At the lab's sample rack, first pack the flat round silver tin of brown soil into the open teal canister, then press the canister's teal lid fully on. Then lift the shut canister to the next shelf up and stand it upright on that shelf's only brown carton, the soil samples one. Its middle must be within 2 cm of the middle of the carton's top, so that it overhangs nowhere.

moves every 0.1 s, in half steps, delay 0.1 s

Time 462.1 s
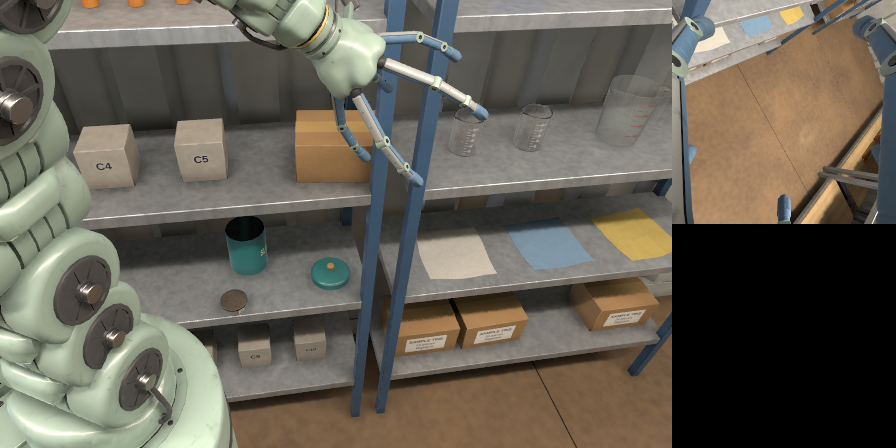C542 R532590412568568527536500407182t500400692i595469692m559581692r441581692l405469692e464508350

hold
R500504500
R500510500e500510500
R500520500e501520498
R500528500e501530498
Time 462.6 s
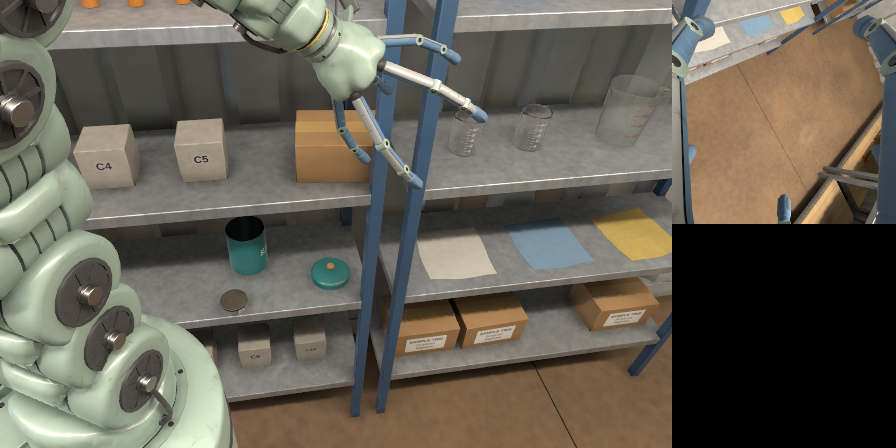C542 R532591412568568527536500407182t500400692i595469692m559581692r441581692l405469692e464509350

R500536500e500538500
R500546500e499544502
R500552500e498546506
R500550500e499544504
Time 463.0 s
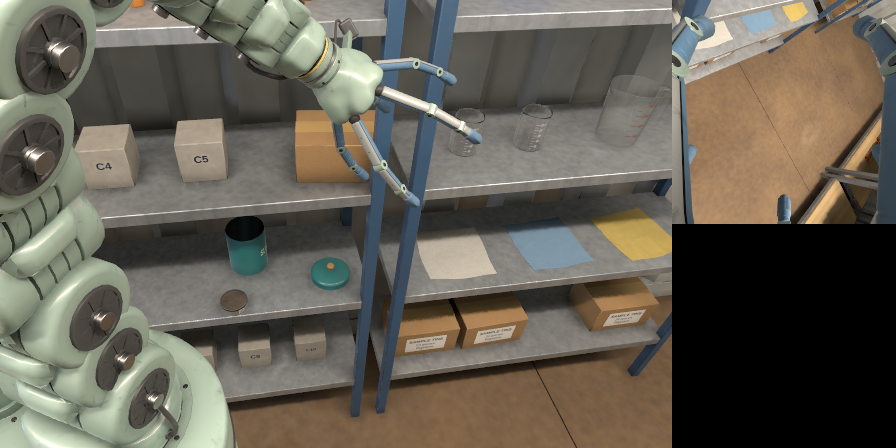C542 R532600412568568527537500407182t500400692i595469692m559581692r441581692l405469692e464517350

R501544498e500542500
R501542498e500542500
R500544500e500542500
R500540500e500540500
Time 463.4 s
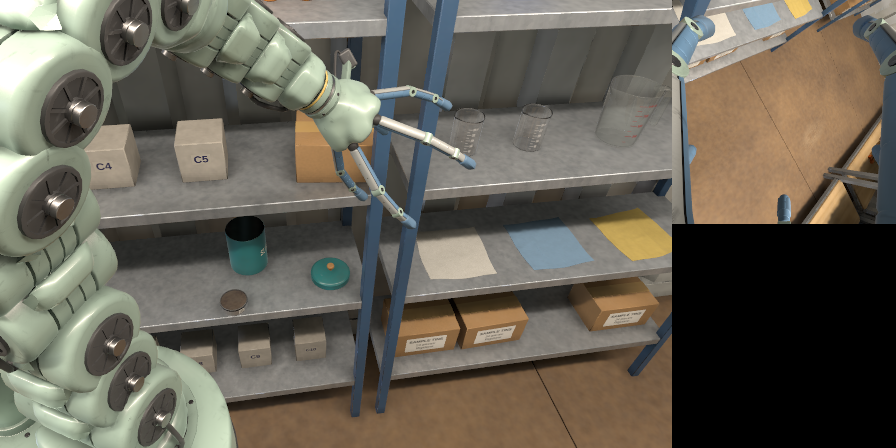C542 R532609412568568527536500407182t500400692i595469692m559581692r441581692l405469692e464526351

R500536500e501538498
R500540500e500540500
R500542500e500542500
R500542500e501542498
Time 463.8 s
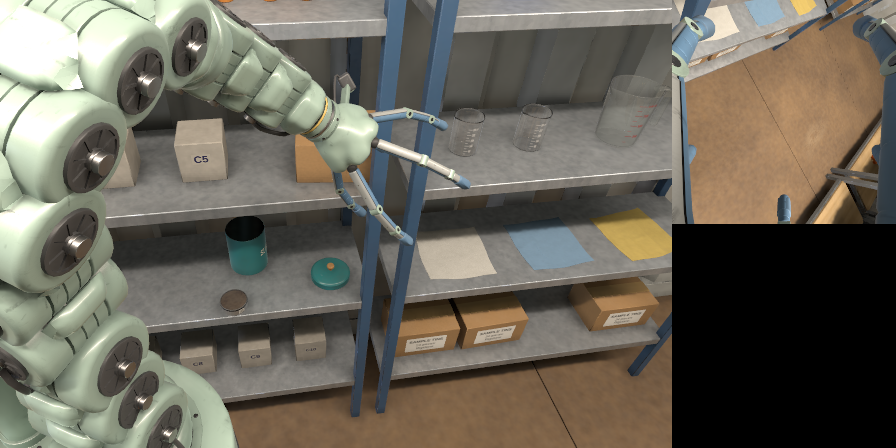C542 R532619412568568527536500407182t500400692i595469692m559581692r441581692l405469692e464535351

R498538499e501540498
R500540500e500540500
R500540500e500540500
R500542500e500540500
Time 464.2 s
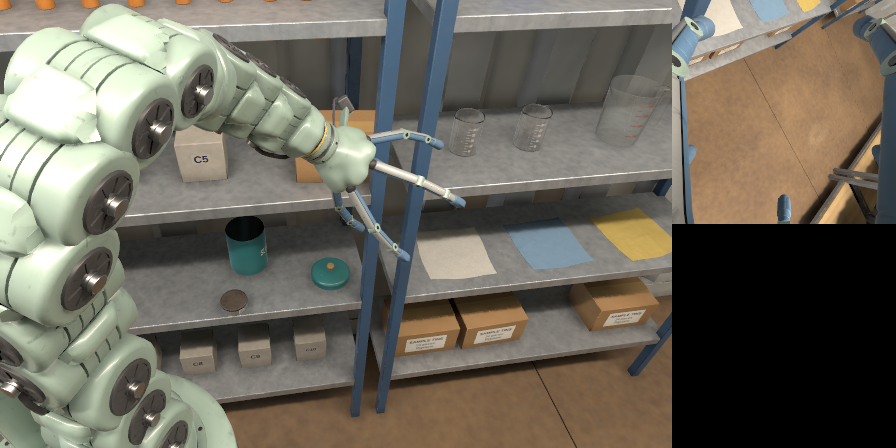C542 R532627412568568527537500407182t500400692i595469692m559581692r441581692l405469692e464544350

R500540500e500540500
R500540500e500540500
R500538500e501540498
R500538500e501540498
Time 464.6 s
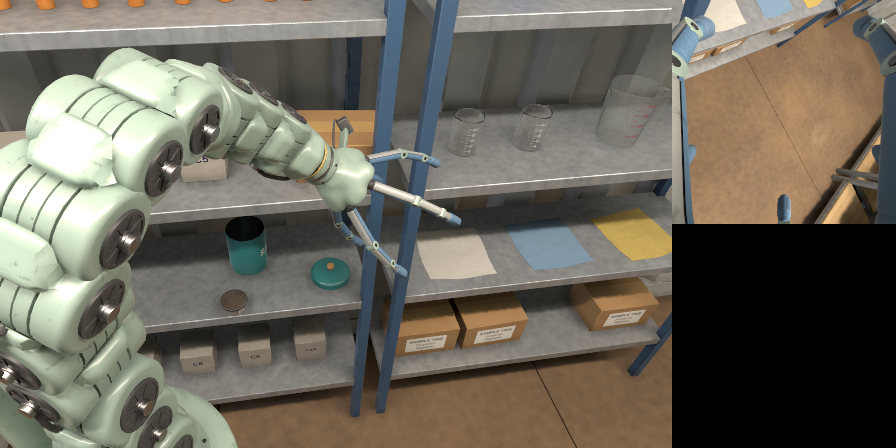C542 R532637412568568527536500407182t500400692i595469692m559581692r441581692l405469692e464553351

R500542500e500540500
R500540500e500540500
R500538500e499540497
R500534500e500540496
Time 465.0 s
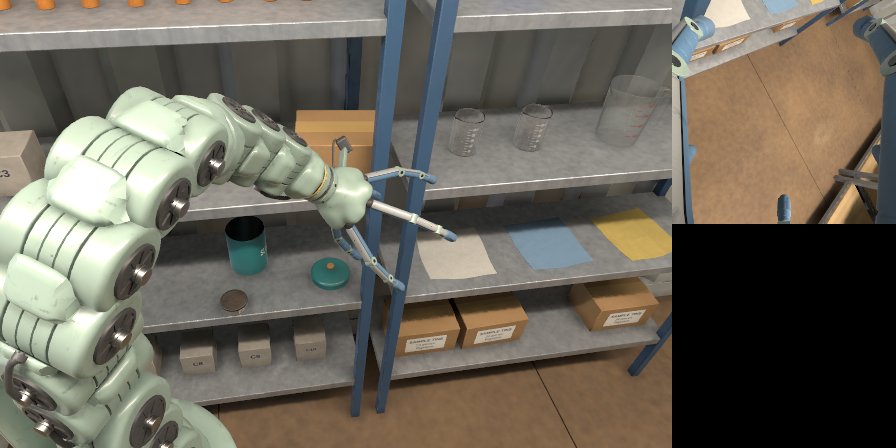C542 R532645412568568527536500407182t500400692i595469692m559581692r441581692l405469692e464561351

R500528500e503536492
R500520500e502526494
R500510500
hold
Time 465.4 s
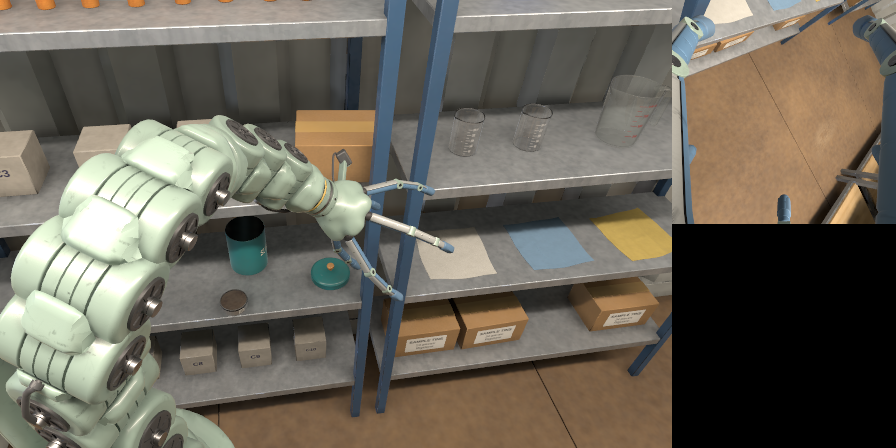C542 R532651412568568526536500407182t500400692i595469692m559581692r441581692l405469692e464569349

hold
hold
R486518503494494504500t500501500i499500500m500499500r500499500l501500500
R467536507488486508500t500507500i494502500m496495500r504495500l506502500
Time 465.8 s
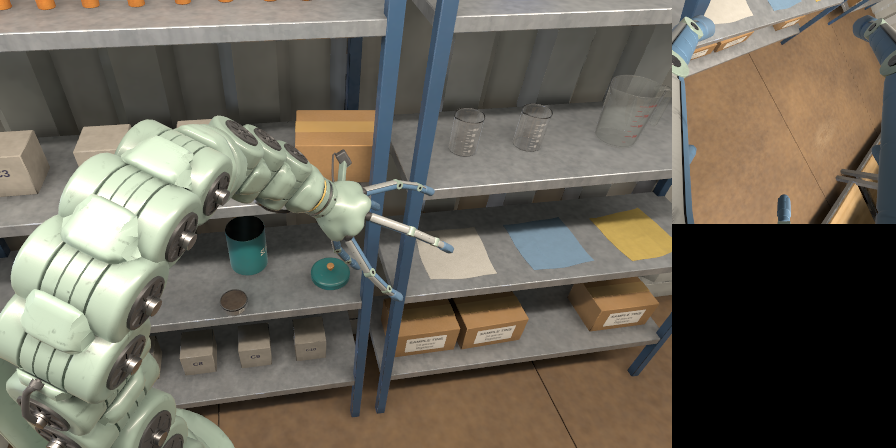C542 R532651412568568527537499407182t500400692i595469692m559581692r441581692l405469692e464569349

R447554517483480511500t500512500i489504500m493491500r507491500l511504500
R432566522481476510500t500511500i489503500m493491500r507491500l511503500
R421574528480474508500t500508500i490503500m494491500r506491500l510503500
R416576531482474504500t500505500i496501500m498497500r502497500l504501500
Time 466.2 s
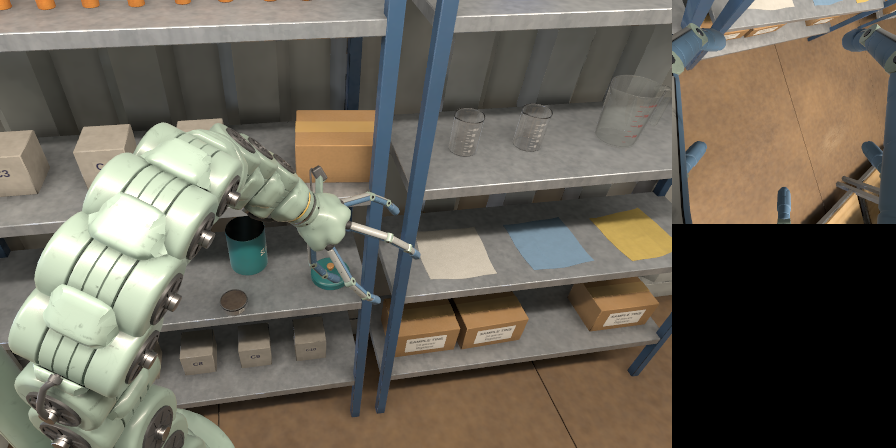C542 R519664416559576527551491415162t500413692i583473692m551570692r449570692l417473692e466572352

R412574536485476499500t500505500i496501500m498497500r502497500l504501500e445522567
R410574537487478495500t500500501i492503501m495493501r505493501l508503501e425528575
R407572538488478493500t500516502i469510501m480473501r520473501l531510501e412536576
R407572538488478491500t500501499i501500499m500500499r500500499l499500499
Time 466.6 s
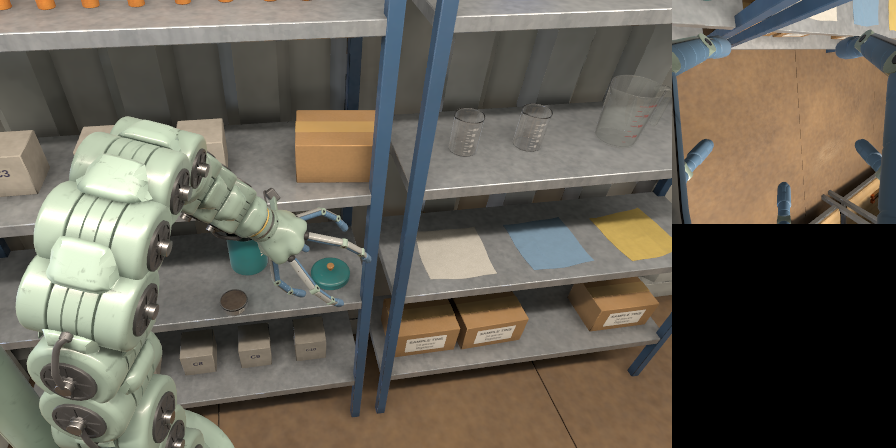C542 R499680424556578528565480427146t500417692i574476692m546563692r454563692l426476692e454577367

R409572539490474488500
R410572541493468485500
R410572541494464483500
R412572542494460481500
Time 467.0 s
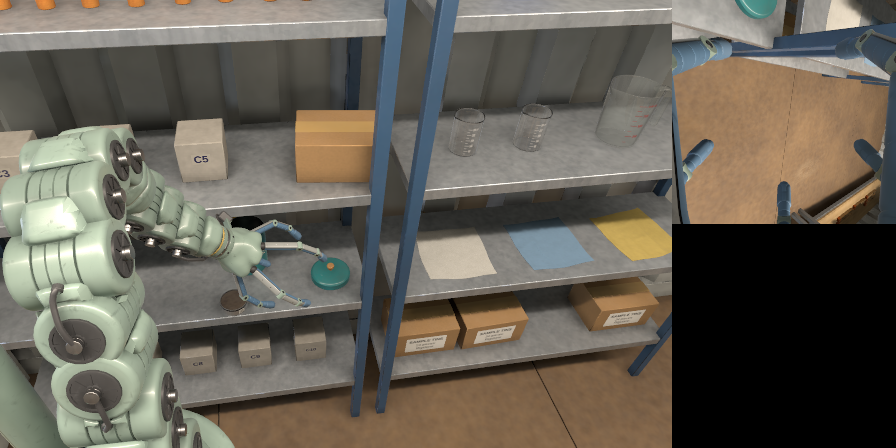C542 R479696433559573535575466443149t500419691i577475691m547565691r453565691l423475691e429589382

R416574543495454479500e355612500
R418576542496450477500e378620491
R423574542498448476500e407618487
R423574542502446477500
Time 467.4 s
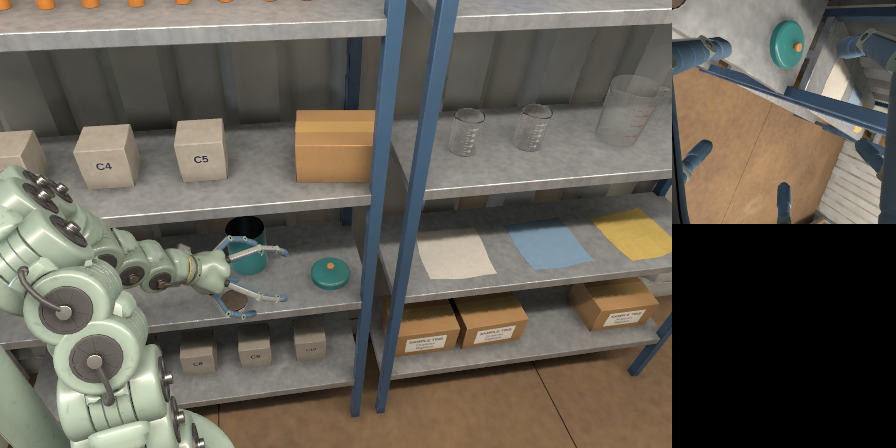C542 R461712443557564552582450472149t500419691i577475691m547565691r453565691l423475691e399613384

R424572544505444476500
R428570544506444477500
R439562539508450479500
R452552531509458482500e487596495
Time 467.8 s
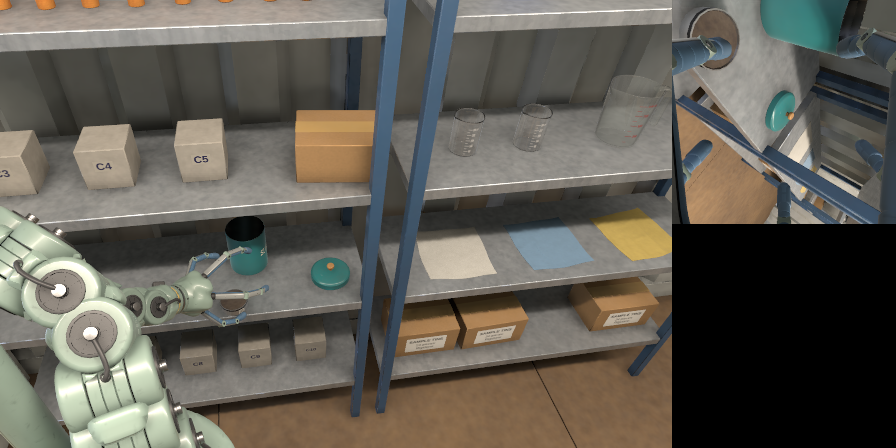C542 R444727453542553574576435503149t500419691i577475691m547565691r453565691l423475691e387638384

R466538524509468486500e492576493
R477522515507476492500e501548496
R490510509503488497500e506524502
hold
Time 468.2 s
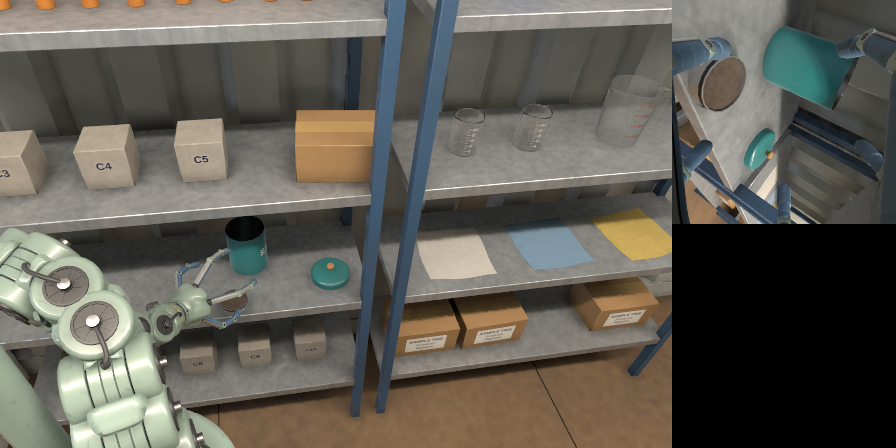C542 R436734458529546584568428516149t500419691i577475691m547565691r453565691l423475691e385654383

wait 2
R500500500
hold
R504504506503500499500
R511512517508500496500
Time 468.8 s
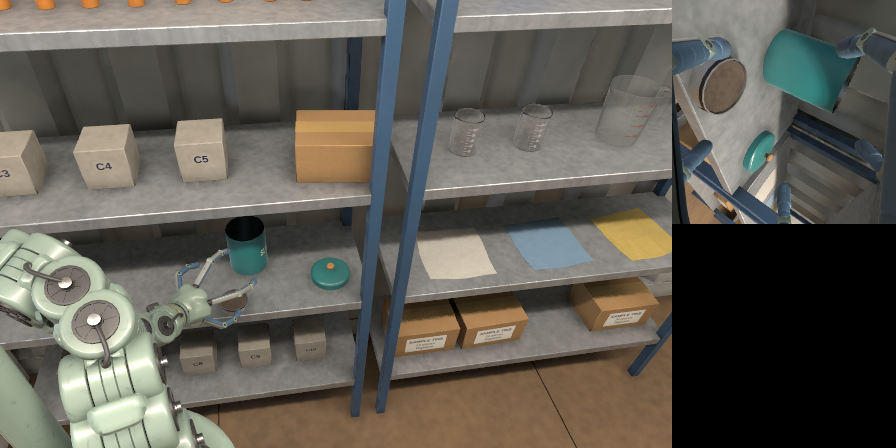C542 R436734459529546584568428516149t500419691i577475691m547565691r453565691l423475691e386655383

R516520527510500495500
R516526532511500498500
R516532527509500499500
R511534523505498498500
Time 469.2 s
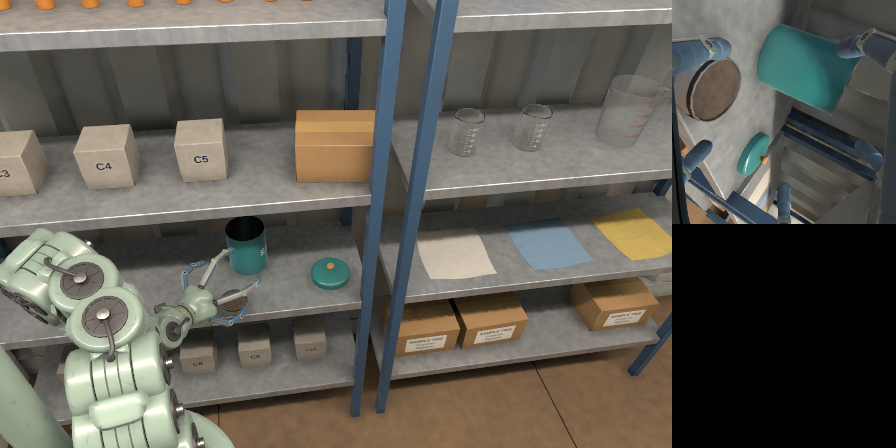C542 R439738464531540587566426511149t500419691i577475691m547565691r453565691l423475691e390661389

R508530518
R506524513
R502516507
hold
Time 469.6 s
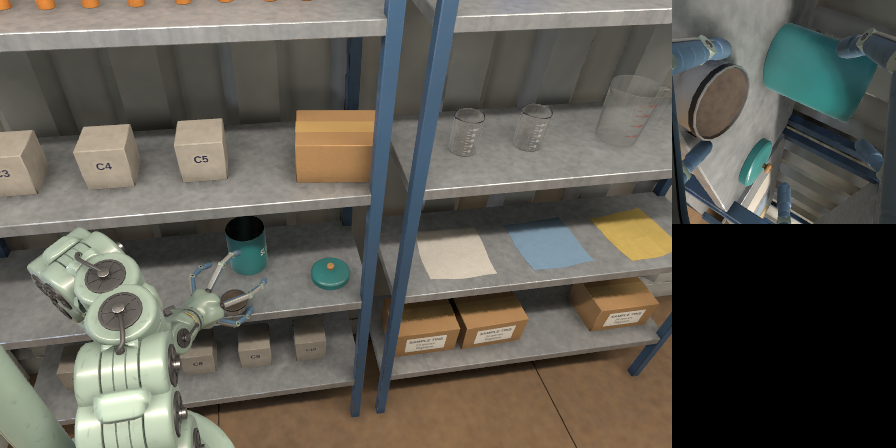C542 R441744468531537588565425509149t500419691i577475691m547565691r453565691l423475691e396667395

hold
R499500502
Rt500505500i494502500m496495500r504495500l506502500
R500500500t500511500i489504500m493490500r507491500l511504500
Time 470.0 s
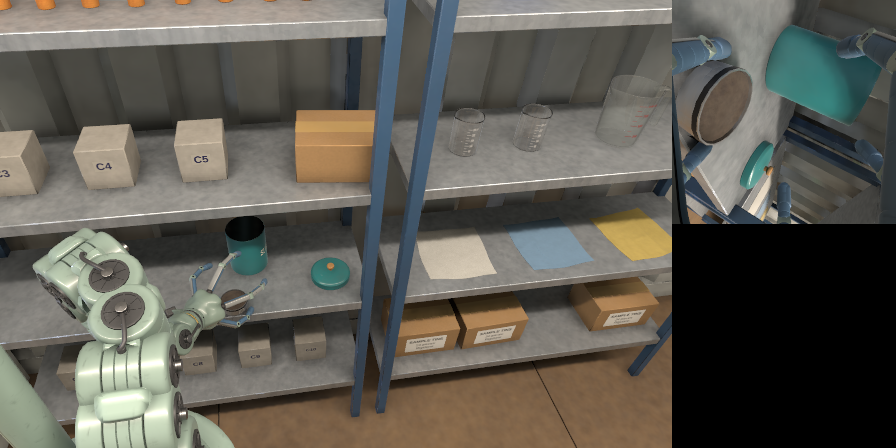C542 R441745468530537588565425509149t500419691i577475691m547565691r453565691l423475691e397668396

Rt500511500i487504500m492489500r508489500l513504500
Rt500508500i487504500m492489500r508489500l512504500
Rt500505500i489503500m496495500r504495500l511503500
Rt500492500i494502500m497495500r503495500l501500500
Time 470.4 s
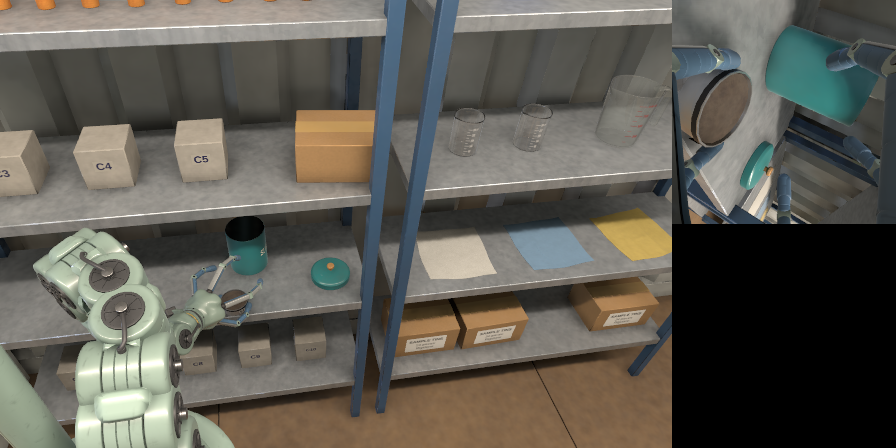C542 R441745468530537588565425509122t500430691i563479691m539553691r461553691l436479691e397668396

Rt500498501m498497501r502497501l504501501
Rt500505501i492502500m494491500r506491500l509503500
Rt500514500i485505499m491487499r510487499l518506499
Rt500513500m491488499r509488499
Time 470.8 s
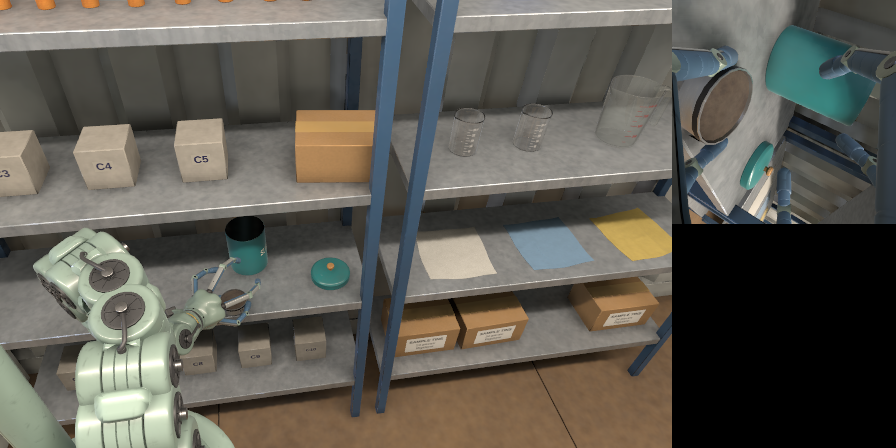C542 R441745468530537588565425509114t500427692i556482691m534547692r466547692l440480692e397668396

Rt500515499i489504499m493491499r507491499l517506499
Rt500512500i498501500m498498500r501498500l512504500
Rt500510500i503499501m502502500r498502500l510503500
Rt500508501i506498501m503505501r497505501l508502500
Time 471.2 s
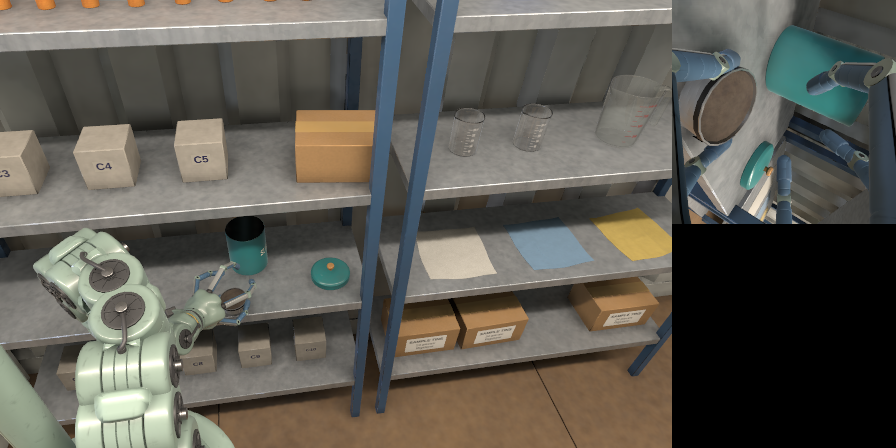C542 R441745468530537588565425509092t500429691i541487690m525534690r475534690l443482691e397668396

Ri505498501m503505501r497505501l508502500
R500490500t500511500i498501500m499499500r501499500l513504499
R500472500t500514500i493502499m496495499r504494499l517505499
R499456502502500501500t500514500m496494499l517505499
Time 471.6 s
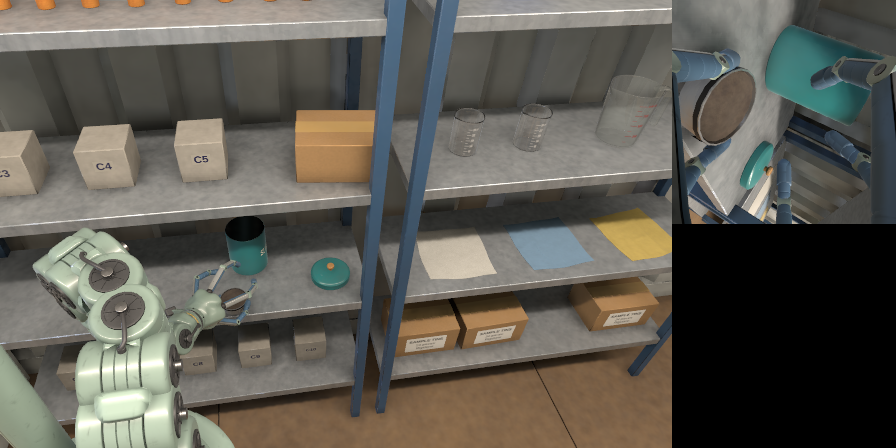C542 R441744468530537588565425510099t500429691i546485691m528539691r472539691l442481691e397667395

R500444506503500499500l517505499
R502432511505498498500
R504416518507496498500
R505408525510494497500e496446482
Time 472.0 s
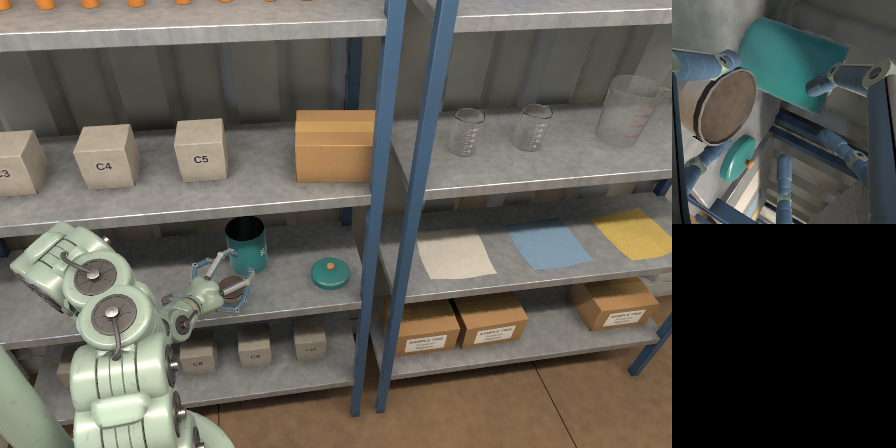C542 R441732470529535589565424509089t500430691i540487690m524533690r476533690l443481691e394658392

R506406536510492497500e509450488
R508420548510490497500e523454502
R509444561507486498500
R510472570503484499500
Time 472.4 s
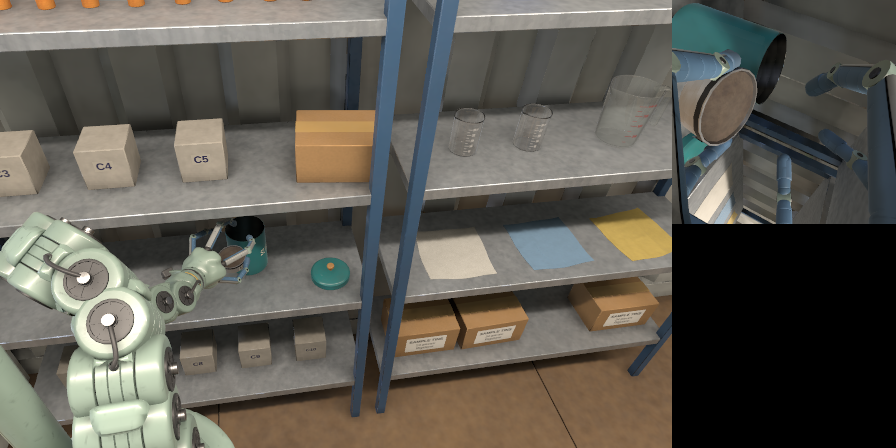C542 R442712478524530592563423508089t500430691i540487690m524533690r476533690l443481691e396647390

R513486575500482500500
R511500574500480500500e591486555
R512504573500478500500
R510502566499482502500
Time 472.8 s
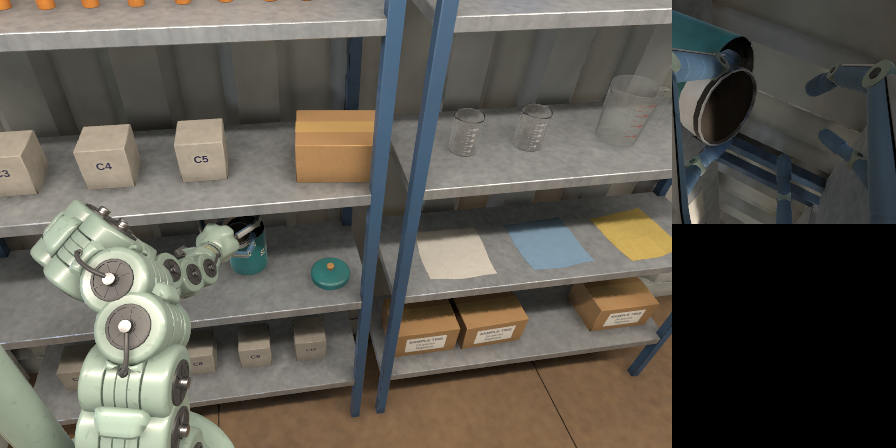C542 R444709494513529595561422515089t500430691i539487690m524533690r476533690l443481691e412642400

R510502548497486501500
R503500531500490500500
R501500513500494500500
Rl516504499
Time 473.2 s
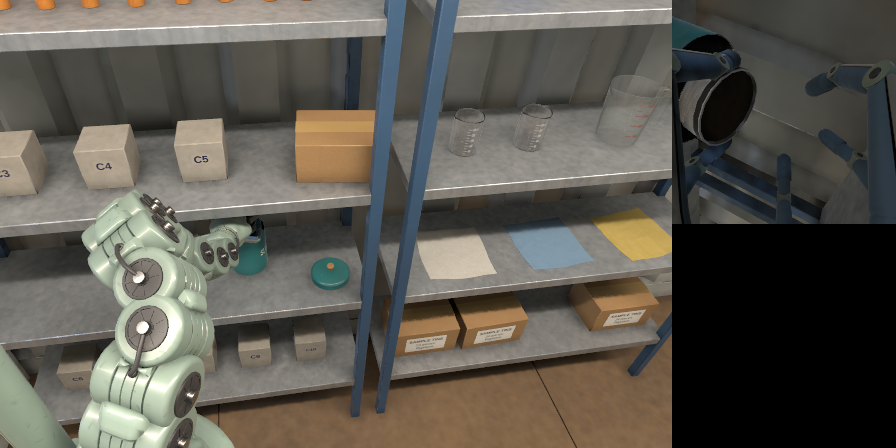C542 R445709505503529596560423521089t500430691i539487690m524533690r476533690l443481691e426642407

R500498500l516504499
Rl517504499
R502504501l517504499
R504514501l517504499
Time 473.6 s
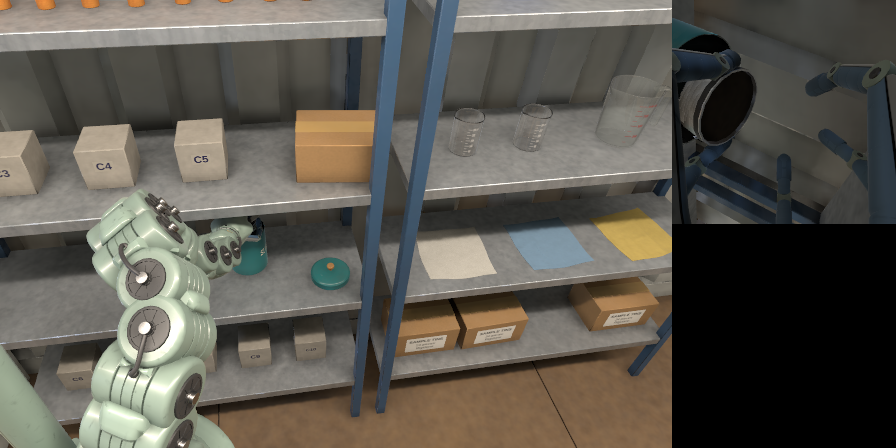C542 R445709505502529596559423522089t500430691i539487690m524533690r476533690l443481691e427642407

R504520501l516504499
R504520500l516504499
R504516500t500508500l509502499
R502506501t500501500l501500500
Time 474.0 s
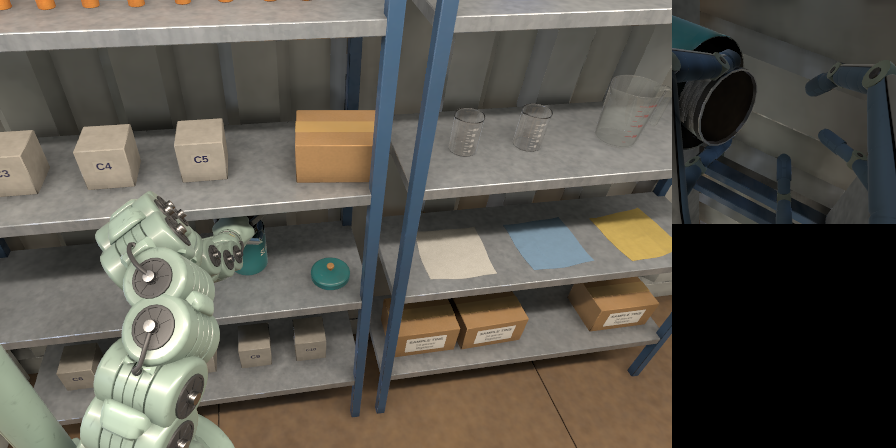C542 R445712506502529596559423522089t500430691i539487690m524533690r476533690l443481691e429644408

R500496500t500499500i501500500m501501500r499501500l499500500
R499490497t500499500i502499500m501502500r499502500l499500500
R501492498t500499500i503499500m502502500r498502500l499500500
R500494500t500499500i503499500m502503500r498503500l499500500
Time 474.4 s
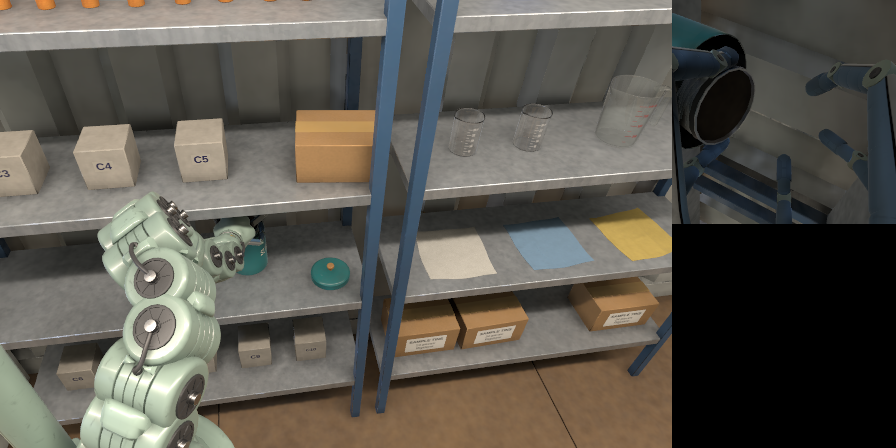C542 R446712506502529596559423522092t500427691i540487690m524534690r476534690l440481691e429644408

Rt500496500i512496501m507510501r493510501l494498500
Ri519494501m512516501r488516501l492497500
Rt500500501i518494501m512516501r488516501l495498500
R505496498t500516501i491503500m494492500r506492500l507502500
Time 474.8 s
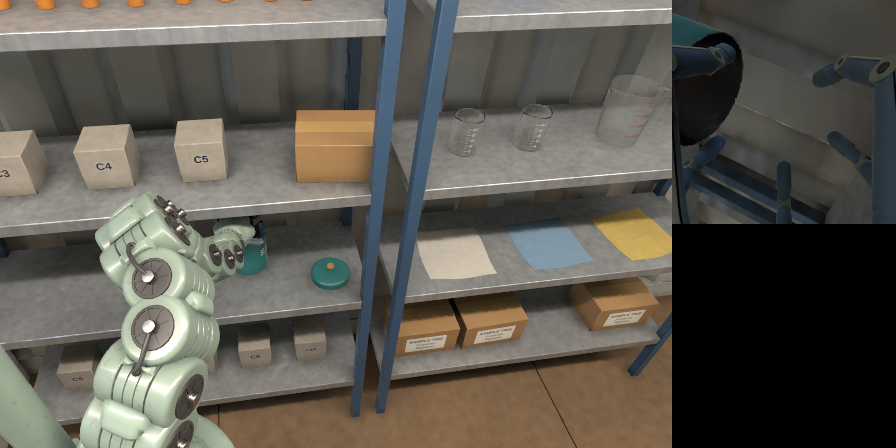C542 R446711506502529596559423522112t500423691i553483691m532544691r468544691l434479691e429643408

R520486492t500522500i488504500m493490500r507490500l511504500
R540482485498504499500t500519500l511504500
R562494476496510500500t500510500i493502500m496495500r504495500l511504500
R577512471493516502500i489504500m493491500r507491500l511504500
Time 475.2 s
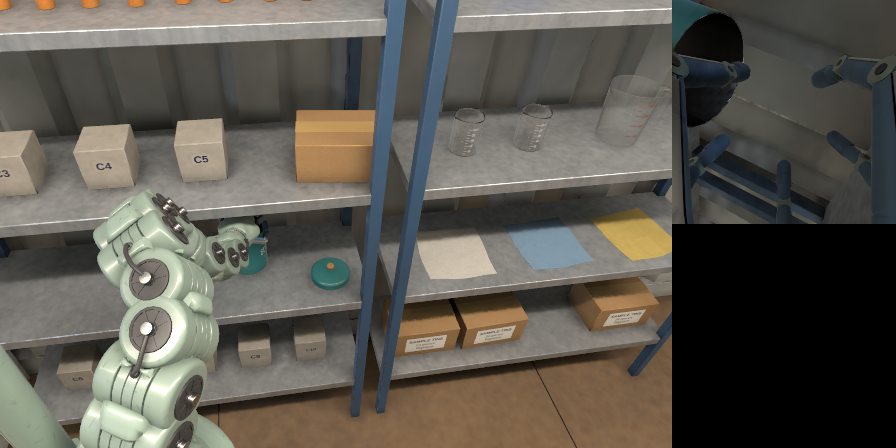C542 R450709504503530595559423522091t500444691i547485691m529540692r471540691l443481691e430641407

R587524466491518501500t500506500i489504500m493490500r507490500l511504500
R586530468491518501500t500510500i489504500m493490500r507490500l511504500
R583536471491516501500t500512500i495502500m497496500r503496500l511504500
R579544476489514502500t500512500i496501500m497496500r503496500l511504500
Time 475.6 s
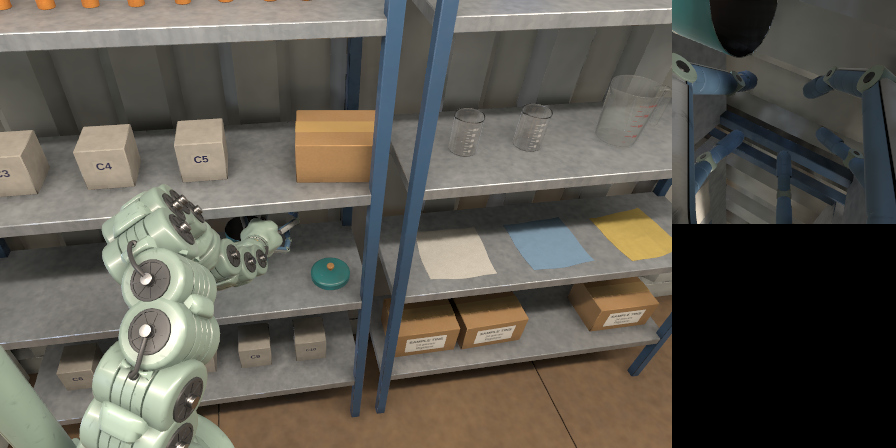C542 R469713497514535592563425519068t500453692i535489691m522530692r478530692l457486692e437640407

R578548480489514502500t500502500i498501500l502501500
R576554484489514502500t500505498i490503498m494492498r506492498l507502498
R572560484486514503500t500505500i499500500m500499500r500499500l504501500
R568560484485512505500t500504499i498501499m498497499r502497499l505502499
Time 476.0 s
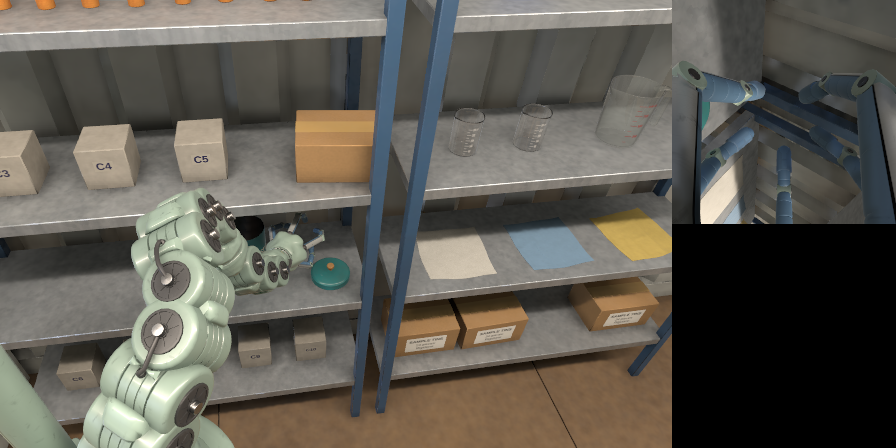C542 R486724492523543587566427518053t500462691i529491691m518524691r482524691l466489691e450644409

R555550490488508504500t500499501i504499501m503504501r497504501l499500501
R546540491490508503500t500501501l500500501
R533530493493506502500t500502501
R520518497495504502500t500502500
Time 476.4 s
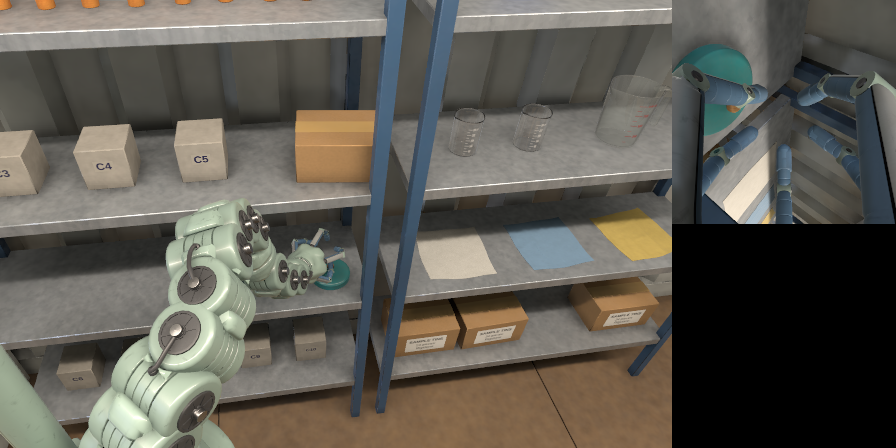C542 R500736489528551581569430520052t500465692i529490691m518525691r482525691l469490691e463648411

R511508498
Ri501500500
hold
hold
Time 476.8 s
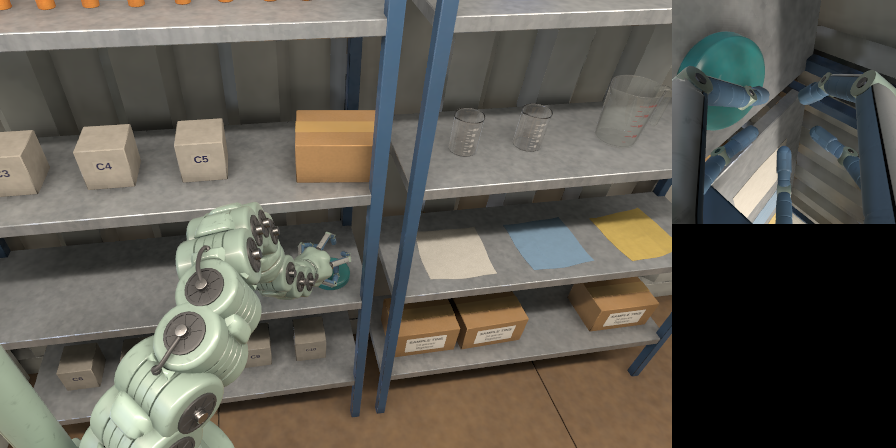C542 R503739489529553580570432520052t500467692i530490691m519526691r481526691l469490692e466649411

R502514511
R505526521
R509532522
R507528522
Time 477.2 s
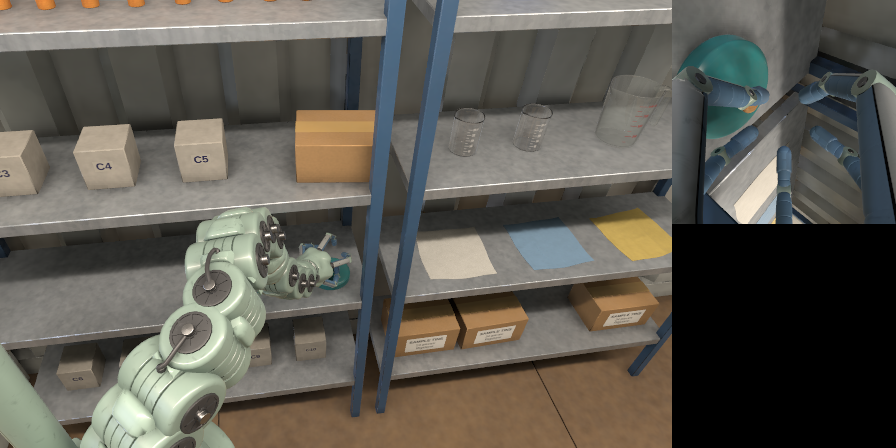C542 R503743492529553579570432520052t500467692i531490691m519526691r481526691l469490692e468652412

R503526514
R502518507t500503500i498501500m498498500r502498500l504501500
R501512503t500506500i495501500m497496500r503496500l506502500
R500508500i493502500m497496500r503496500
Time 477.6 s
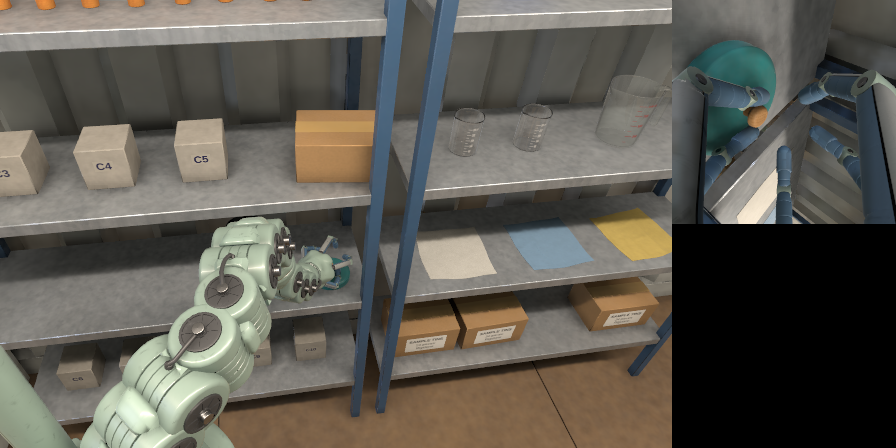C542 R504748494529553579570432520049t500469692i530490691m518525691r482525691l471491692e472657413

R499506497t500506500i496501500m497496500r503496500l506502500
R499504497t500508500i494502500m496494500r504494500l507502500
R499504497t500503500i490503500m493491500r507491500l511504500
Rt500502499i497501500m498498500r502498500l503501499
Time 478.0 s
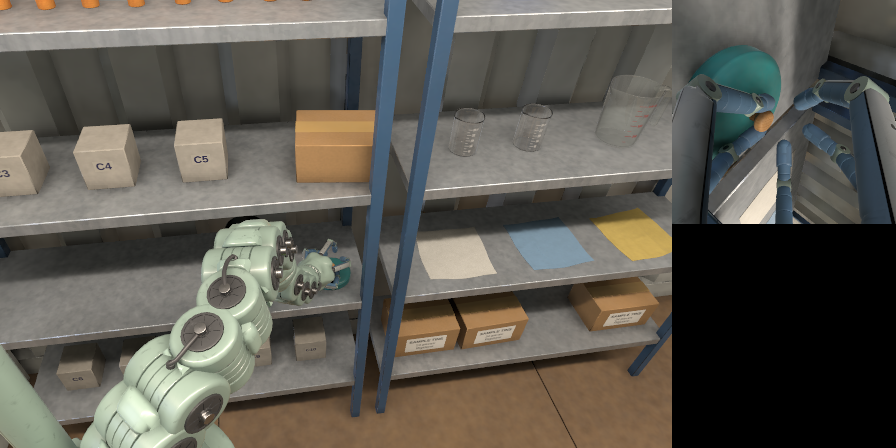C542 R504749494529553579570432520034t500476692i522493691m514519692r486519692l478493692e473659413

Rt500506498i497501498m498497498r502497498l507502497
Rt500509497i497501497m498497497r502498497l507502496
Rt500506498i499500499m499499499r501499499l505501498
Rt500504499l504501498
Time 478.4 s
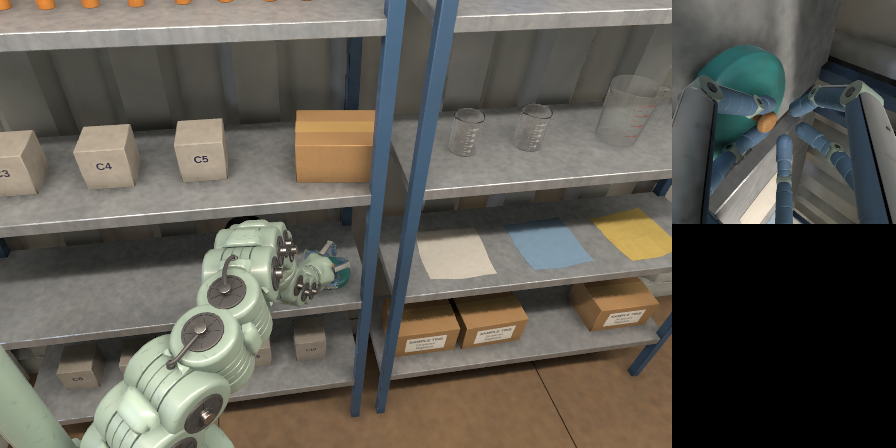C542 R504749494529553579570432520026t500478691i517494690m510514690r490514690l481494692e473659413

Rt500503499
hold
R498498499
R498484499
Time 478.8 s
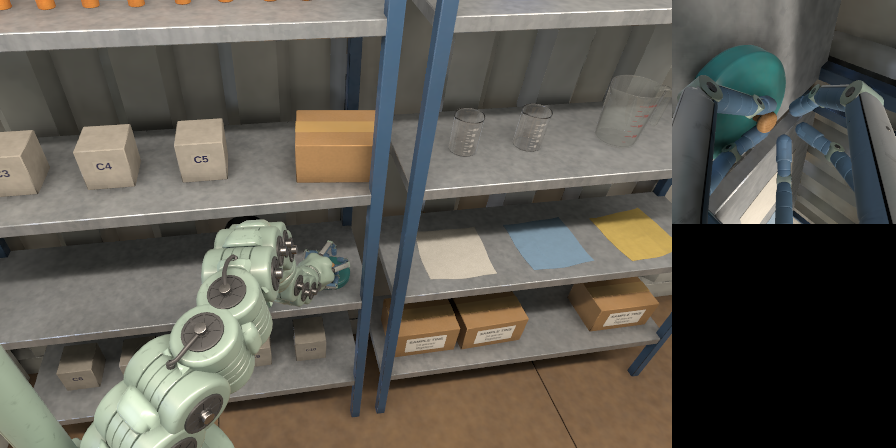C542 R504749494529553579570432520026t500478691i517494690m510514690r489515690l480494691e473659413

R496466500501498498500
R491456501
R482450502501496496500
R466440505504494495500
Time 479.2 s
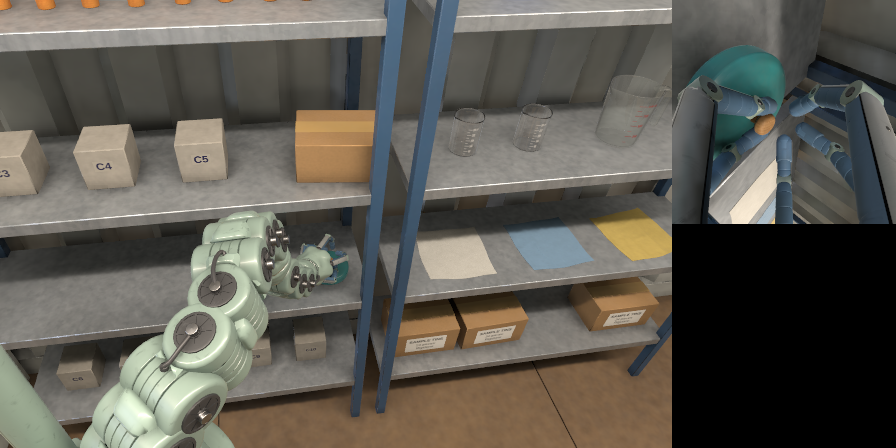C542 R502742494529552580569431521025t500479691i517494690m510514690r489515690l481494691e470654412

R454432504505492493500t500504500i498501500m499499500r501499500l506501499
R448424508507490492500t500505499i497501499m498498499r502498499l506501499e428454488
R447426506505488491500t500505499i496501499m497496499r503496499l507501499e428460482
R446428508505488491500t500506498i495502499m497496499r503495499l508502498
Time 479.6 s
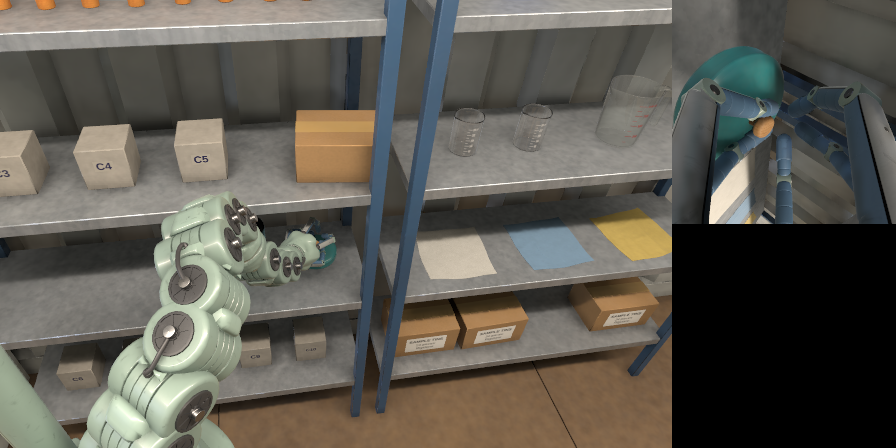C542 R492726495525548584564426522021t500482691i515495689m509513689r491513689l484495691e457644411

R440432508507490492500t500506498m497496499r503496499l509502497
R433446509507490494500t500507498i497501499r502497499l509502497
R424464510506488496500l508502497
R419478513505486498500t500505499l508502498e453488500
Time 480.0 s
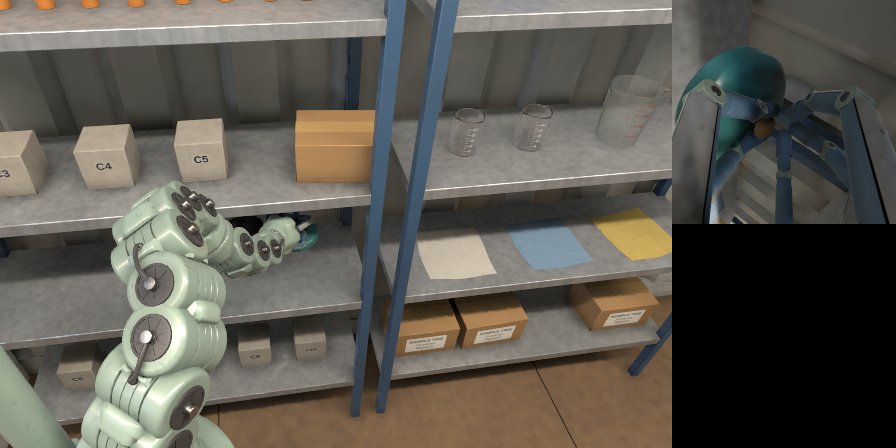C542 R480714497521543588558423524013t500483690i511496688m506509688r494509688l485495691e442636407

R417492512505486498500e457496506
R417502510504488500500e456508499
R419504511503488499500
R423504512503488499500
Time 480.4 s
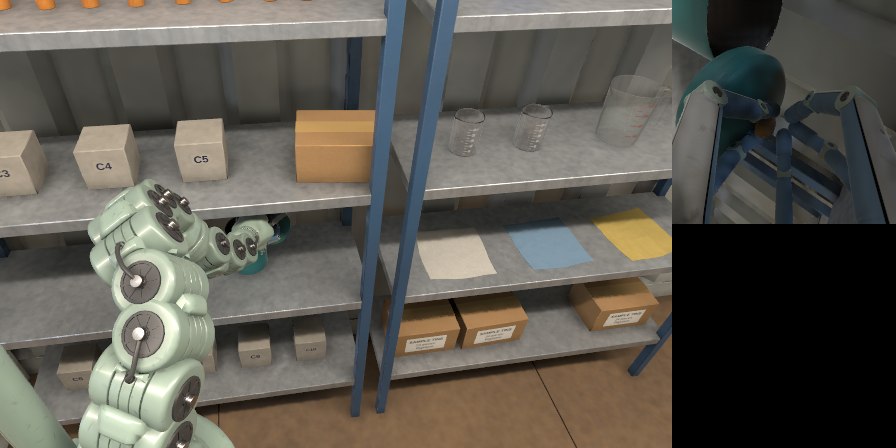C542 R459711500512539591555421527012t500484691i510497688m506508688r494508688l485495691e432636407

R433506509502490501500t500505498l508502497
R447504506502492501500
R462502505502494501500
R480502503
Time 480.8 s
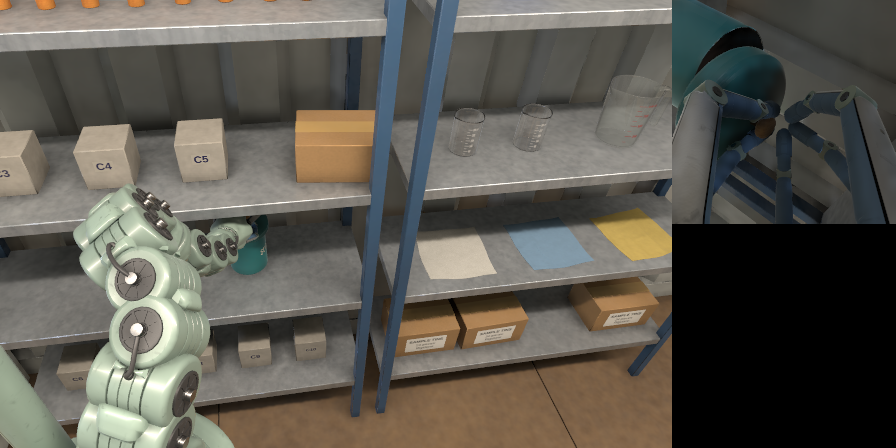C542 R446712501506538592553420529012t500484691i510497688m506508688r494508688l485495691e424638406

R494500500500498500500
hold
hold
R500502513
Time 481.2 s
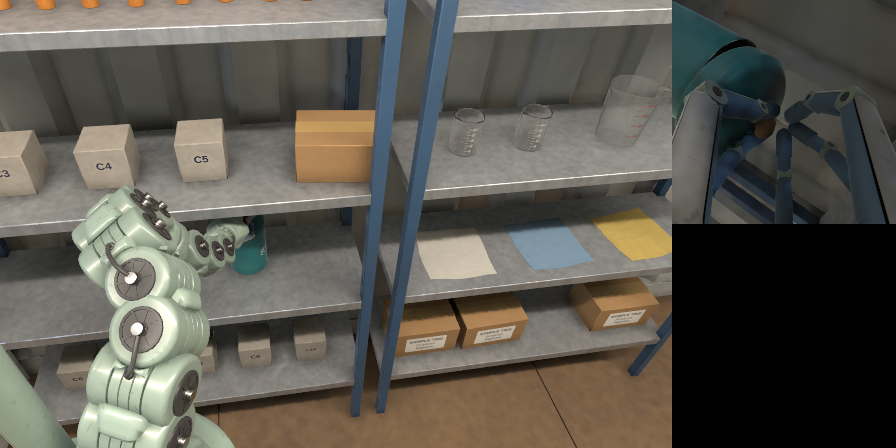C542 R444712502504538593552420530012t500484691i510497688m506508688r494508688l485495691e423638405

R499504521
R498508516498500499500
R497510508
R501512503496500500500
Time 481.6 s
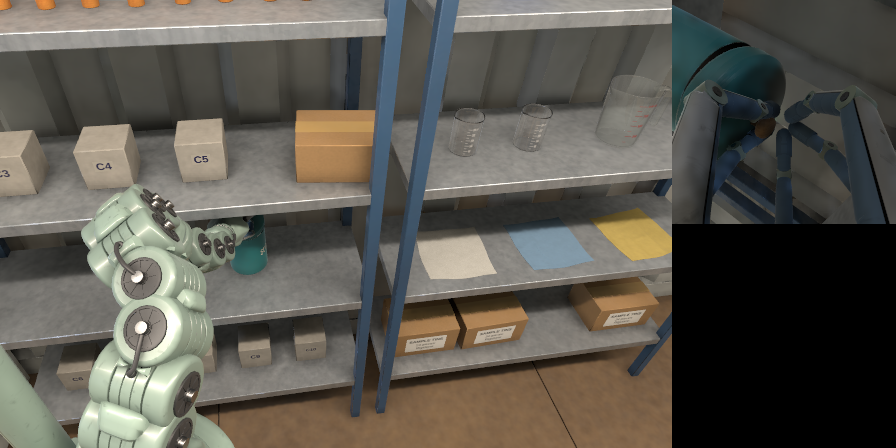C542 R443713505505538592552420530012t500484691i510497688m506508688r494508688l485495691e425639407

R501514503
R500512504496500500500
R500512504496500500500
R500508504
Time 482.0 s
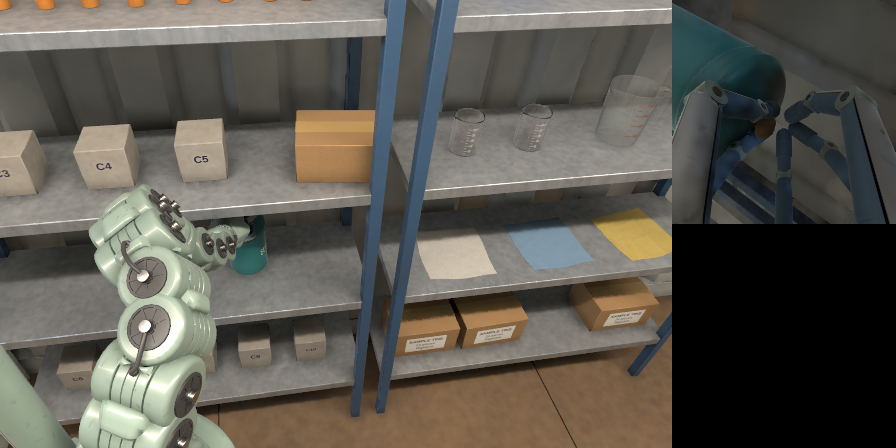C542 R444716506505541591552421533012t500484691i510497688m506508688r494508688l485495691e427640408

R500510506497500501500
R502512507l509502497
R502512505
R500512504498500499500
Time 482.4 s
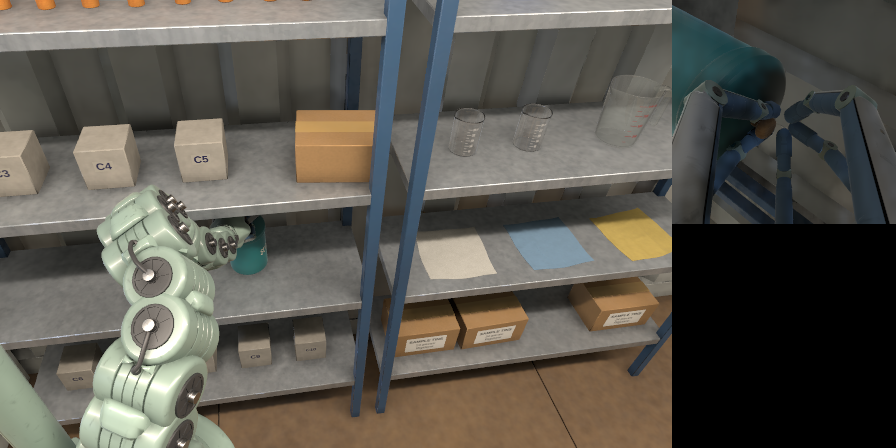C542 R443718507505542590553422534012t500484690i510497688m506508688r494508688l485495691e429640410

R500512504t500503499l507501497
R501514503t500501500l502500499
R501514503t500500499i501500500m500501500r500501500l499500500
Rt500499500i502499500m501501500r499501500l498499500
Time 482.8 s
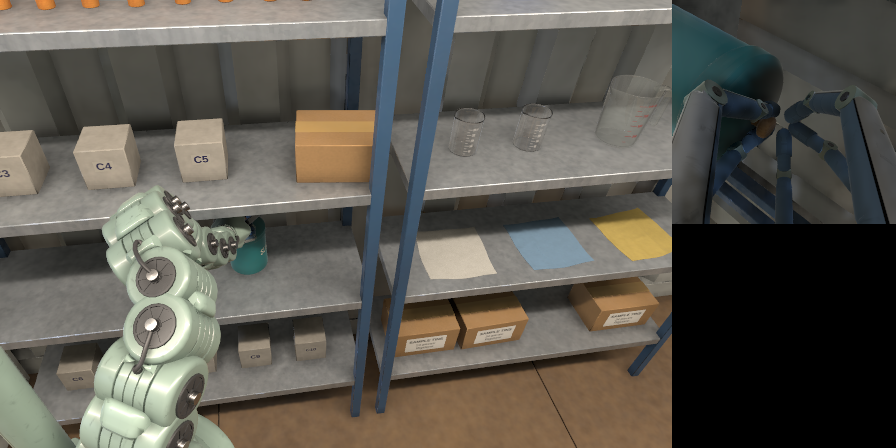C542 R444720507505543590552422535012t500484691i510497688m506508688r494508688l485495692e430641411

Rt500498500m502502500r498502500l497499500
Rt500497500i503499500m502503500r498503500l496499500
R500514500t500493500i506498501m504506501r496506501l491497500
Rt500484501i514495502m509512502r491512502l483494500
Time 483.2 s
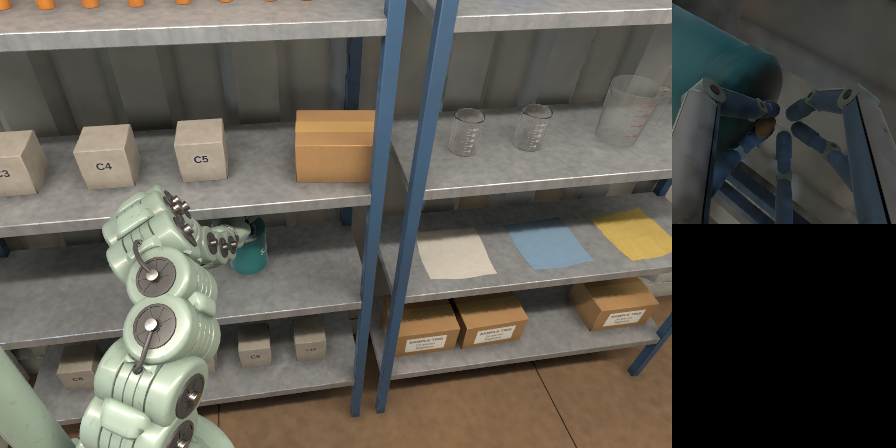C542 R444720508506544590552422535017t500483690i513496688m508511688r492511688l485495691e430641411

R500514500t500477502i516495503m510514503r490514503l476492500
R500514500t500475503i513496502m508511502r492511502l474492501
R499508497503498503500t500474504r495506501l473491502
R496500494507500505500t500473504m502503500l475492502
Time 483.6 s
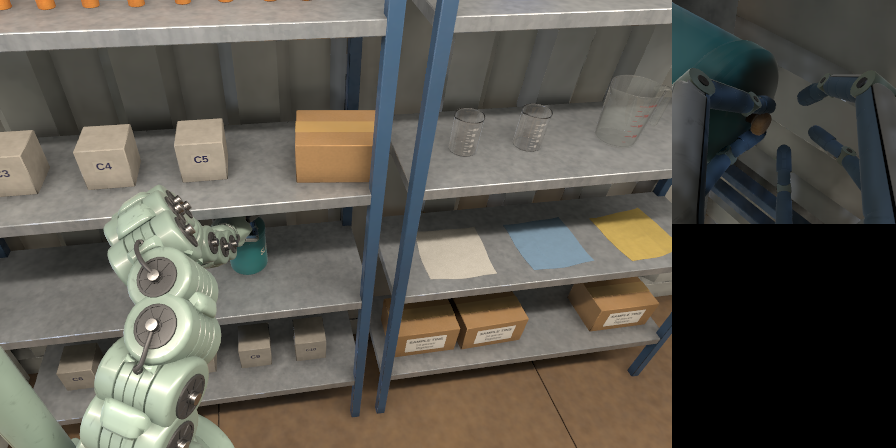C542 R444719508505543590553422534046t500476688i530490691m519526691r482525691l475492688e430641411

R496490492513502505500t500474504i502499500l478493503
R498482493519502505500t500484504l486495503
R498480493523502506500t500498502l499500502
R497478490525502507500l510503500
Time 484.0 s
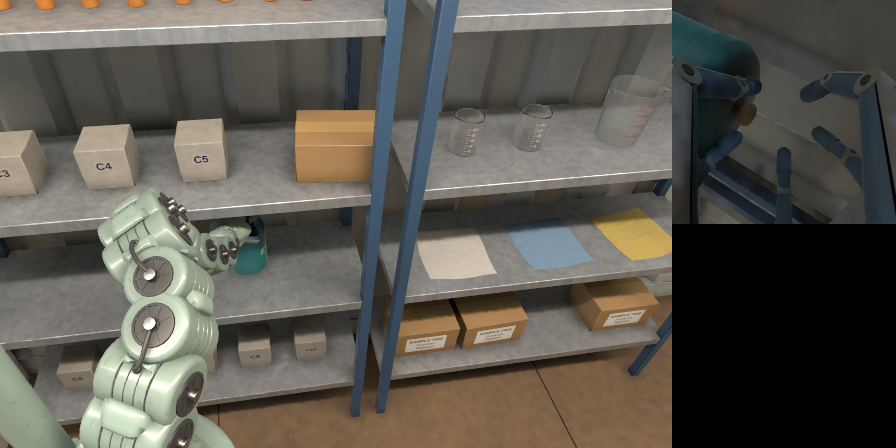C542 R444714508505533594556421525063t500455692i533489691m520528691r480527691l454485692e428642410

R498482471519502505500t500506499l511504499
R499492451512500502500t500506499l505502499
R500496432508500501500l505501500
R503504418506502500500t500504499i495502499m497495499r503496499l504501499e446528463
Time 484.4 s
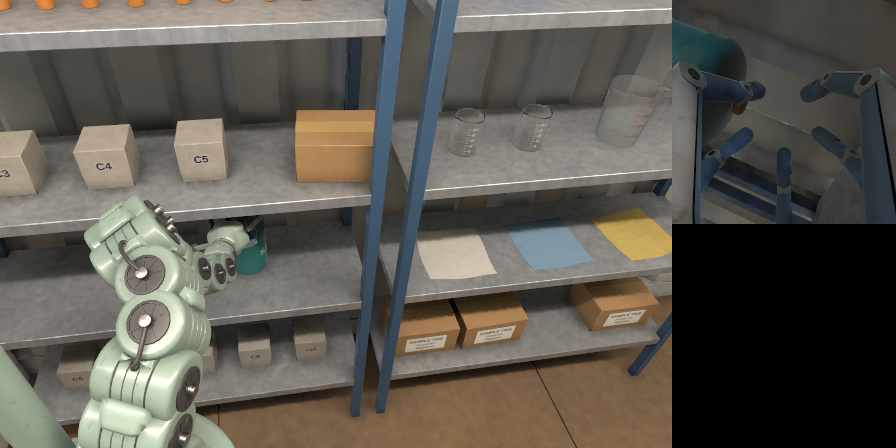C542 R444711500504522597559420515057t500463691i533489691m520528691r480527691l464488691e424647407

R499518416508500501500t500501500i500500501m500500501r500501500l500500501
R500536425t500499501i502499501m501501501
R500556449504498501500t500486504i515495504m509513504r491513504l486496504
R500570470t500459505i540487504m525534504r475534505l462488504
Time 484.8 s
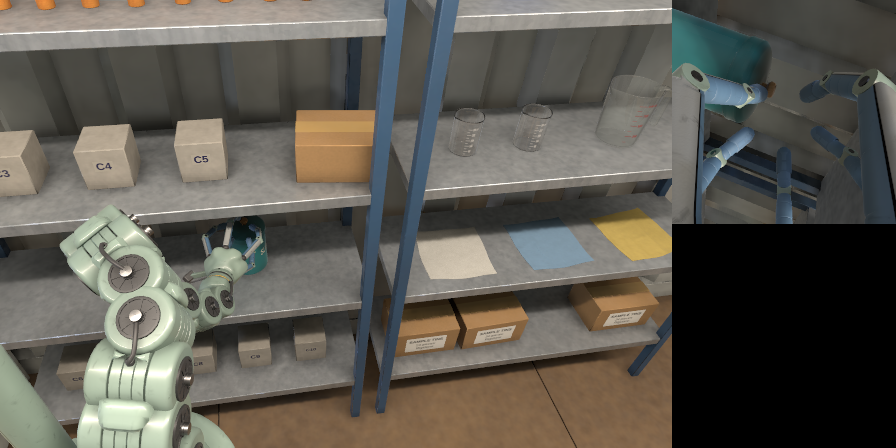C542 R444715483504518598559420513057t500464692i533489692m520528692r480527691l465489692e416655400

R501562485502498501500t500446501i556482500m535548500r465548501l445482500
R502544490t500455496i546485496m529540496r471540496l455485496
R501520496t500476495
R498506499500498500500t500490497
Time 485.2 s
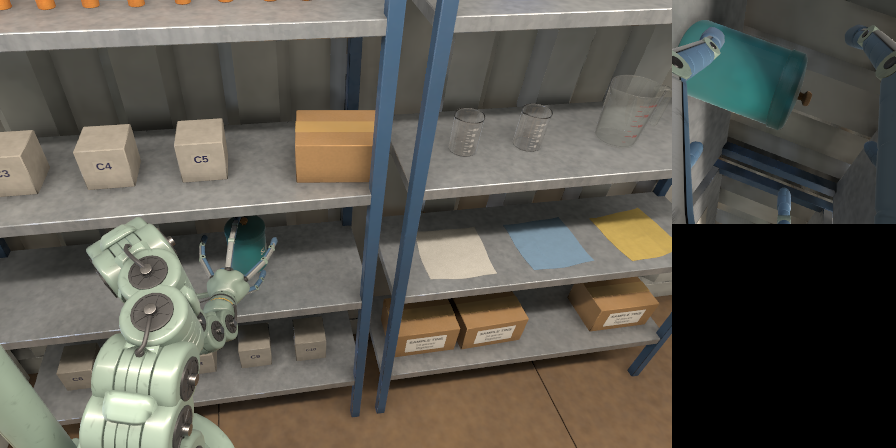C542 R444727480503517598559420512171t500409694i588472694m554575694r446574694l412471694e420666402

hold
R500500500t500499500
hold
Rt500498498i504499498m502503498r498503498l497499498
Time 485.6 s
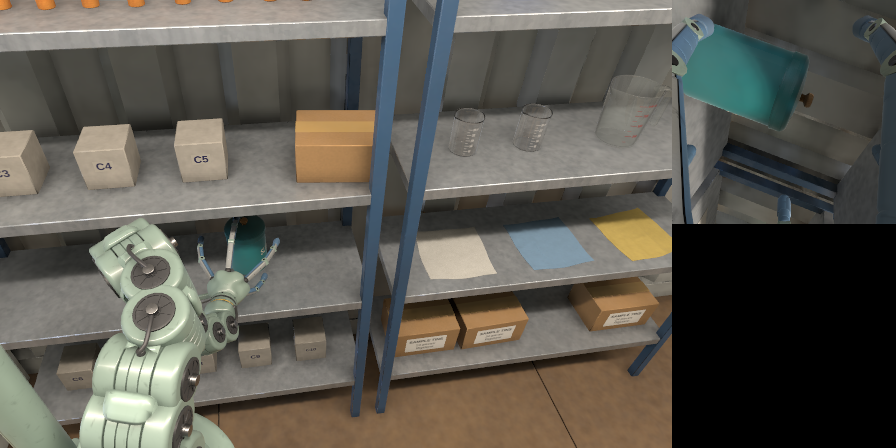C542 R444727480502517598559420513182t500399691i595469692m559581692r441581692l405469692e420667402

Rt500489493i512496494m507510493r493510494l489496494
Rt500480486i520493488m512517487r488517488l480493488
Rt500476483i522493485m514519485r487519485l478493485
Rt500485488i516495489r490513489l484495489
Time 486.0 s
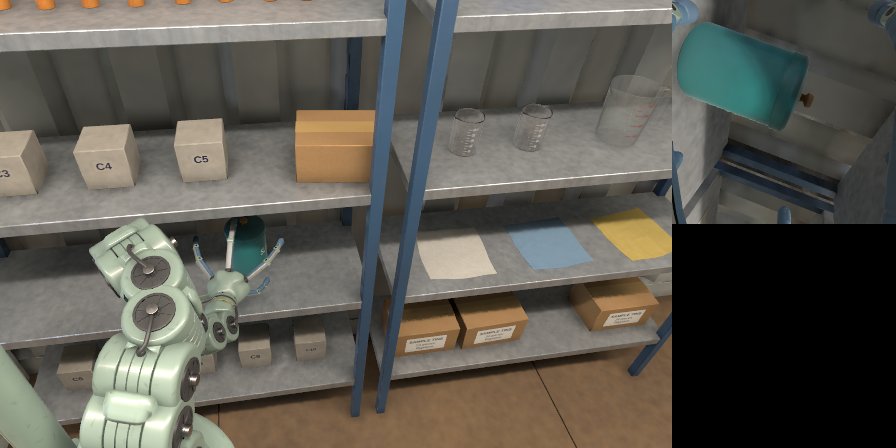C542 R444727480502517598559420513182t500383680i610464683m568594682r432594683l390464683e420667402

Rt500494494r495507494
Rl497499498
hold
Rt500504503i498501500m499499500r501499500l502501500
R501506515t500509508i492503503m495494503r505493503l508503503
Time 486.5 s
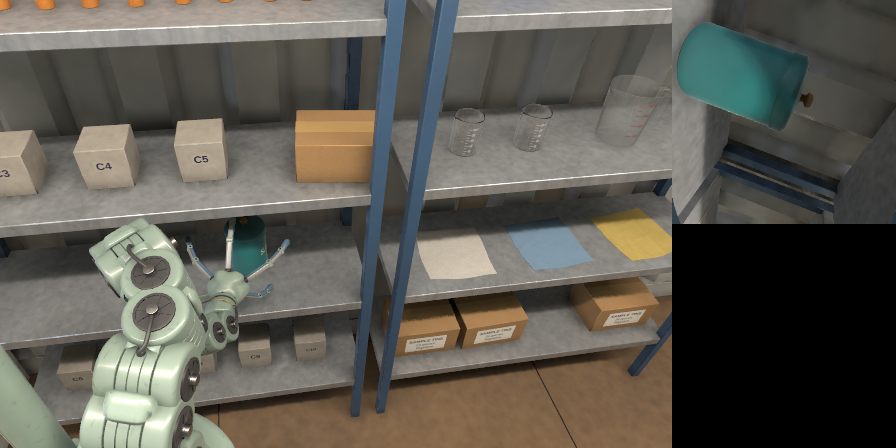C542 R444727480502517598559420513182t500373671i622460675m575603675r425604675l378460675e420667402

R500512534t500512510i488504507m493490507r507490507l512504507
R501518554t500506506i493502505m496494505r504494505l507502505
R502524565t500503501i493502503m496494503r504494503l507502504
R502522565t500499499i499500501m499499501r501499501l500500501
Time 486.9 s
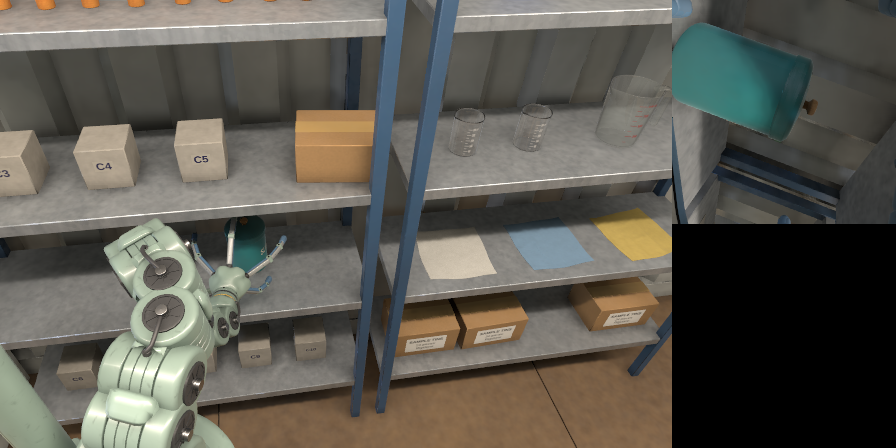C542 R444729487502517599559420512182t500384681i612464680m569595680r431595680l389464680e426667405

R500514558t500500501i500500501l501500500
R502508548t500505502i492502504m495493504r505494504l508503503
R503508539t500500501i499500501m500500501r500500501l501500501
R503506533t500501501i498501501m500500501r500499501l499500500
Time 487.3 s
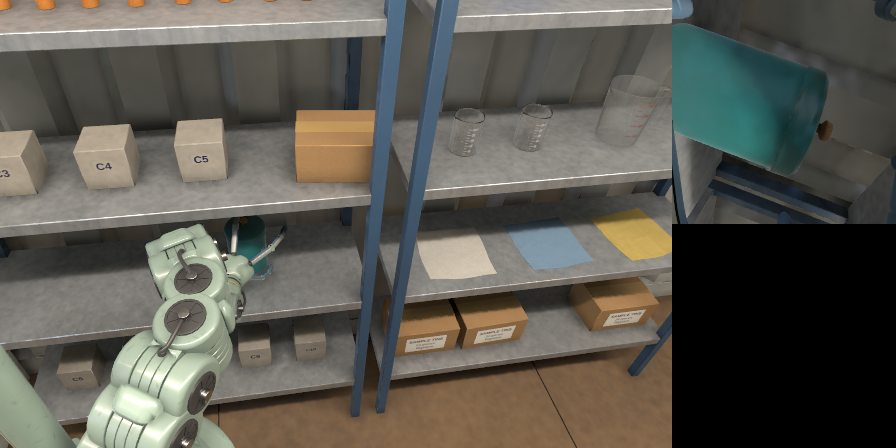C542 R444733499503516599559420512182t500384681i610464681m568594681r432594681l390464681e437669411

R501504526t500506503i492503504m496494503r505494503l506502503
R502500518t500502501i500500501m499499501r501499501l500500501
Rt500505502i494502503m495493504r504494504l506502503
Rt500497499i505498497m503504498r497504498l495498498
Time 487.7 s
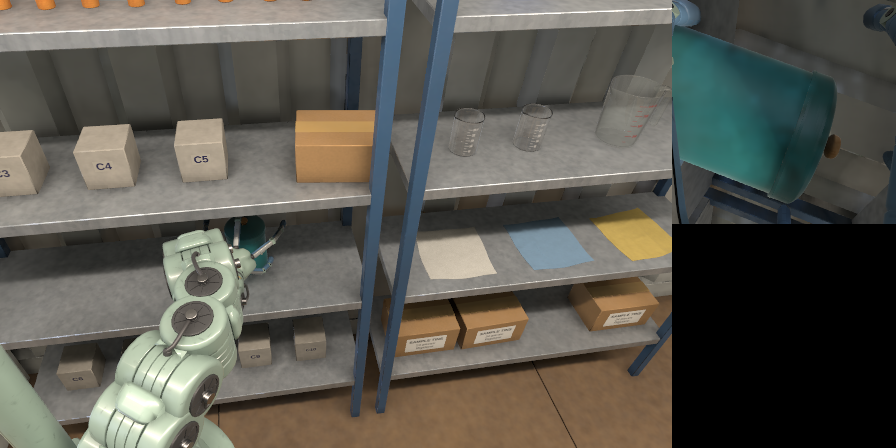C542 R444734506502517599559420512182t500390684i602467686m564588685r436588685l396466684e442671413

Rt500499500i501500500m501502500r499502500l498500500
Rt500503503i497501503m499499502r501498502l502501503
Rt500511507i492503506m494492507r506492507l510503507
Rt500512507i490503506m493490506r507490506l512504507
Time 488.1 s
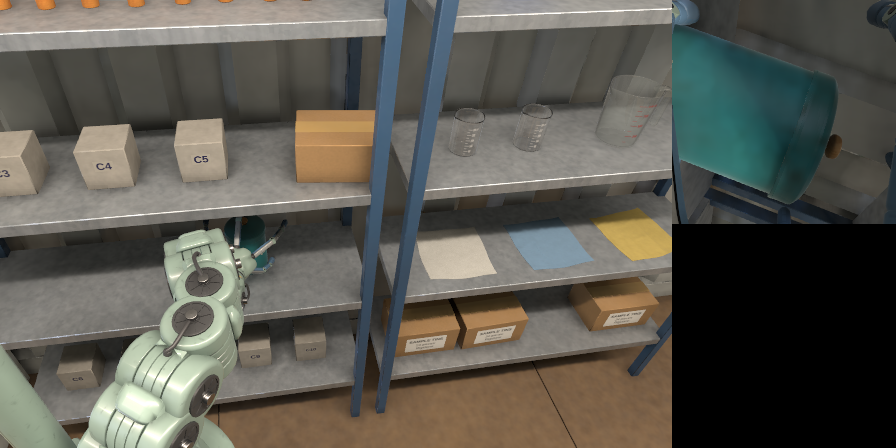C542 R444734506502517598559420513182t500389685i604466686m565590685r435590685l394465685e442671413

Rt500510504i490503503m493490504r507491504l512504504
Rt500503500i490503501m493490501r507491501l511504501
R500500500t500492496i489504500m493490500r507490500l511504500
Ri488504500m493491500r507491500l499500500
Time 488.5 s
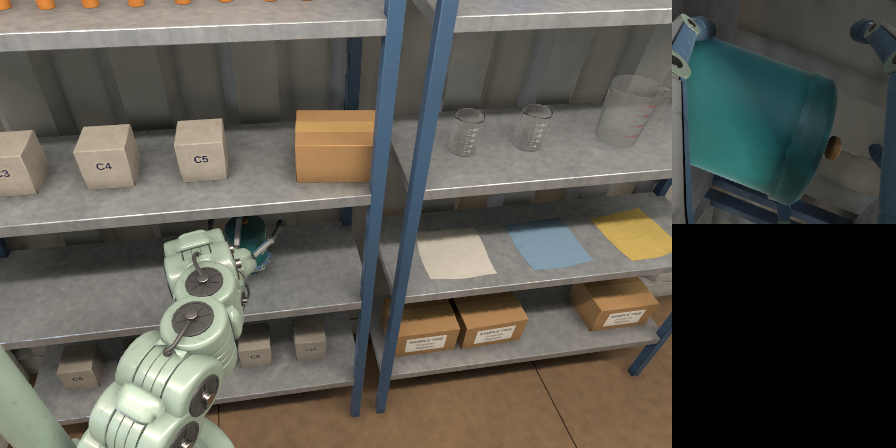C542 R444734506502517598559420513179t500401691i590471691m555576692r444577692l409470691e442671413

Ri488504500m493491500r507490500
Ri488504500m493491500r507490500
Ri488504500m493491500r507490500
Ri488504500m493491500r507490500
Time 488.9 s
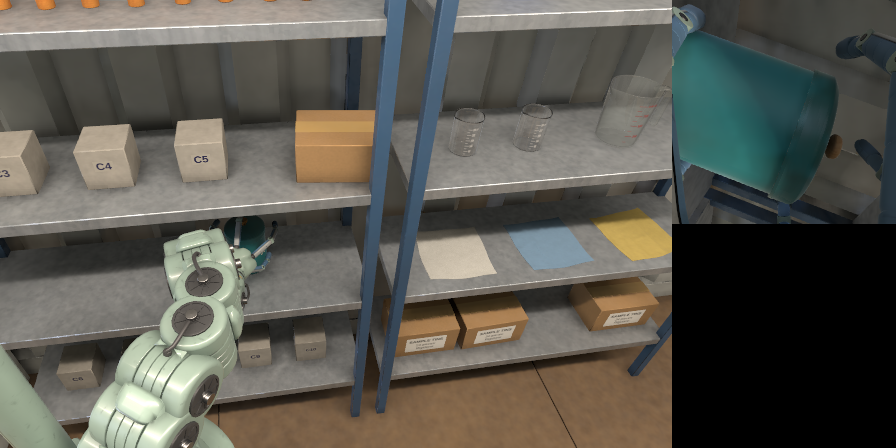C542 R444734506502517598559420513164t500392687i575476691m546563692r454563691l408470691e442670413

Ri488504500m493491500r507490500
Ri488504500m493491500r507490500
Ri488504500m493490500r507490500
Ri500500501m493490500r507490500
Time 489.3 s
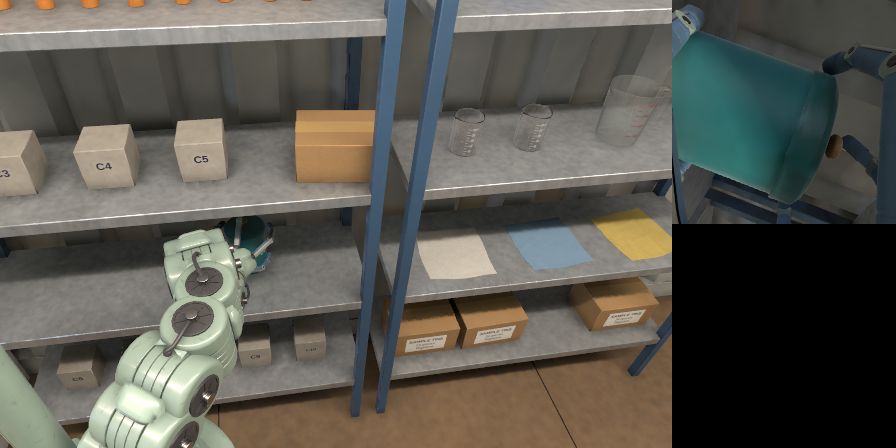C542 R444734506502517598559420513146t500392687i561480691m539553692r462552691l408470691e442671413

Ri502499500m493490500r500501500
Ri501500500m493490500r499501500
Ri500500499m493490500
Rm493490500
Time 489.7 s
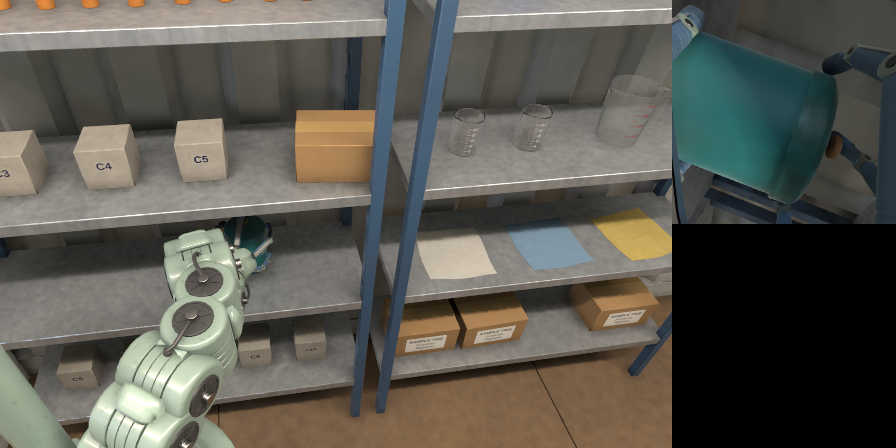C542 R444734506502517598559420513133t500392687i561480692m530541692r465548692l408470691e442670413

Rt500527506i492503500m496495499r505493500l510503503
Rt500534506i482506499m491488496r511484498l520507505
Rt500534505i473509498m486480494r517477497l529509506
Rt500528504m484478493r518476496l529510505
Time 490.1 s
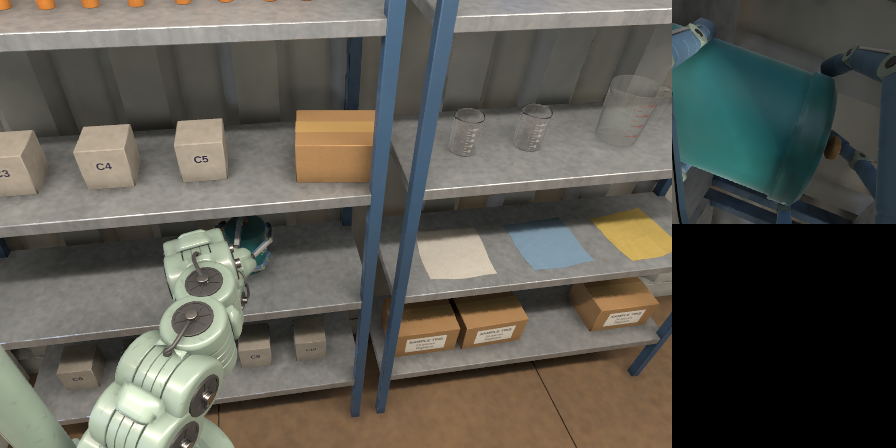C542 R444734506502517598559420513121t500403690i558481691m526536691r465548692l411471692e442670413

Ri475509498m485480494r518476496l527509505
Ri476509498l526510505
Rt500528505i476509498m486482495r518477496l526510505
Ri476509498m486482495r518477496l526510505
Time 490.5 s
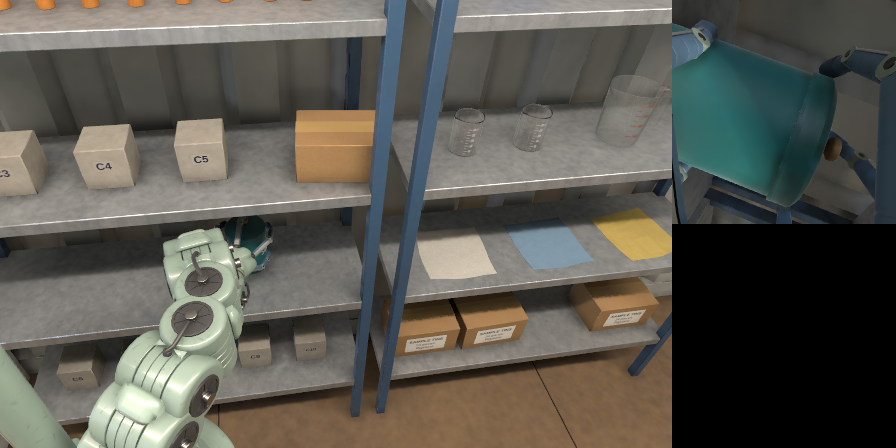C542 R444734506502518598559420513119t500404689i557481691m525534690r466547691l412471692e442670413

Ri476510498m485482495r518477496l526511505
Ri476510498m485482495r518477496l526511505
Ri476510497m485482495r518477496l525511504
Ri476510497m485482495r518477496l525511504
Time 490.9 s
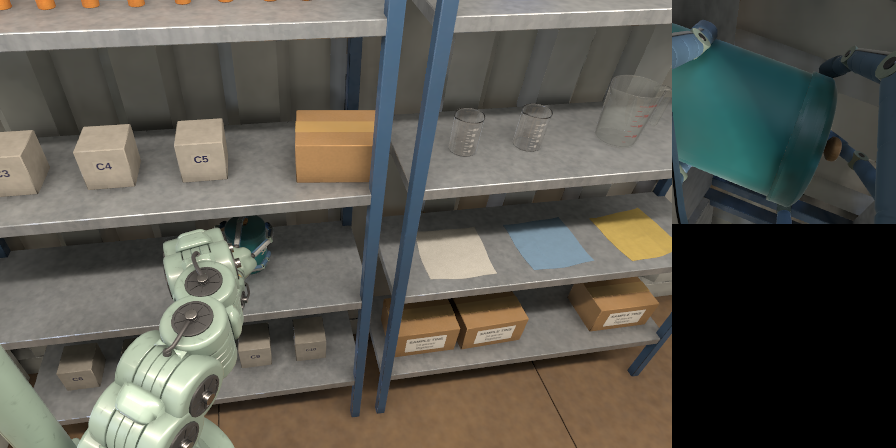C542 R444734506502518598559420513119t500404689i557481691m525534691r466547691l412471692e442670413

R500490496i476511497m485482495r518477496l525512504
R500474487500502500500i476511498m485483496r518478497l525512505
R502460471502510501500i477511498m485484496r518478497l525512505
R506456449502518501500i477511498m485484496r518478497l525513505
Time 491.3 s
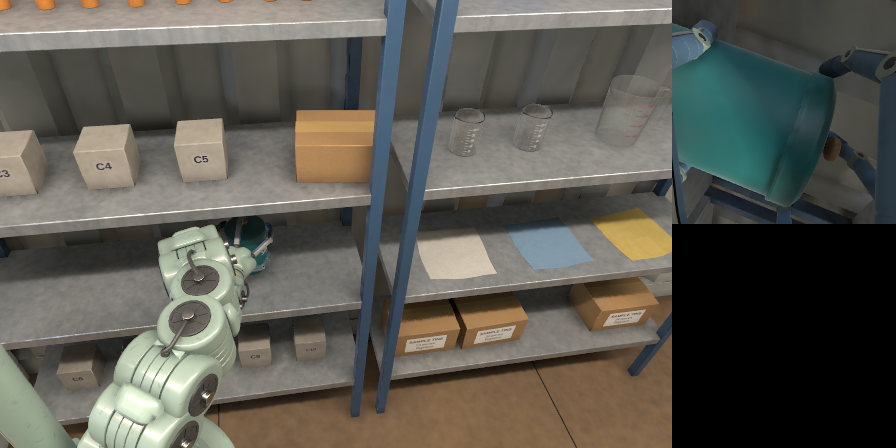C542 R445733505502518598559420514118t500404689i557481691m524534690r466547691l411471692e439667412

R512454428501528498500i477511498m485484496r518478497l525513505
R515448414503534499500i477511498m485485496r518478497l524513505
R514446409504536500500i477512498m485485496r518478497l524513505
R518448406504538500500i477512498m485485496r518478497l524513505
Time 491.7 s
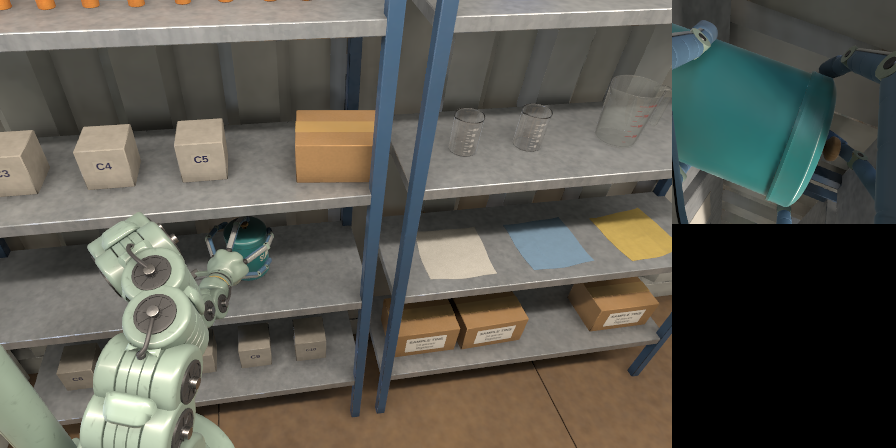C542 R448723489519519596560420503118t500404689i557481691m524534691r466547691l411471692e415660403

R520452405502540501500t500527505i477512498m485485496r518479497l524513505
R527454405502540501500i477512498m484485496r518479497l524514505e417466454
R531454409502538501500i477512498m484485496r518478497l524514505
R537456411501538498500i477512498m484485496r518478497l524514505
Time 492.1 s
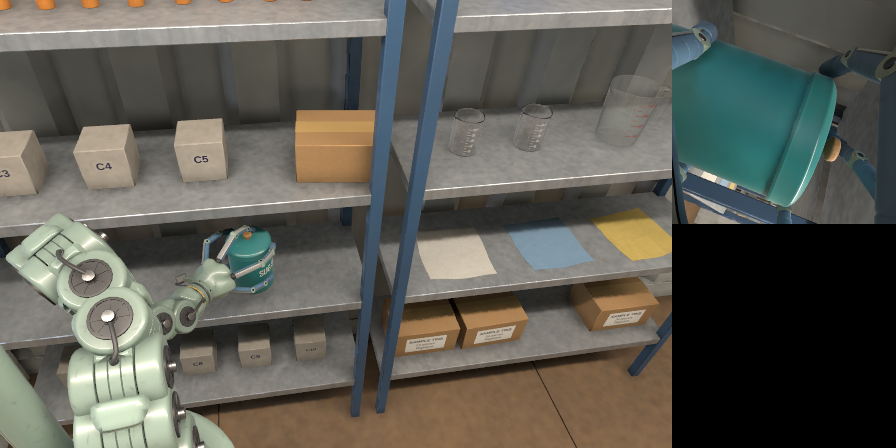C542 R454714471541518589559420489118t500404689i557481691m524534691r466547691l411471692e394654392

R542460411501538498500i478512498m484485496r518478497l524514505
R545460414502538501500i478512498m484485496r518479497l524514505
R548454417502536501500t500526505i478512498m484485496r518478497l523514505
R549448424500536500500i478512498m484485496r518478497l523514505
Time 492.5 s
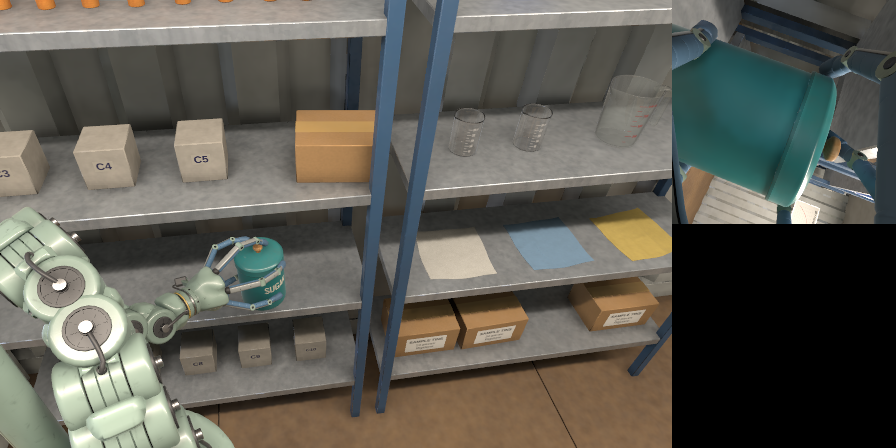C542 R465703449566518573553420471118t500404689i557481691m524534691r466547691l411471692e388644388

R542430439501532498500i478512498m484485496r518478497l523514505
R532414454503528499500i478512498m484485496r518478497l523515505
R515398476502522501500i478512498m484485496r518478497l523515505
R504390495502516501500i478512498m483485496r518478497l523515505e536384471
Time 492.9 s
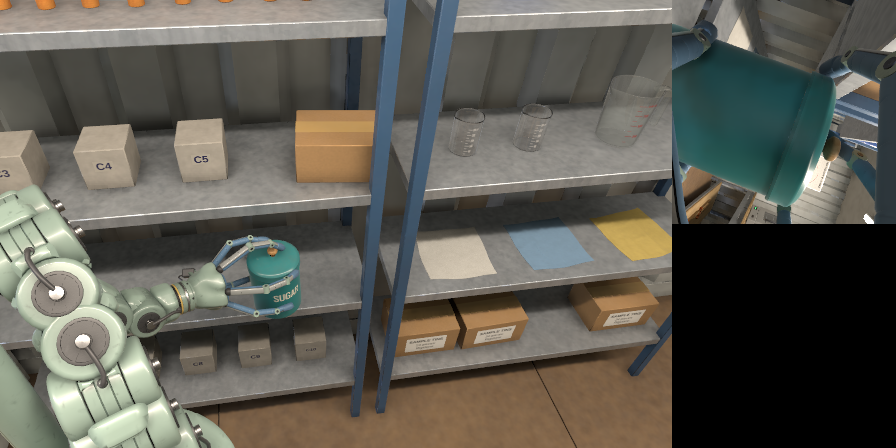C542 R474692436579518559546420462118t500404689i557481691m524533691r466547691l411471692e393627387

R496388511503512499500i479512498m483485496r518478497l523515505e531396469
R488390521t500525505i479512498m483485496r518478497l523515505
R484394526501504498500i479512498m483485496r518478497l523515505
R478396530i479512498m483485496r518478497l523515505
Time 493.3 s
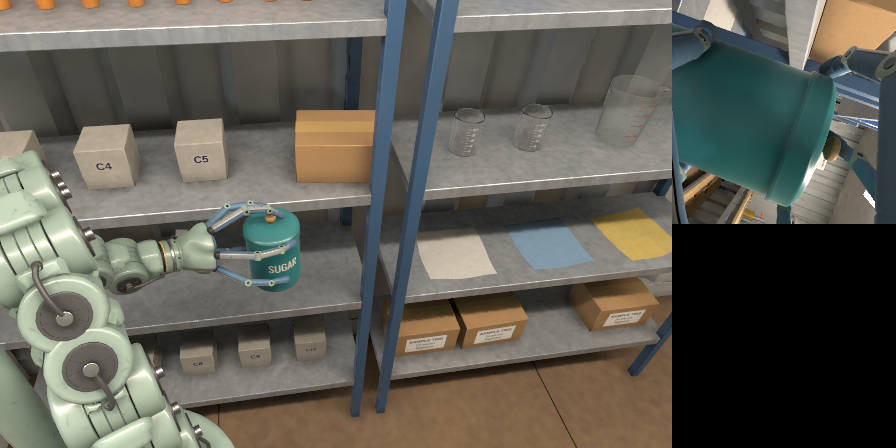C542 R475666435585518549542421456118t500404689i557481691m524533691r466547691l411471692e401602380

R477396534i479512498m483485496r518478497l522515505
R477396534t499525504i479513497m483485495r518479496l522516504
R479396535i479513497m483485495r518479496l522516504
R479396535i479513498m483485496r518479497l522516505
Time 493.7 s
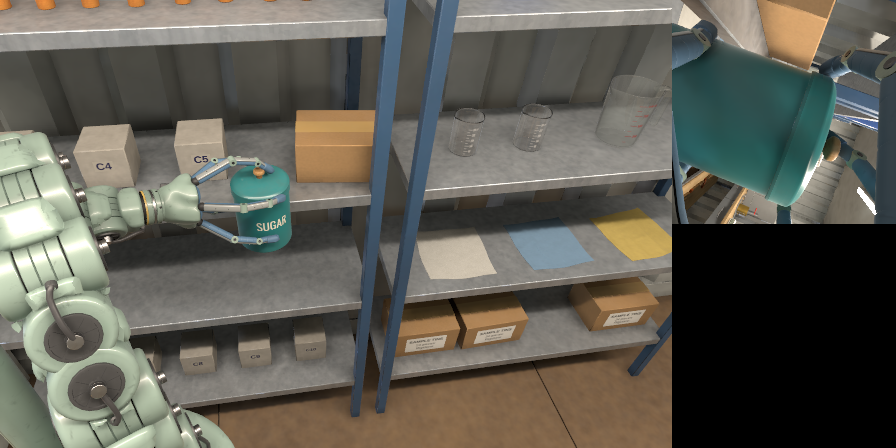C542 R471646441586518548542420456118t500404689i557481691m524533691r466547691l411471692e408586374

R487400542501496498500t499524505i480513498m483485496r518479497l522516505
R498406551501494498500i480513498m483485496r518479497l522516505
R519422558503490499500i480513498m483485496r518479497l522516505
R532444563503488497500t499524504i480513498m483485495r518479496l522517504e529486509
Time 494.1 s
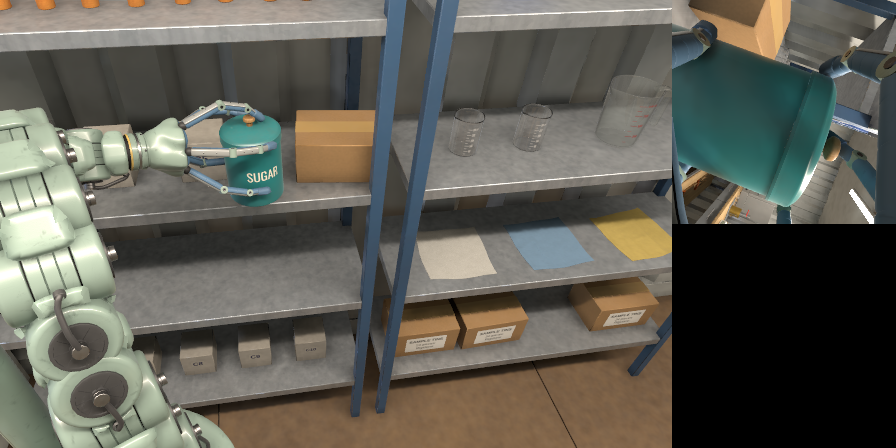C542 R467624450585518549542420456118t500404689i557481691m524533691r466547691l411471692e413577372

R548466567501486498500t499524504i480513498m483485495r518479496l523517504e535494515
R557482566501484498500t499524504i480513498m483485495r518479496l523517504
R564492564501482498500t499524505i480513498m483485496r518479497l522517505
R563498566501482498500t499524505i480513498m483485496r518479497l522517505
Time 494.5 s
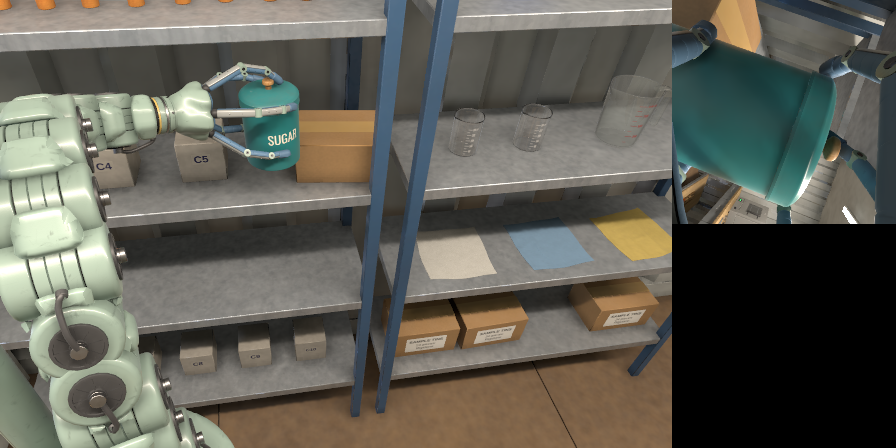C542 R476613466581518556545421460118t500404689i557481691m524533691r466547691l411471692e421575376

R564500564500482500500t499524505i480513498m483484496r518479497l522517505
R564500562500484500500t499524505i480514498m483484495r518479497l523517505
R564500562500484500500t499523505i480514498m483484495r518479497l524517505
R563504566500482500500t499523505i480514498m483484495r518479497l523517505
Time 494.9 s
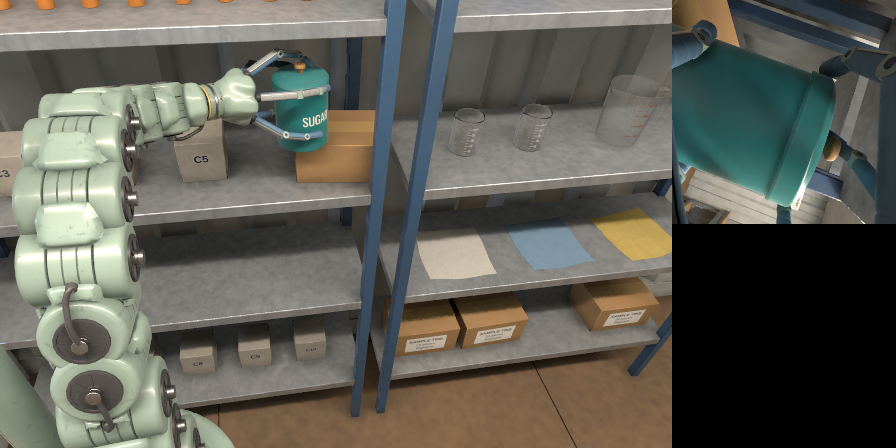C542 R490612481574517565549420465118t500404689i557481691m524533691r466547691l411471692e432576382

R563502562500484500500t499523505i481514498m483484495r518479497l523517505
R558502556500484500500t499523504i481514498m483484495r518479496l524517505
R545502545500486500500t499523504i481514498m483484495r518479496l524517505
R531504531500490500500t499523505i481514498m483484495r518479497l524517505
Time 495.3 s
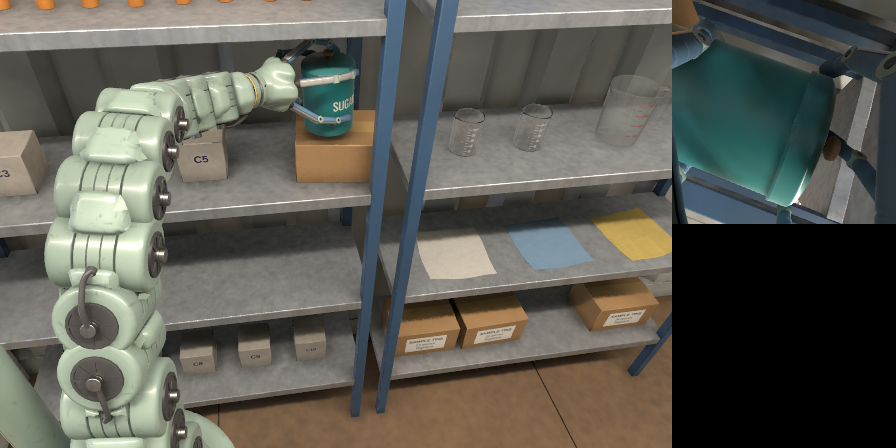C542 R503611495567517573553420470118t500403689i557481691m524533691r466547691l411471692e445579389

R515502516t499523505i481514498m483484495r518479497l523517505
R506502507t499523505i481514498m483484495r518479497l522516505
Rt499523505i481514498m483484495r518479497l523517505
Rt499523504i481515498m483484495r518479497l523517505
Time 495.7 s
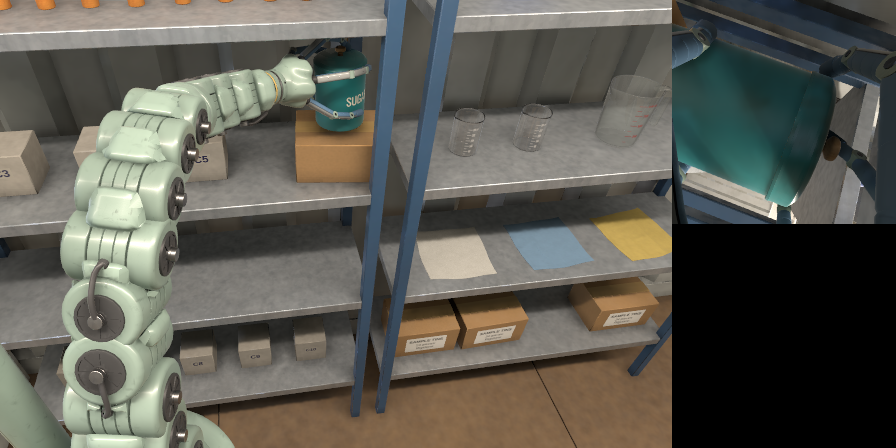C542 R507612500564517575554420472118t500403689i557481691m524533691r466547691l411471692e449581391

Rt499523504i481515498m483484495r518479497l523517505
Rt499523505i481515498m483484495r518479497l523517505
Rt499523505i481515498m483484495r518479497l523516505
R500504500t499523505i481515498m483484495r518479497l523516505
R499510502t499523504i481515498m483484495r518479497l523516505
R499512502t499523504i481515498m483484495r518479497l523516505
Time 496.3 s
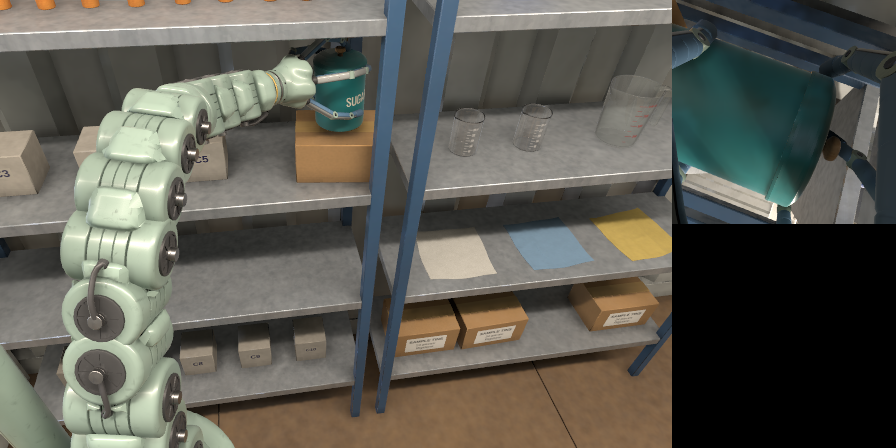C542 R507612500563517576554420473118t500403689i557481691m524533691r466547691l411471692e449581392

R500510500t499523505i481515498m483484495r518479497l523516505
R501510498t499523505i481515498m483484495r518479497l523516505
R501512498t499523505i482515498m483484495r518479497l523516505
R500512500t499523504i482515498m483484495r518479497l523516505
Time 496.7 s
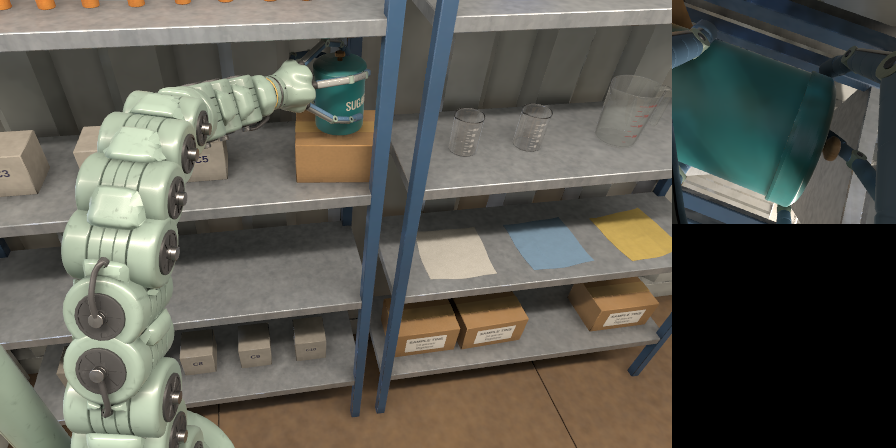C542 R507615500563517576554420473118t500403689i557481691m524533691r466547691l411471692e449582392

R500510500t499523504i482515498m483484495r518479497l523516505
R500498500t499523505i481515498m484486496r518479497l522516505
Rt499522505i481515498m485487497r519479497l522516505
Rt499522505i482515498m483484495r519479497l522516505
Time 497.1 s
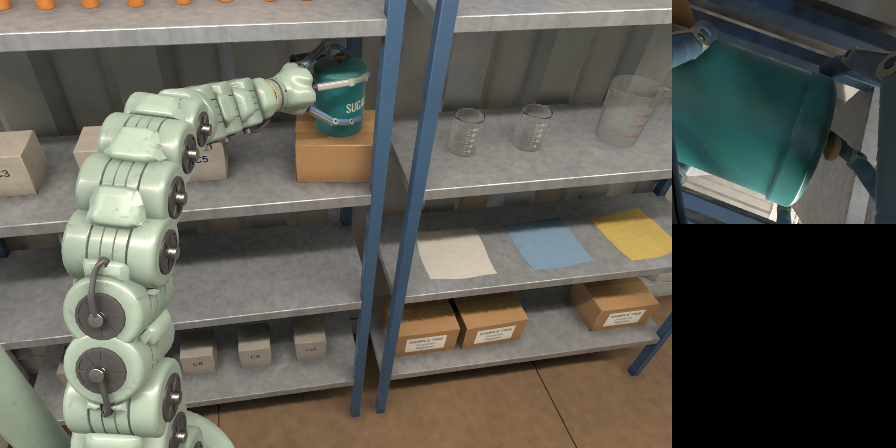C542 R507616500563517575554420473118t500404689i557481691m524533691r466547691l411471692e449582393

Rt499522505i482515498m483484495r519479497l523516505
Rt499523505i482515498m483484495r519479497l523516505
Rt499523504i482515498m483484495r519479496l523516505
Rt499515504i486510499m487488497r514484498l517512504
Rt500506502i495504500m496496499r505495500l506504502
Rt500499500i501500500m500501500r500501500l499500500
R498500499t500499500i501500500r499501500l499500500
Rt500499500i501500500m501501500r499501500l499500500
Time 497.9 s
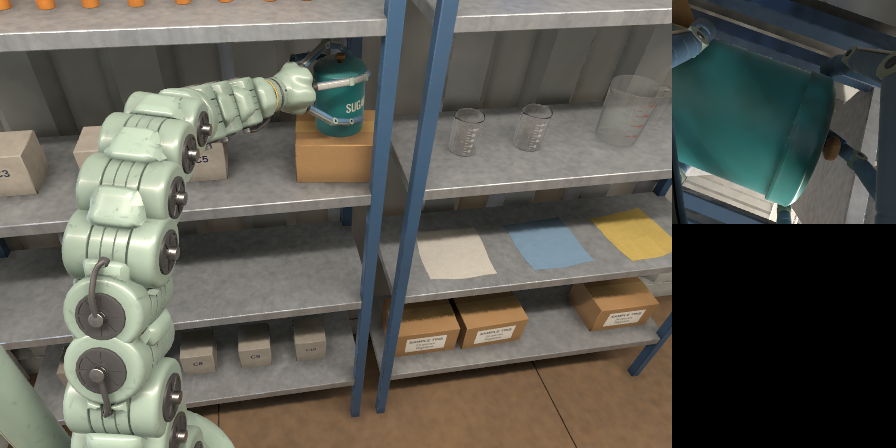C542 R507616500563517576554420473122t500401688i559481691m525535691r465548691l409471691e449582393

Rt500499500i502499500m501501500r499502500l499500501
Ri507498500m504506500r496506500l495498500
Rt500503502i517494500m512516500r488516500l489496496
Rt500503502i522493500m518525500r485521500l485495492
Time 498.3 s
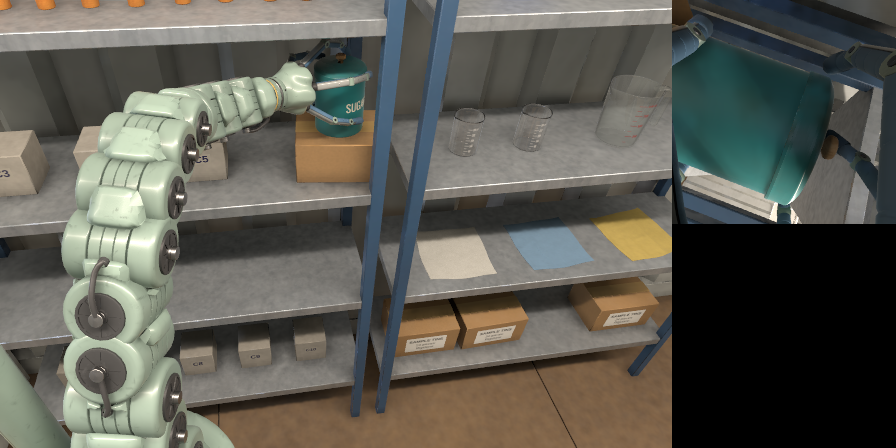C542 R507616500563517576554420473127t500399688i562480691m527537691r463551691l407470692e449582393

Rt500498502i521493500m519527500r486519500l484495489
Rt500493499i518494500m519526499r489515499l484495488
Rt500488496i516495498m517523498r490513498l485495490
Rt500491495i512496497m512517497r493510497
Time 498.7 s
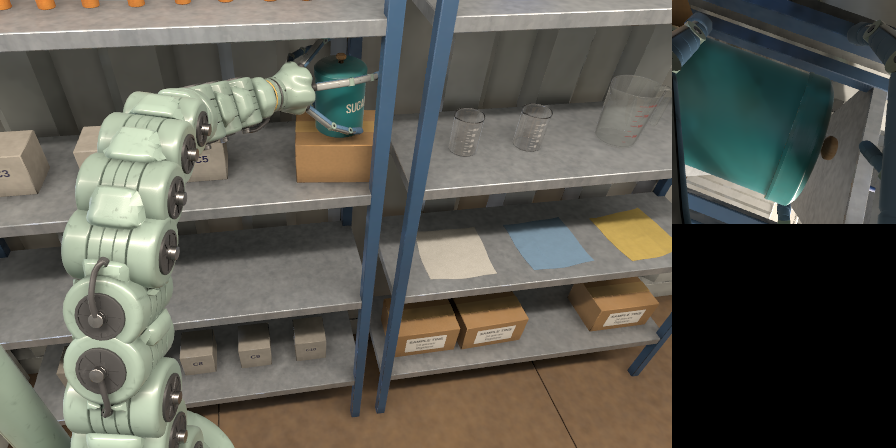C542 R507616500563517576554420473182t500396689i592470691m553573691r443578691l385463678e449582393

Rt500497497
Rt500502500m502503498
Rt500504502l501500500
R499500497l503501501
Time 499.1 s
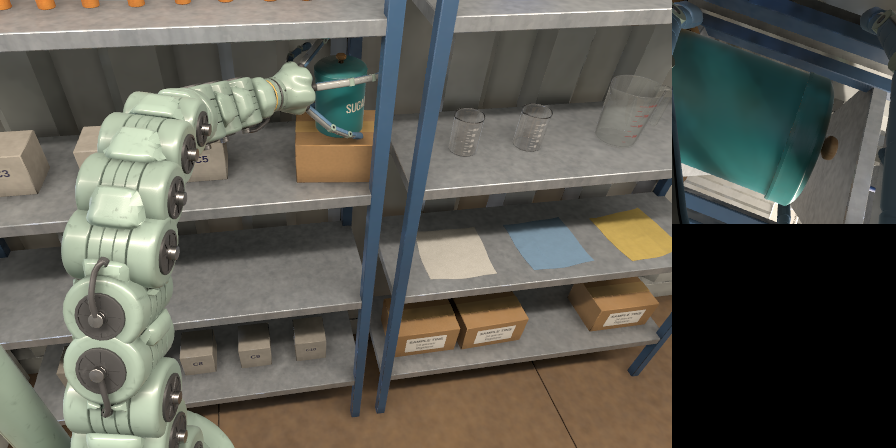C542 R507616500563517576554420473182t500390686i601467689m562586689r438585689l378460674e449582393

R490500488l504501502
R477500475t500501501l504501502
R464500470l505502502
R455498473l505502502
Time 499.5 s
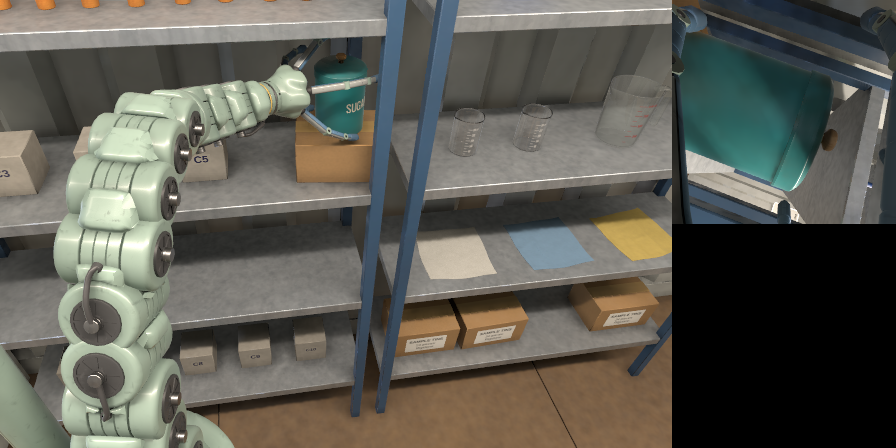C542 R504616496563517576554420473182t500394688i601467688m563586688r438586689l383462676e447581390

R446498474l504501503
R440500471497500501500l504501504
R429498467496500505500l504501504
R422498463493502506500l505502504
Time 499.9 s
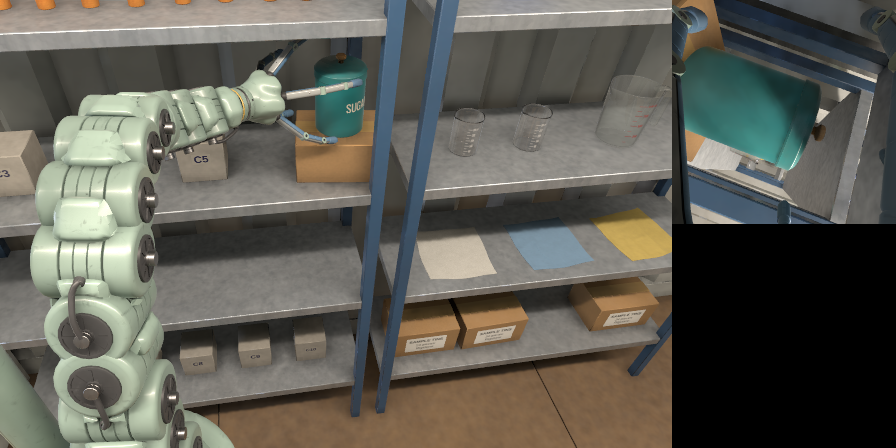C542 R491616490563517576554420473182t500394688i601467688m563586688r438586689l388464680e440578384

R425500461494502504500l505501503
R432502464494500504500l504501503
R448500472494500504500l504501503
R466498481l504501503
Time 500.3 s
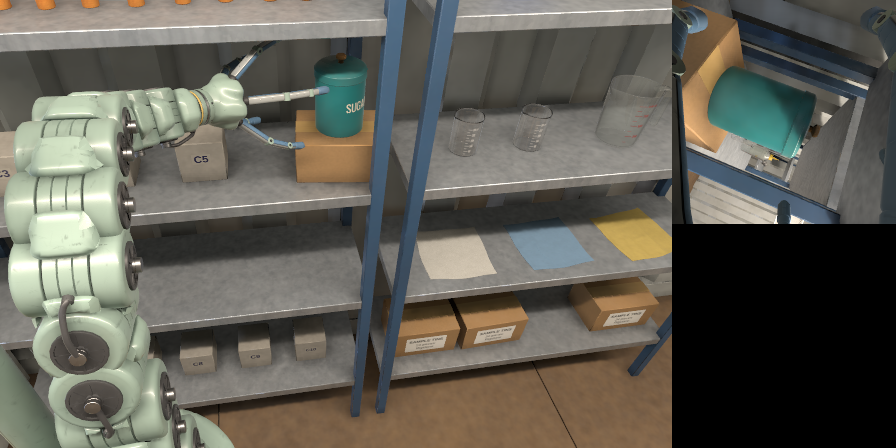C542 R476616482562523575557421477182t500394688i601467688m563586688r438586689l393465684e432575377

R484500492l505502503
hold
R497502501
hold
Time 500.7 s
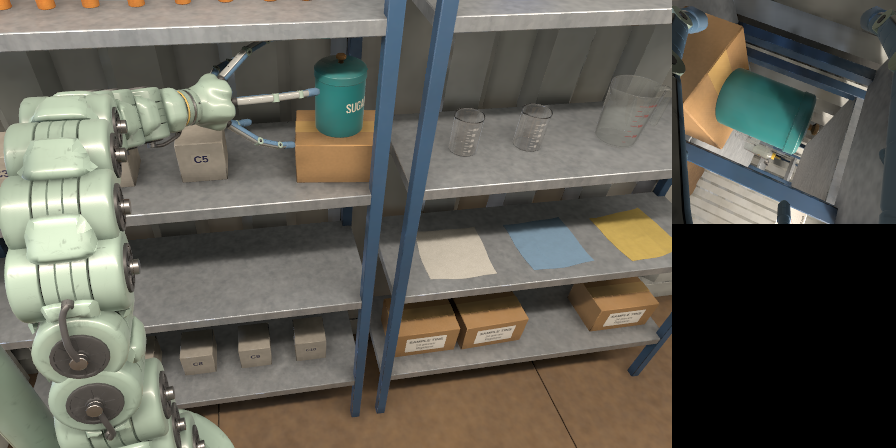C542 R473616480562524575557421477182t500394688i601467688m563586688r438586689l398467687e430573374

hold
hold
hold
hold
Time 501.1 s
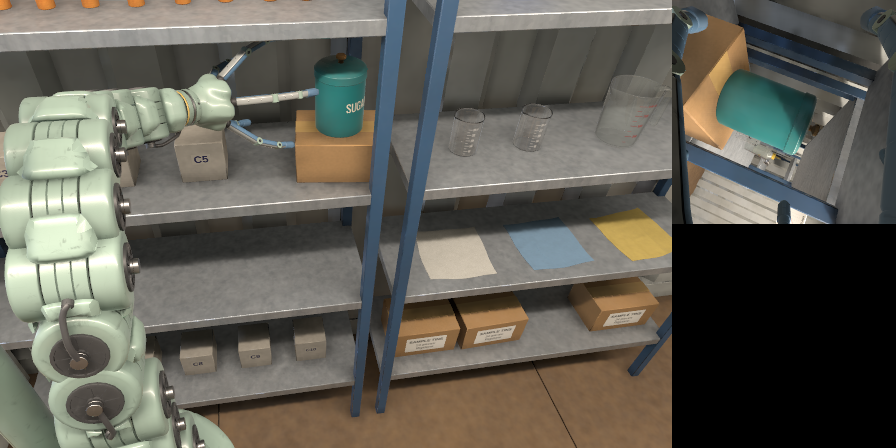C542 R472616480562524575557421477182t500394688i601467688m563586688r438586689l399467688e430573375

hold
hold
hold
hold
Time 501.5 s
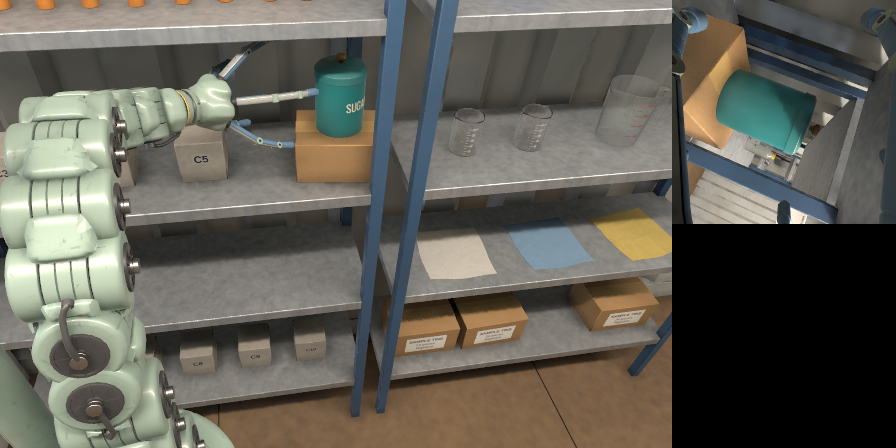C542 R472616480562524575557421477182t500394688i601467688m563586688r438586689l399467688e430573375

done
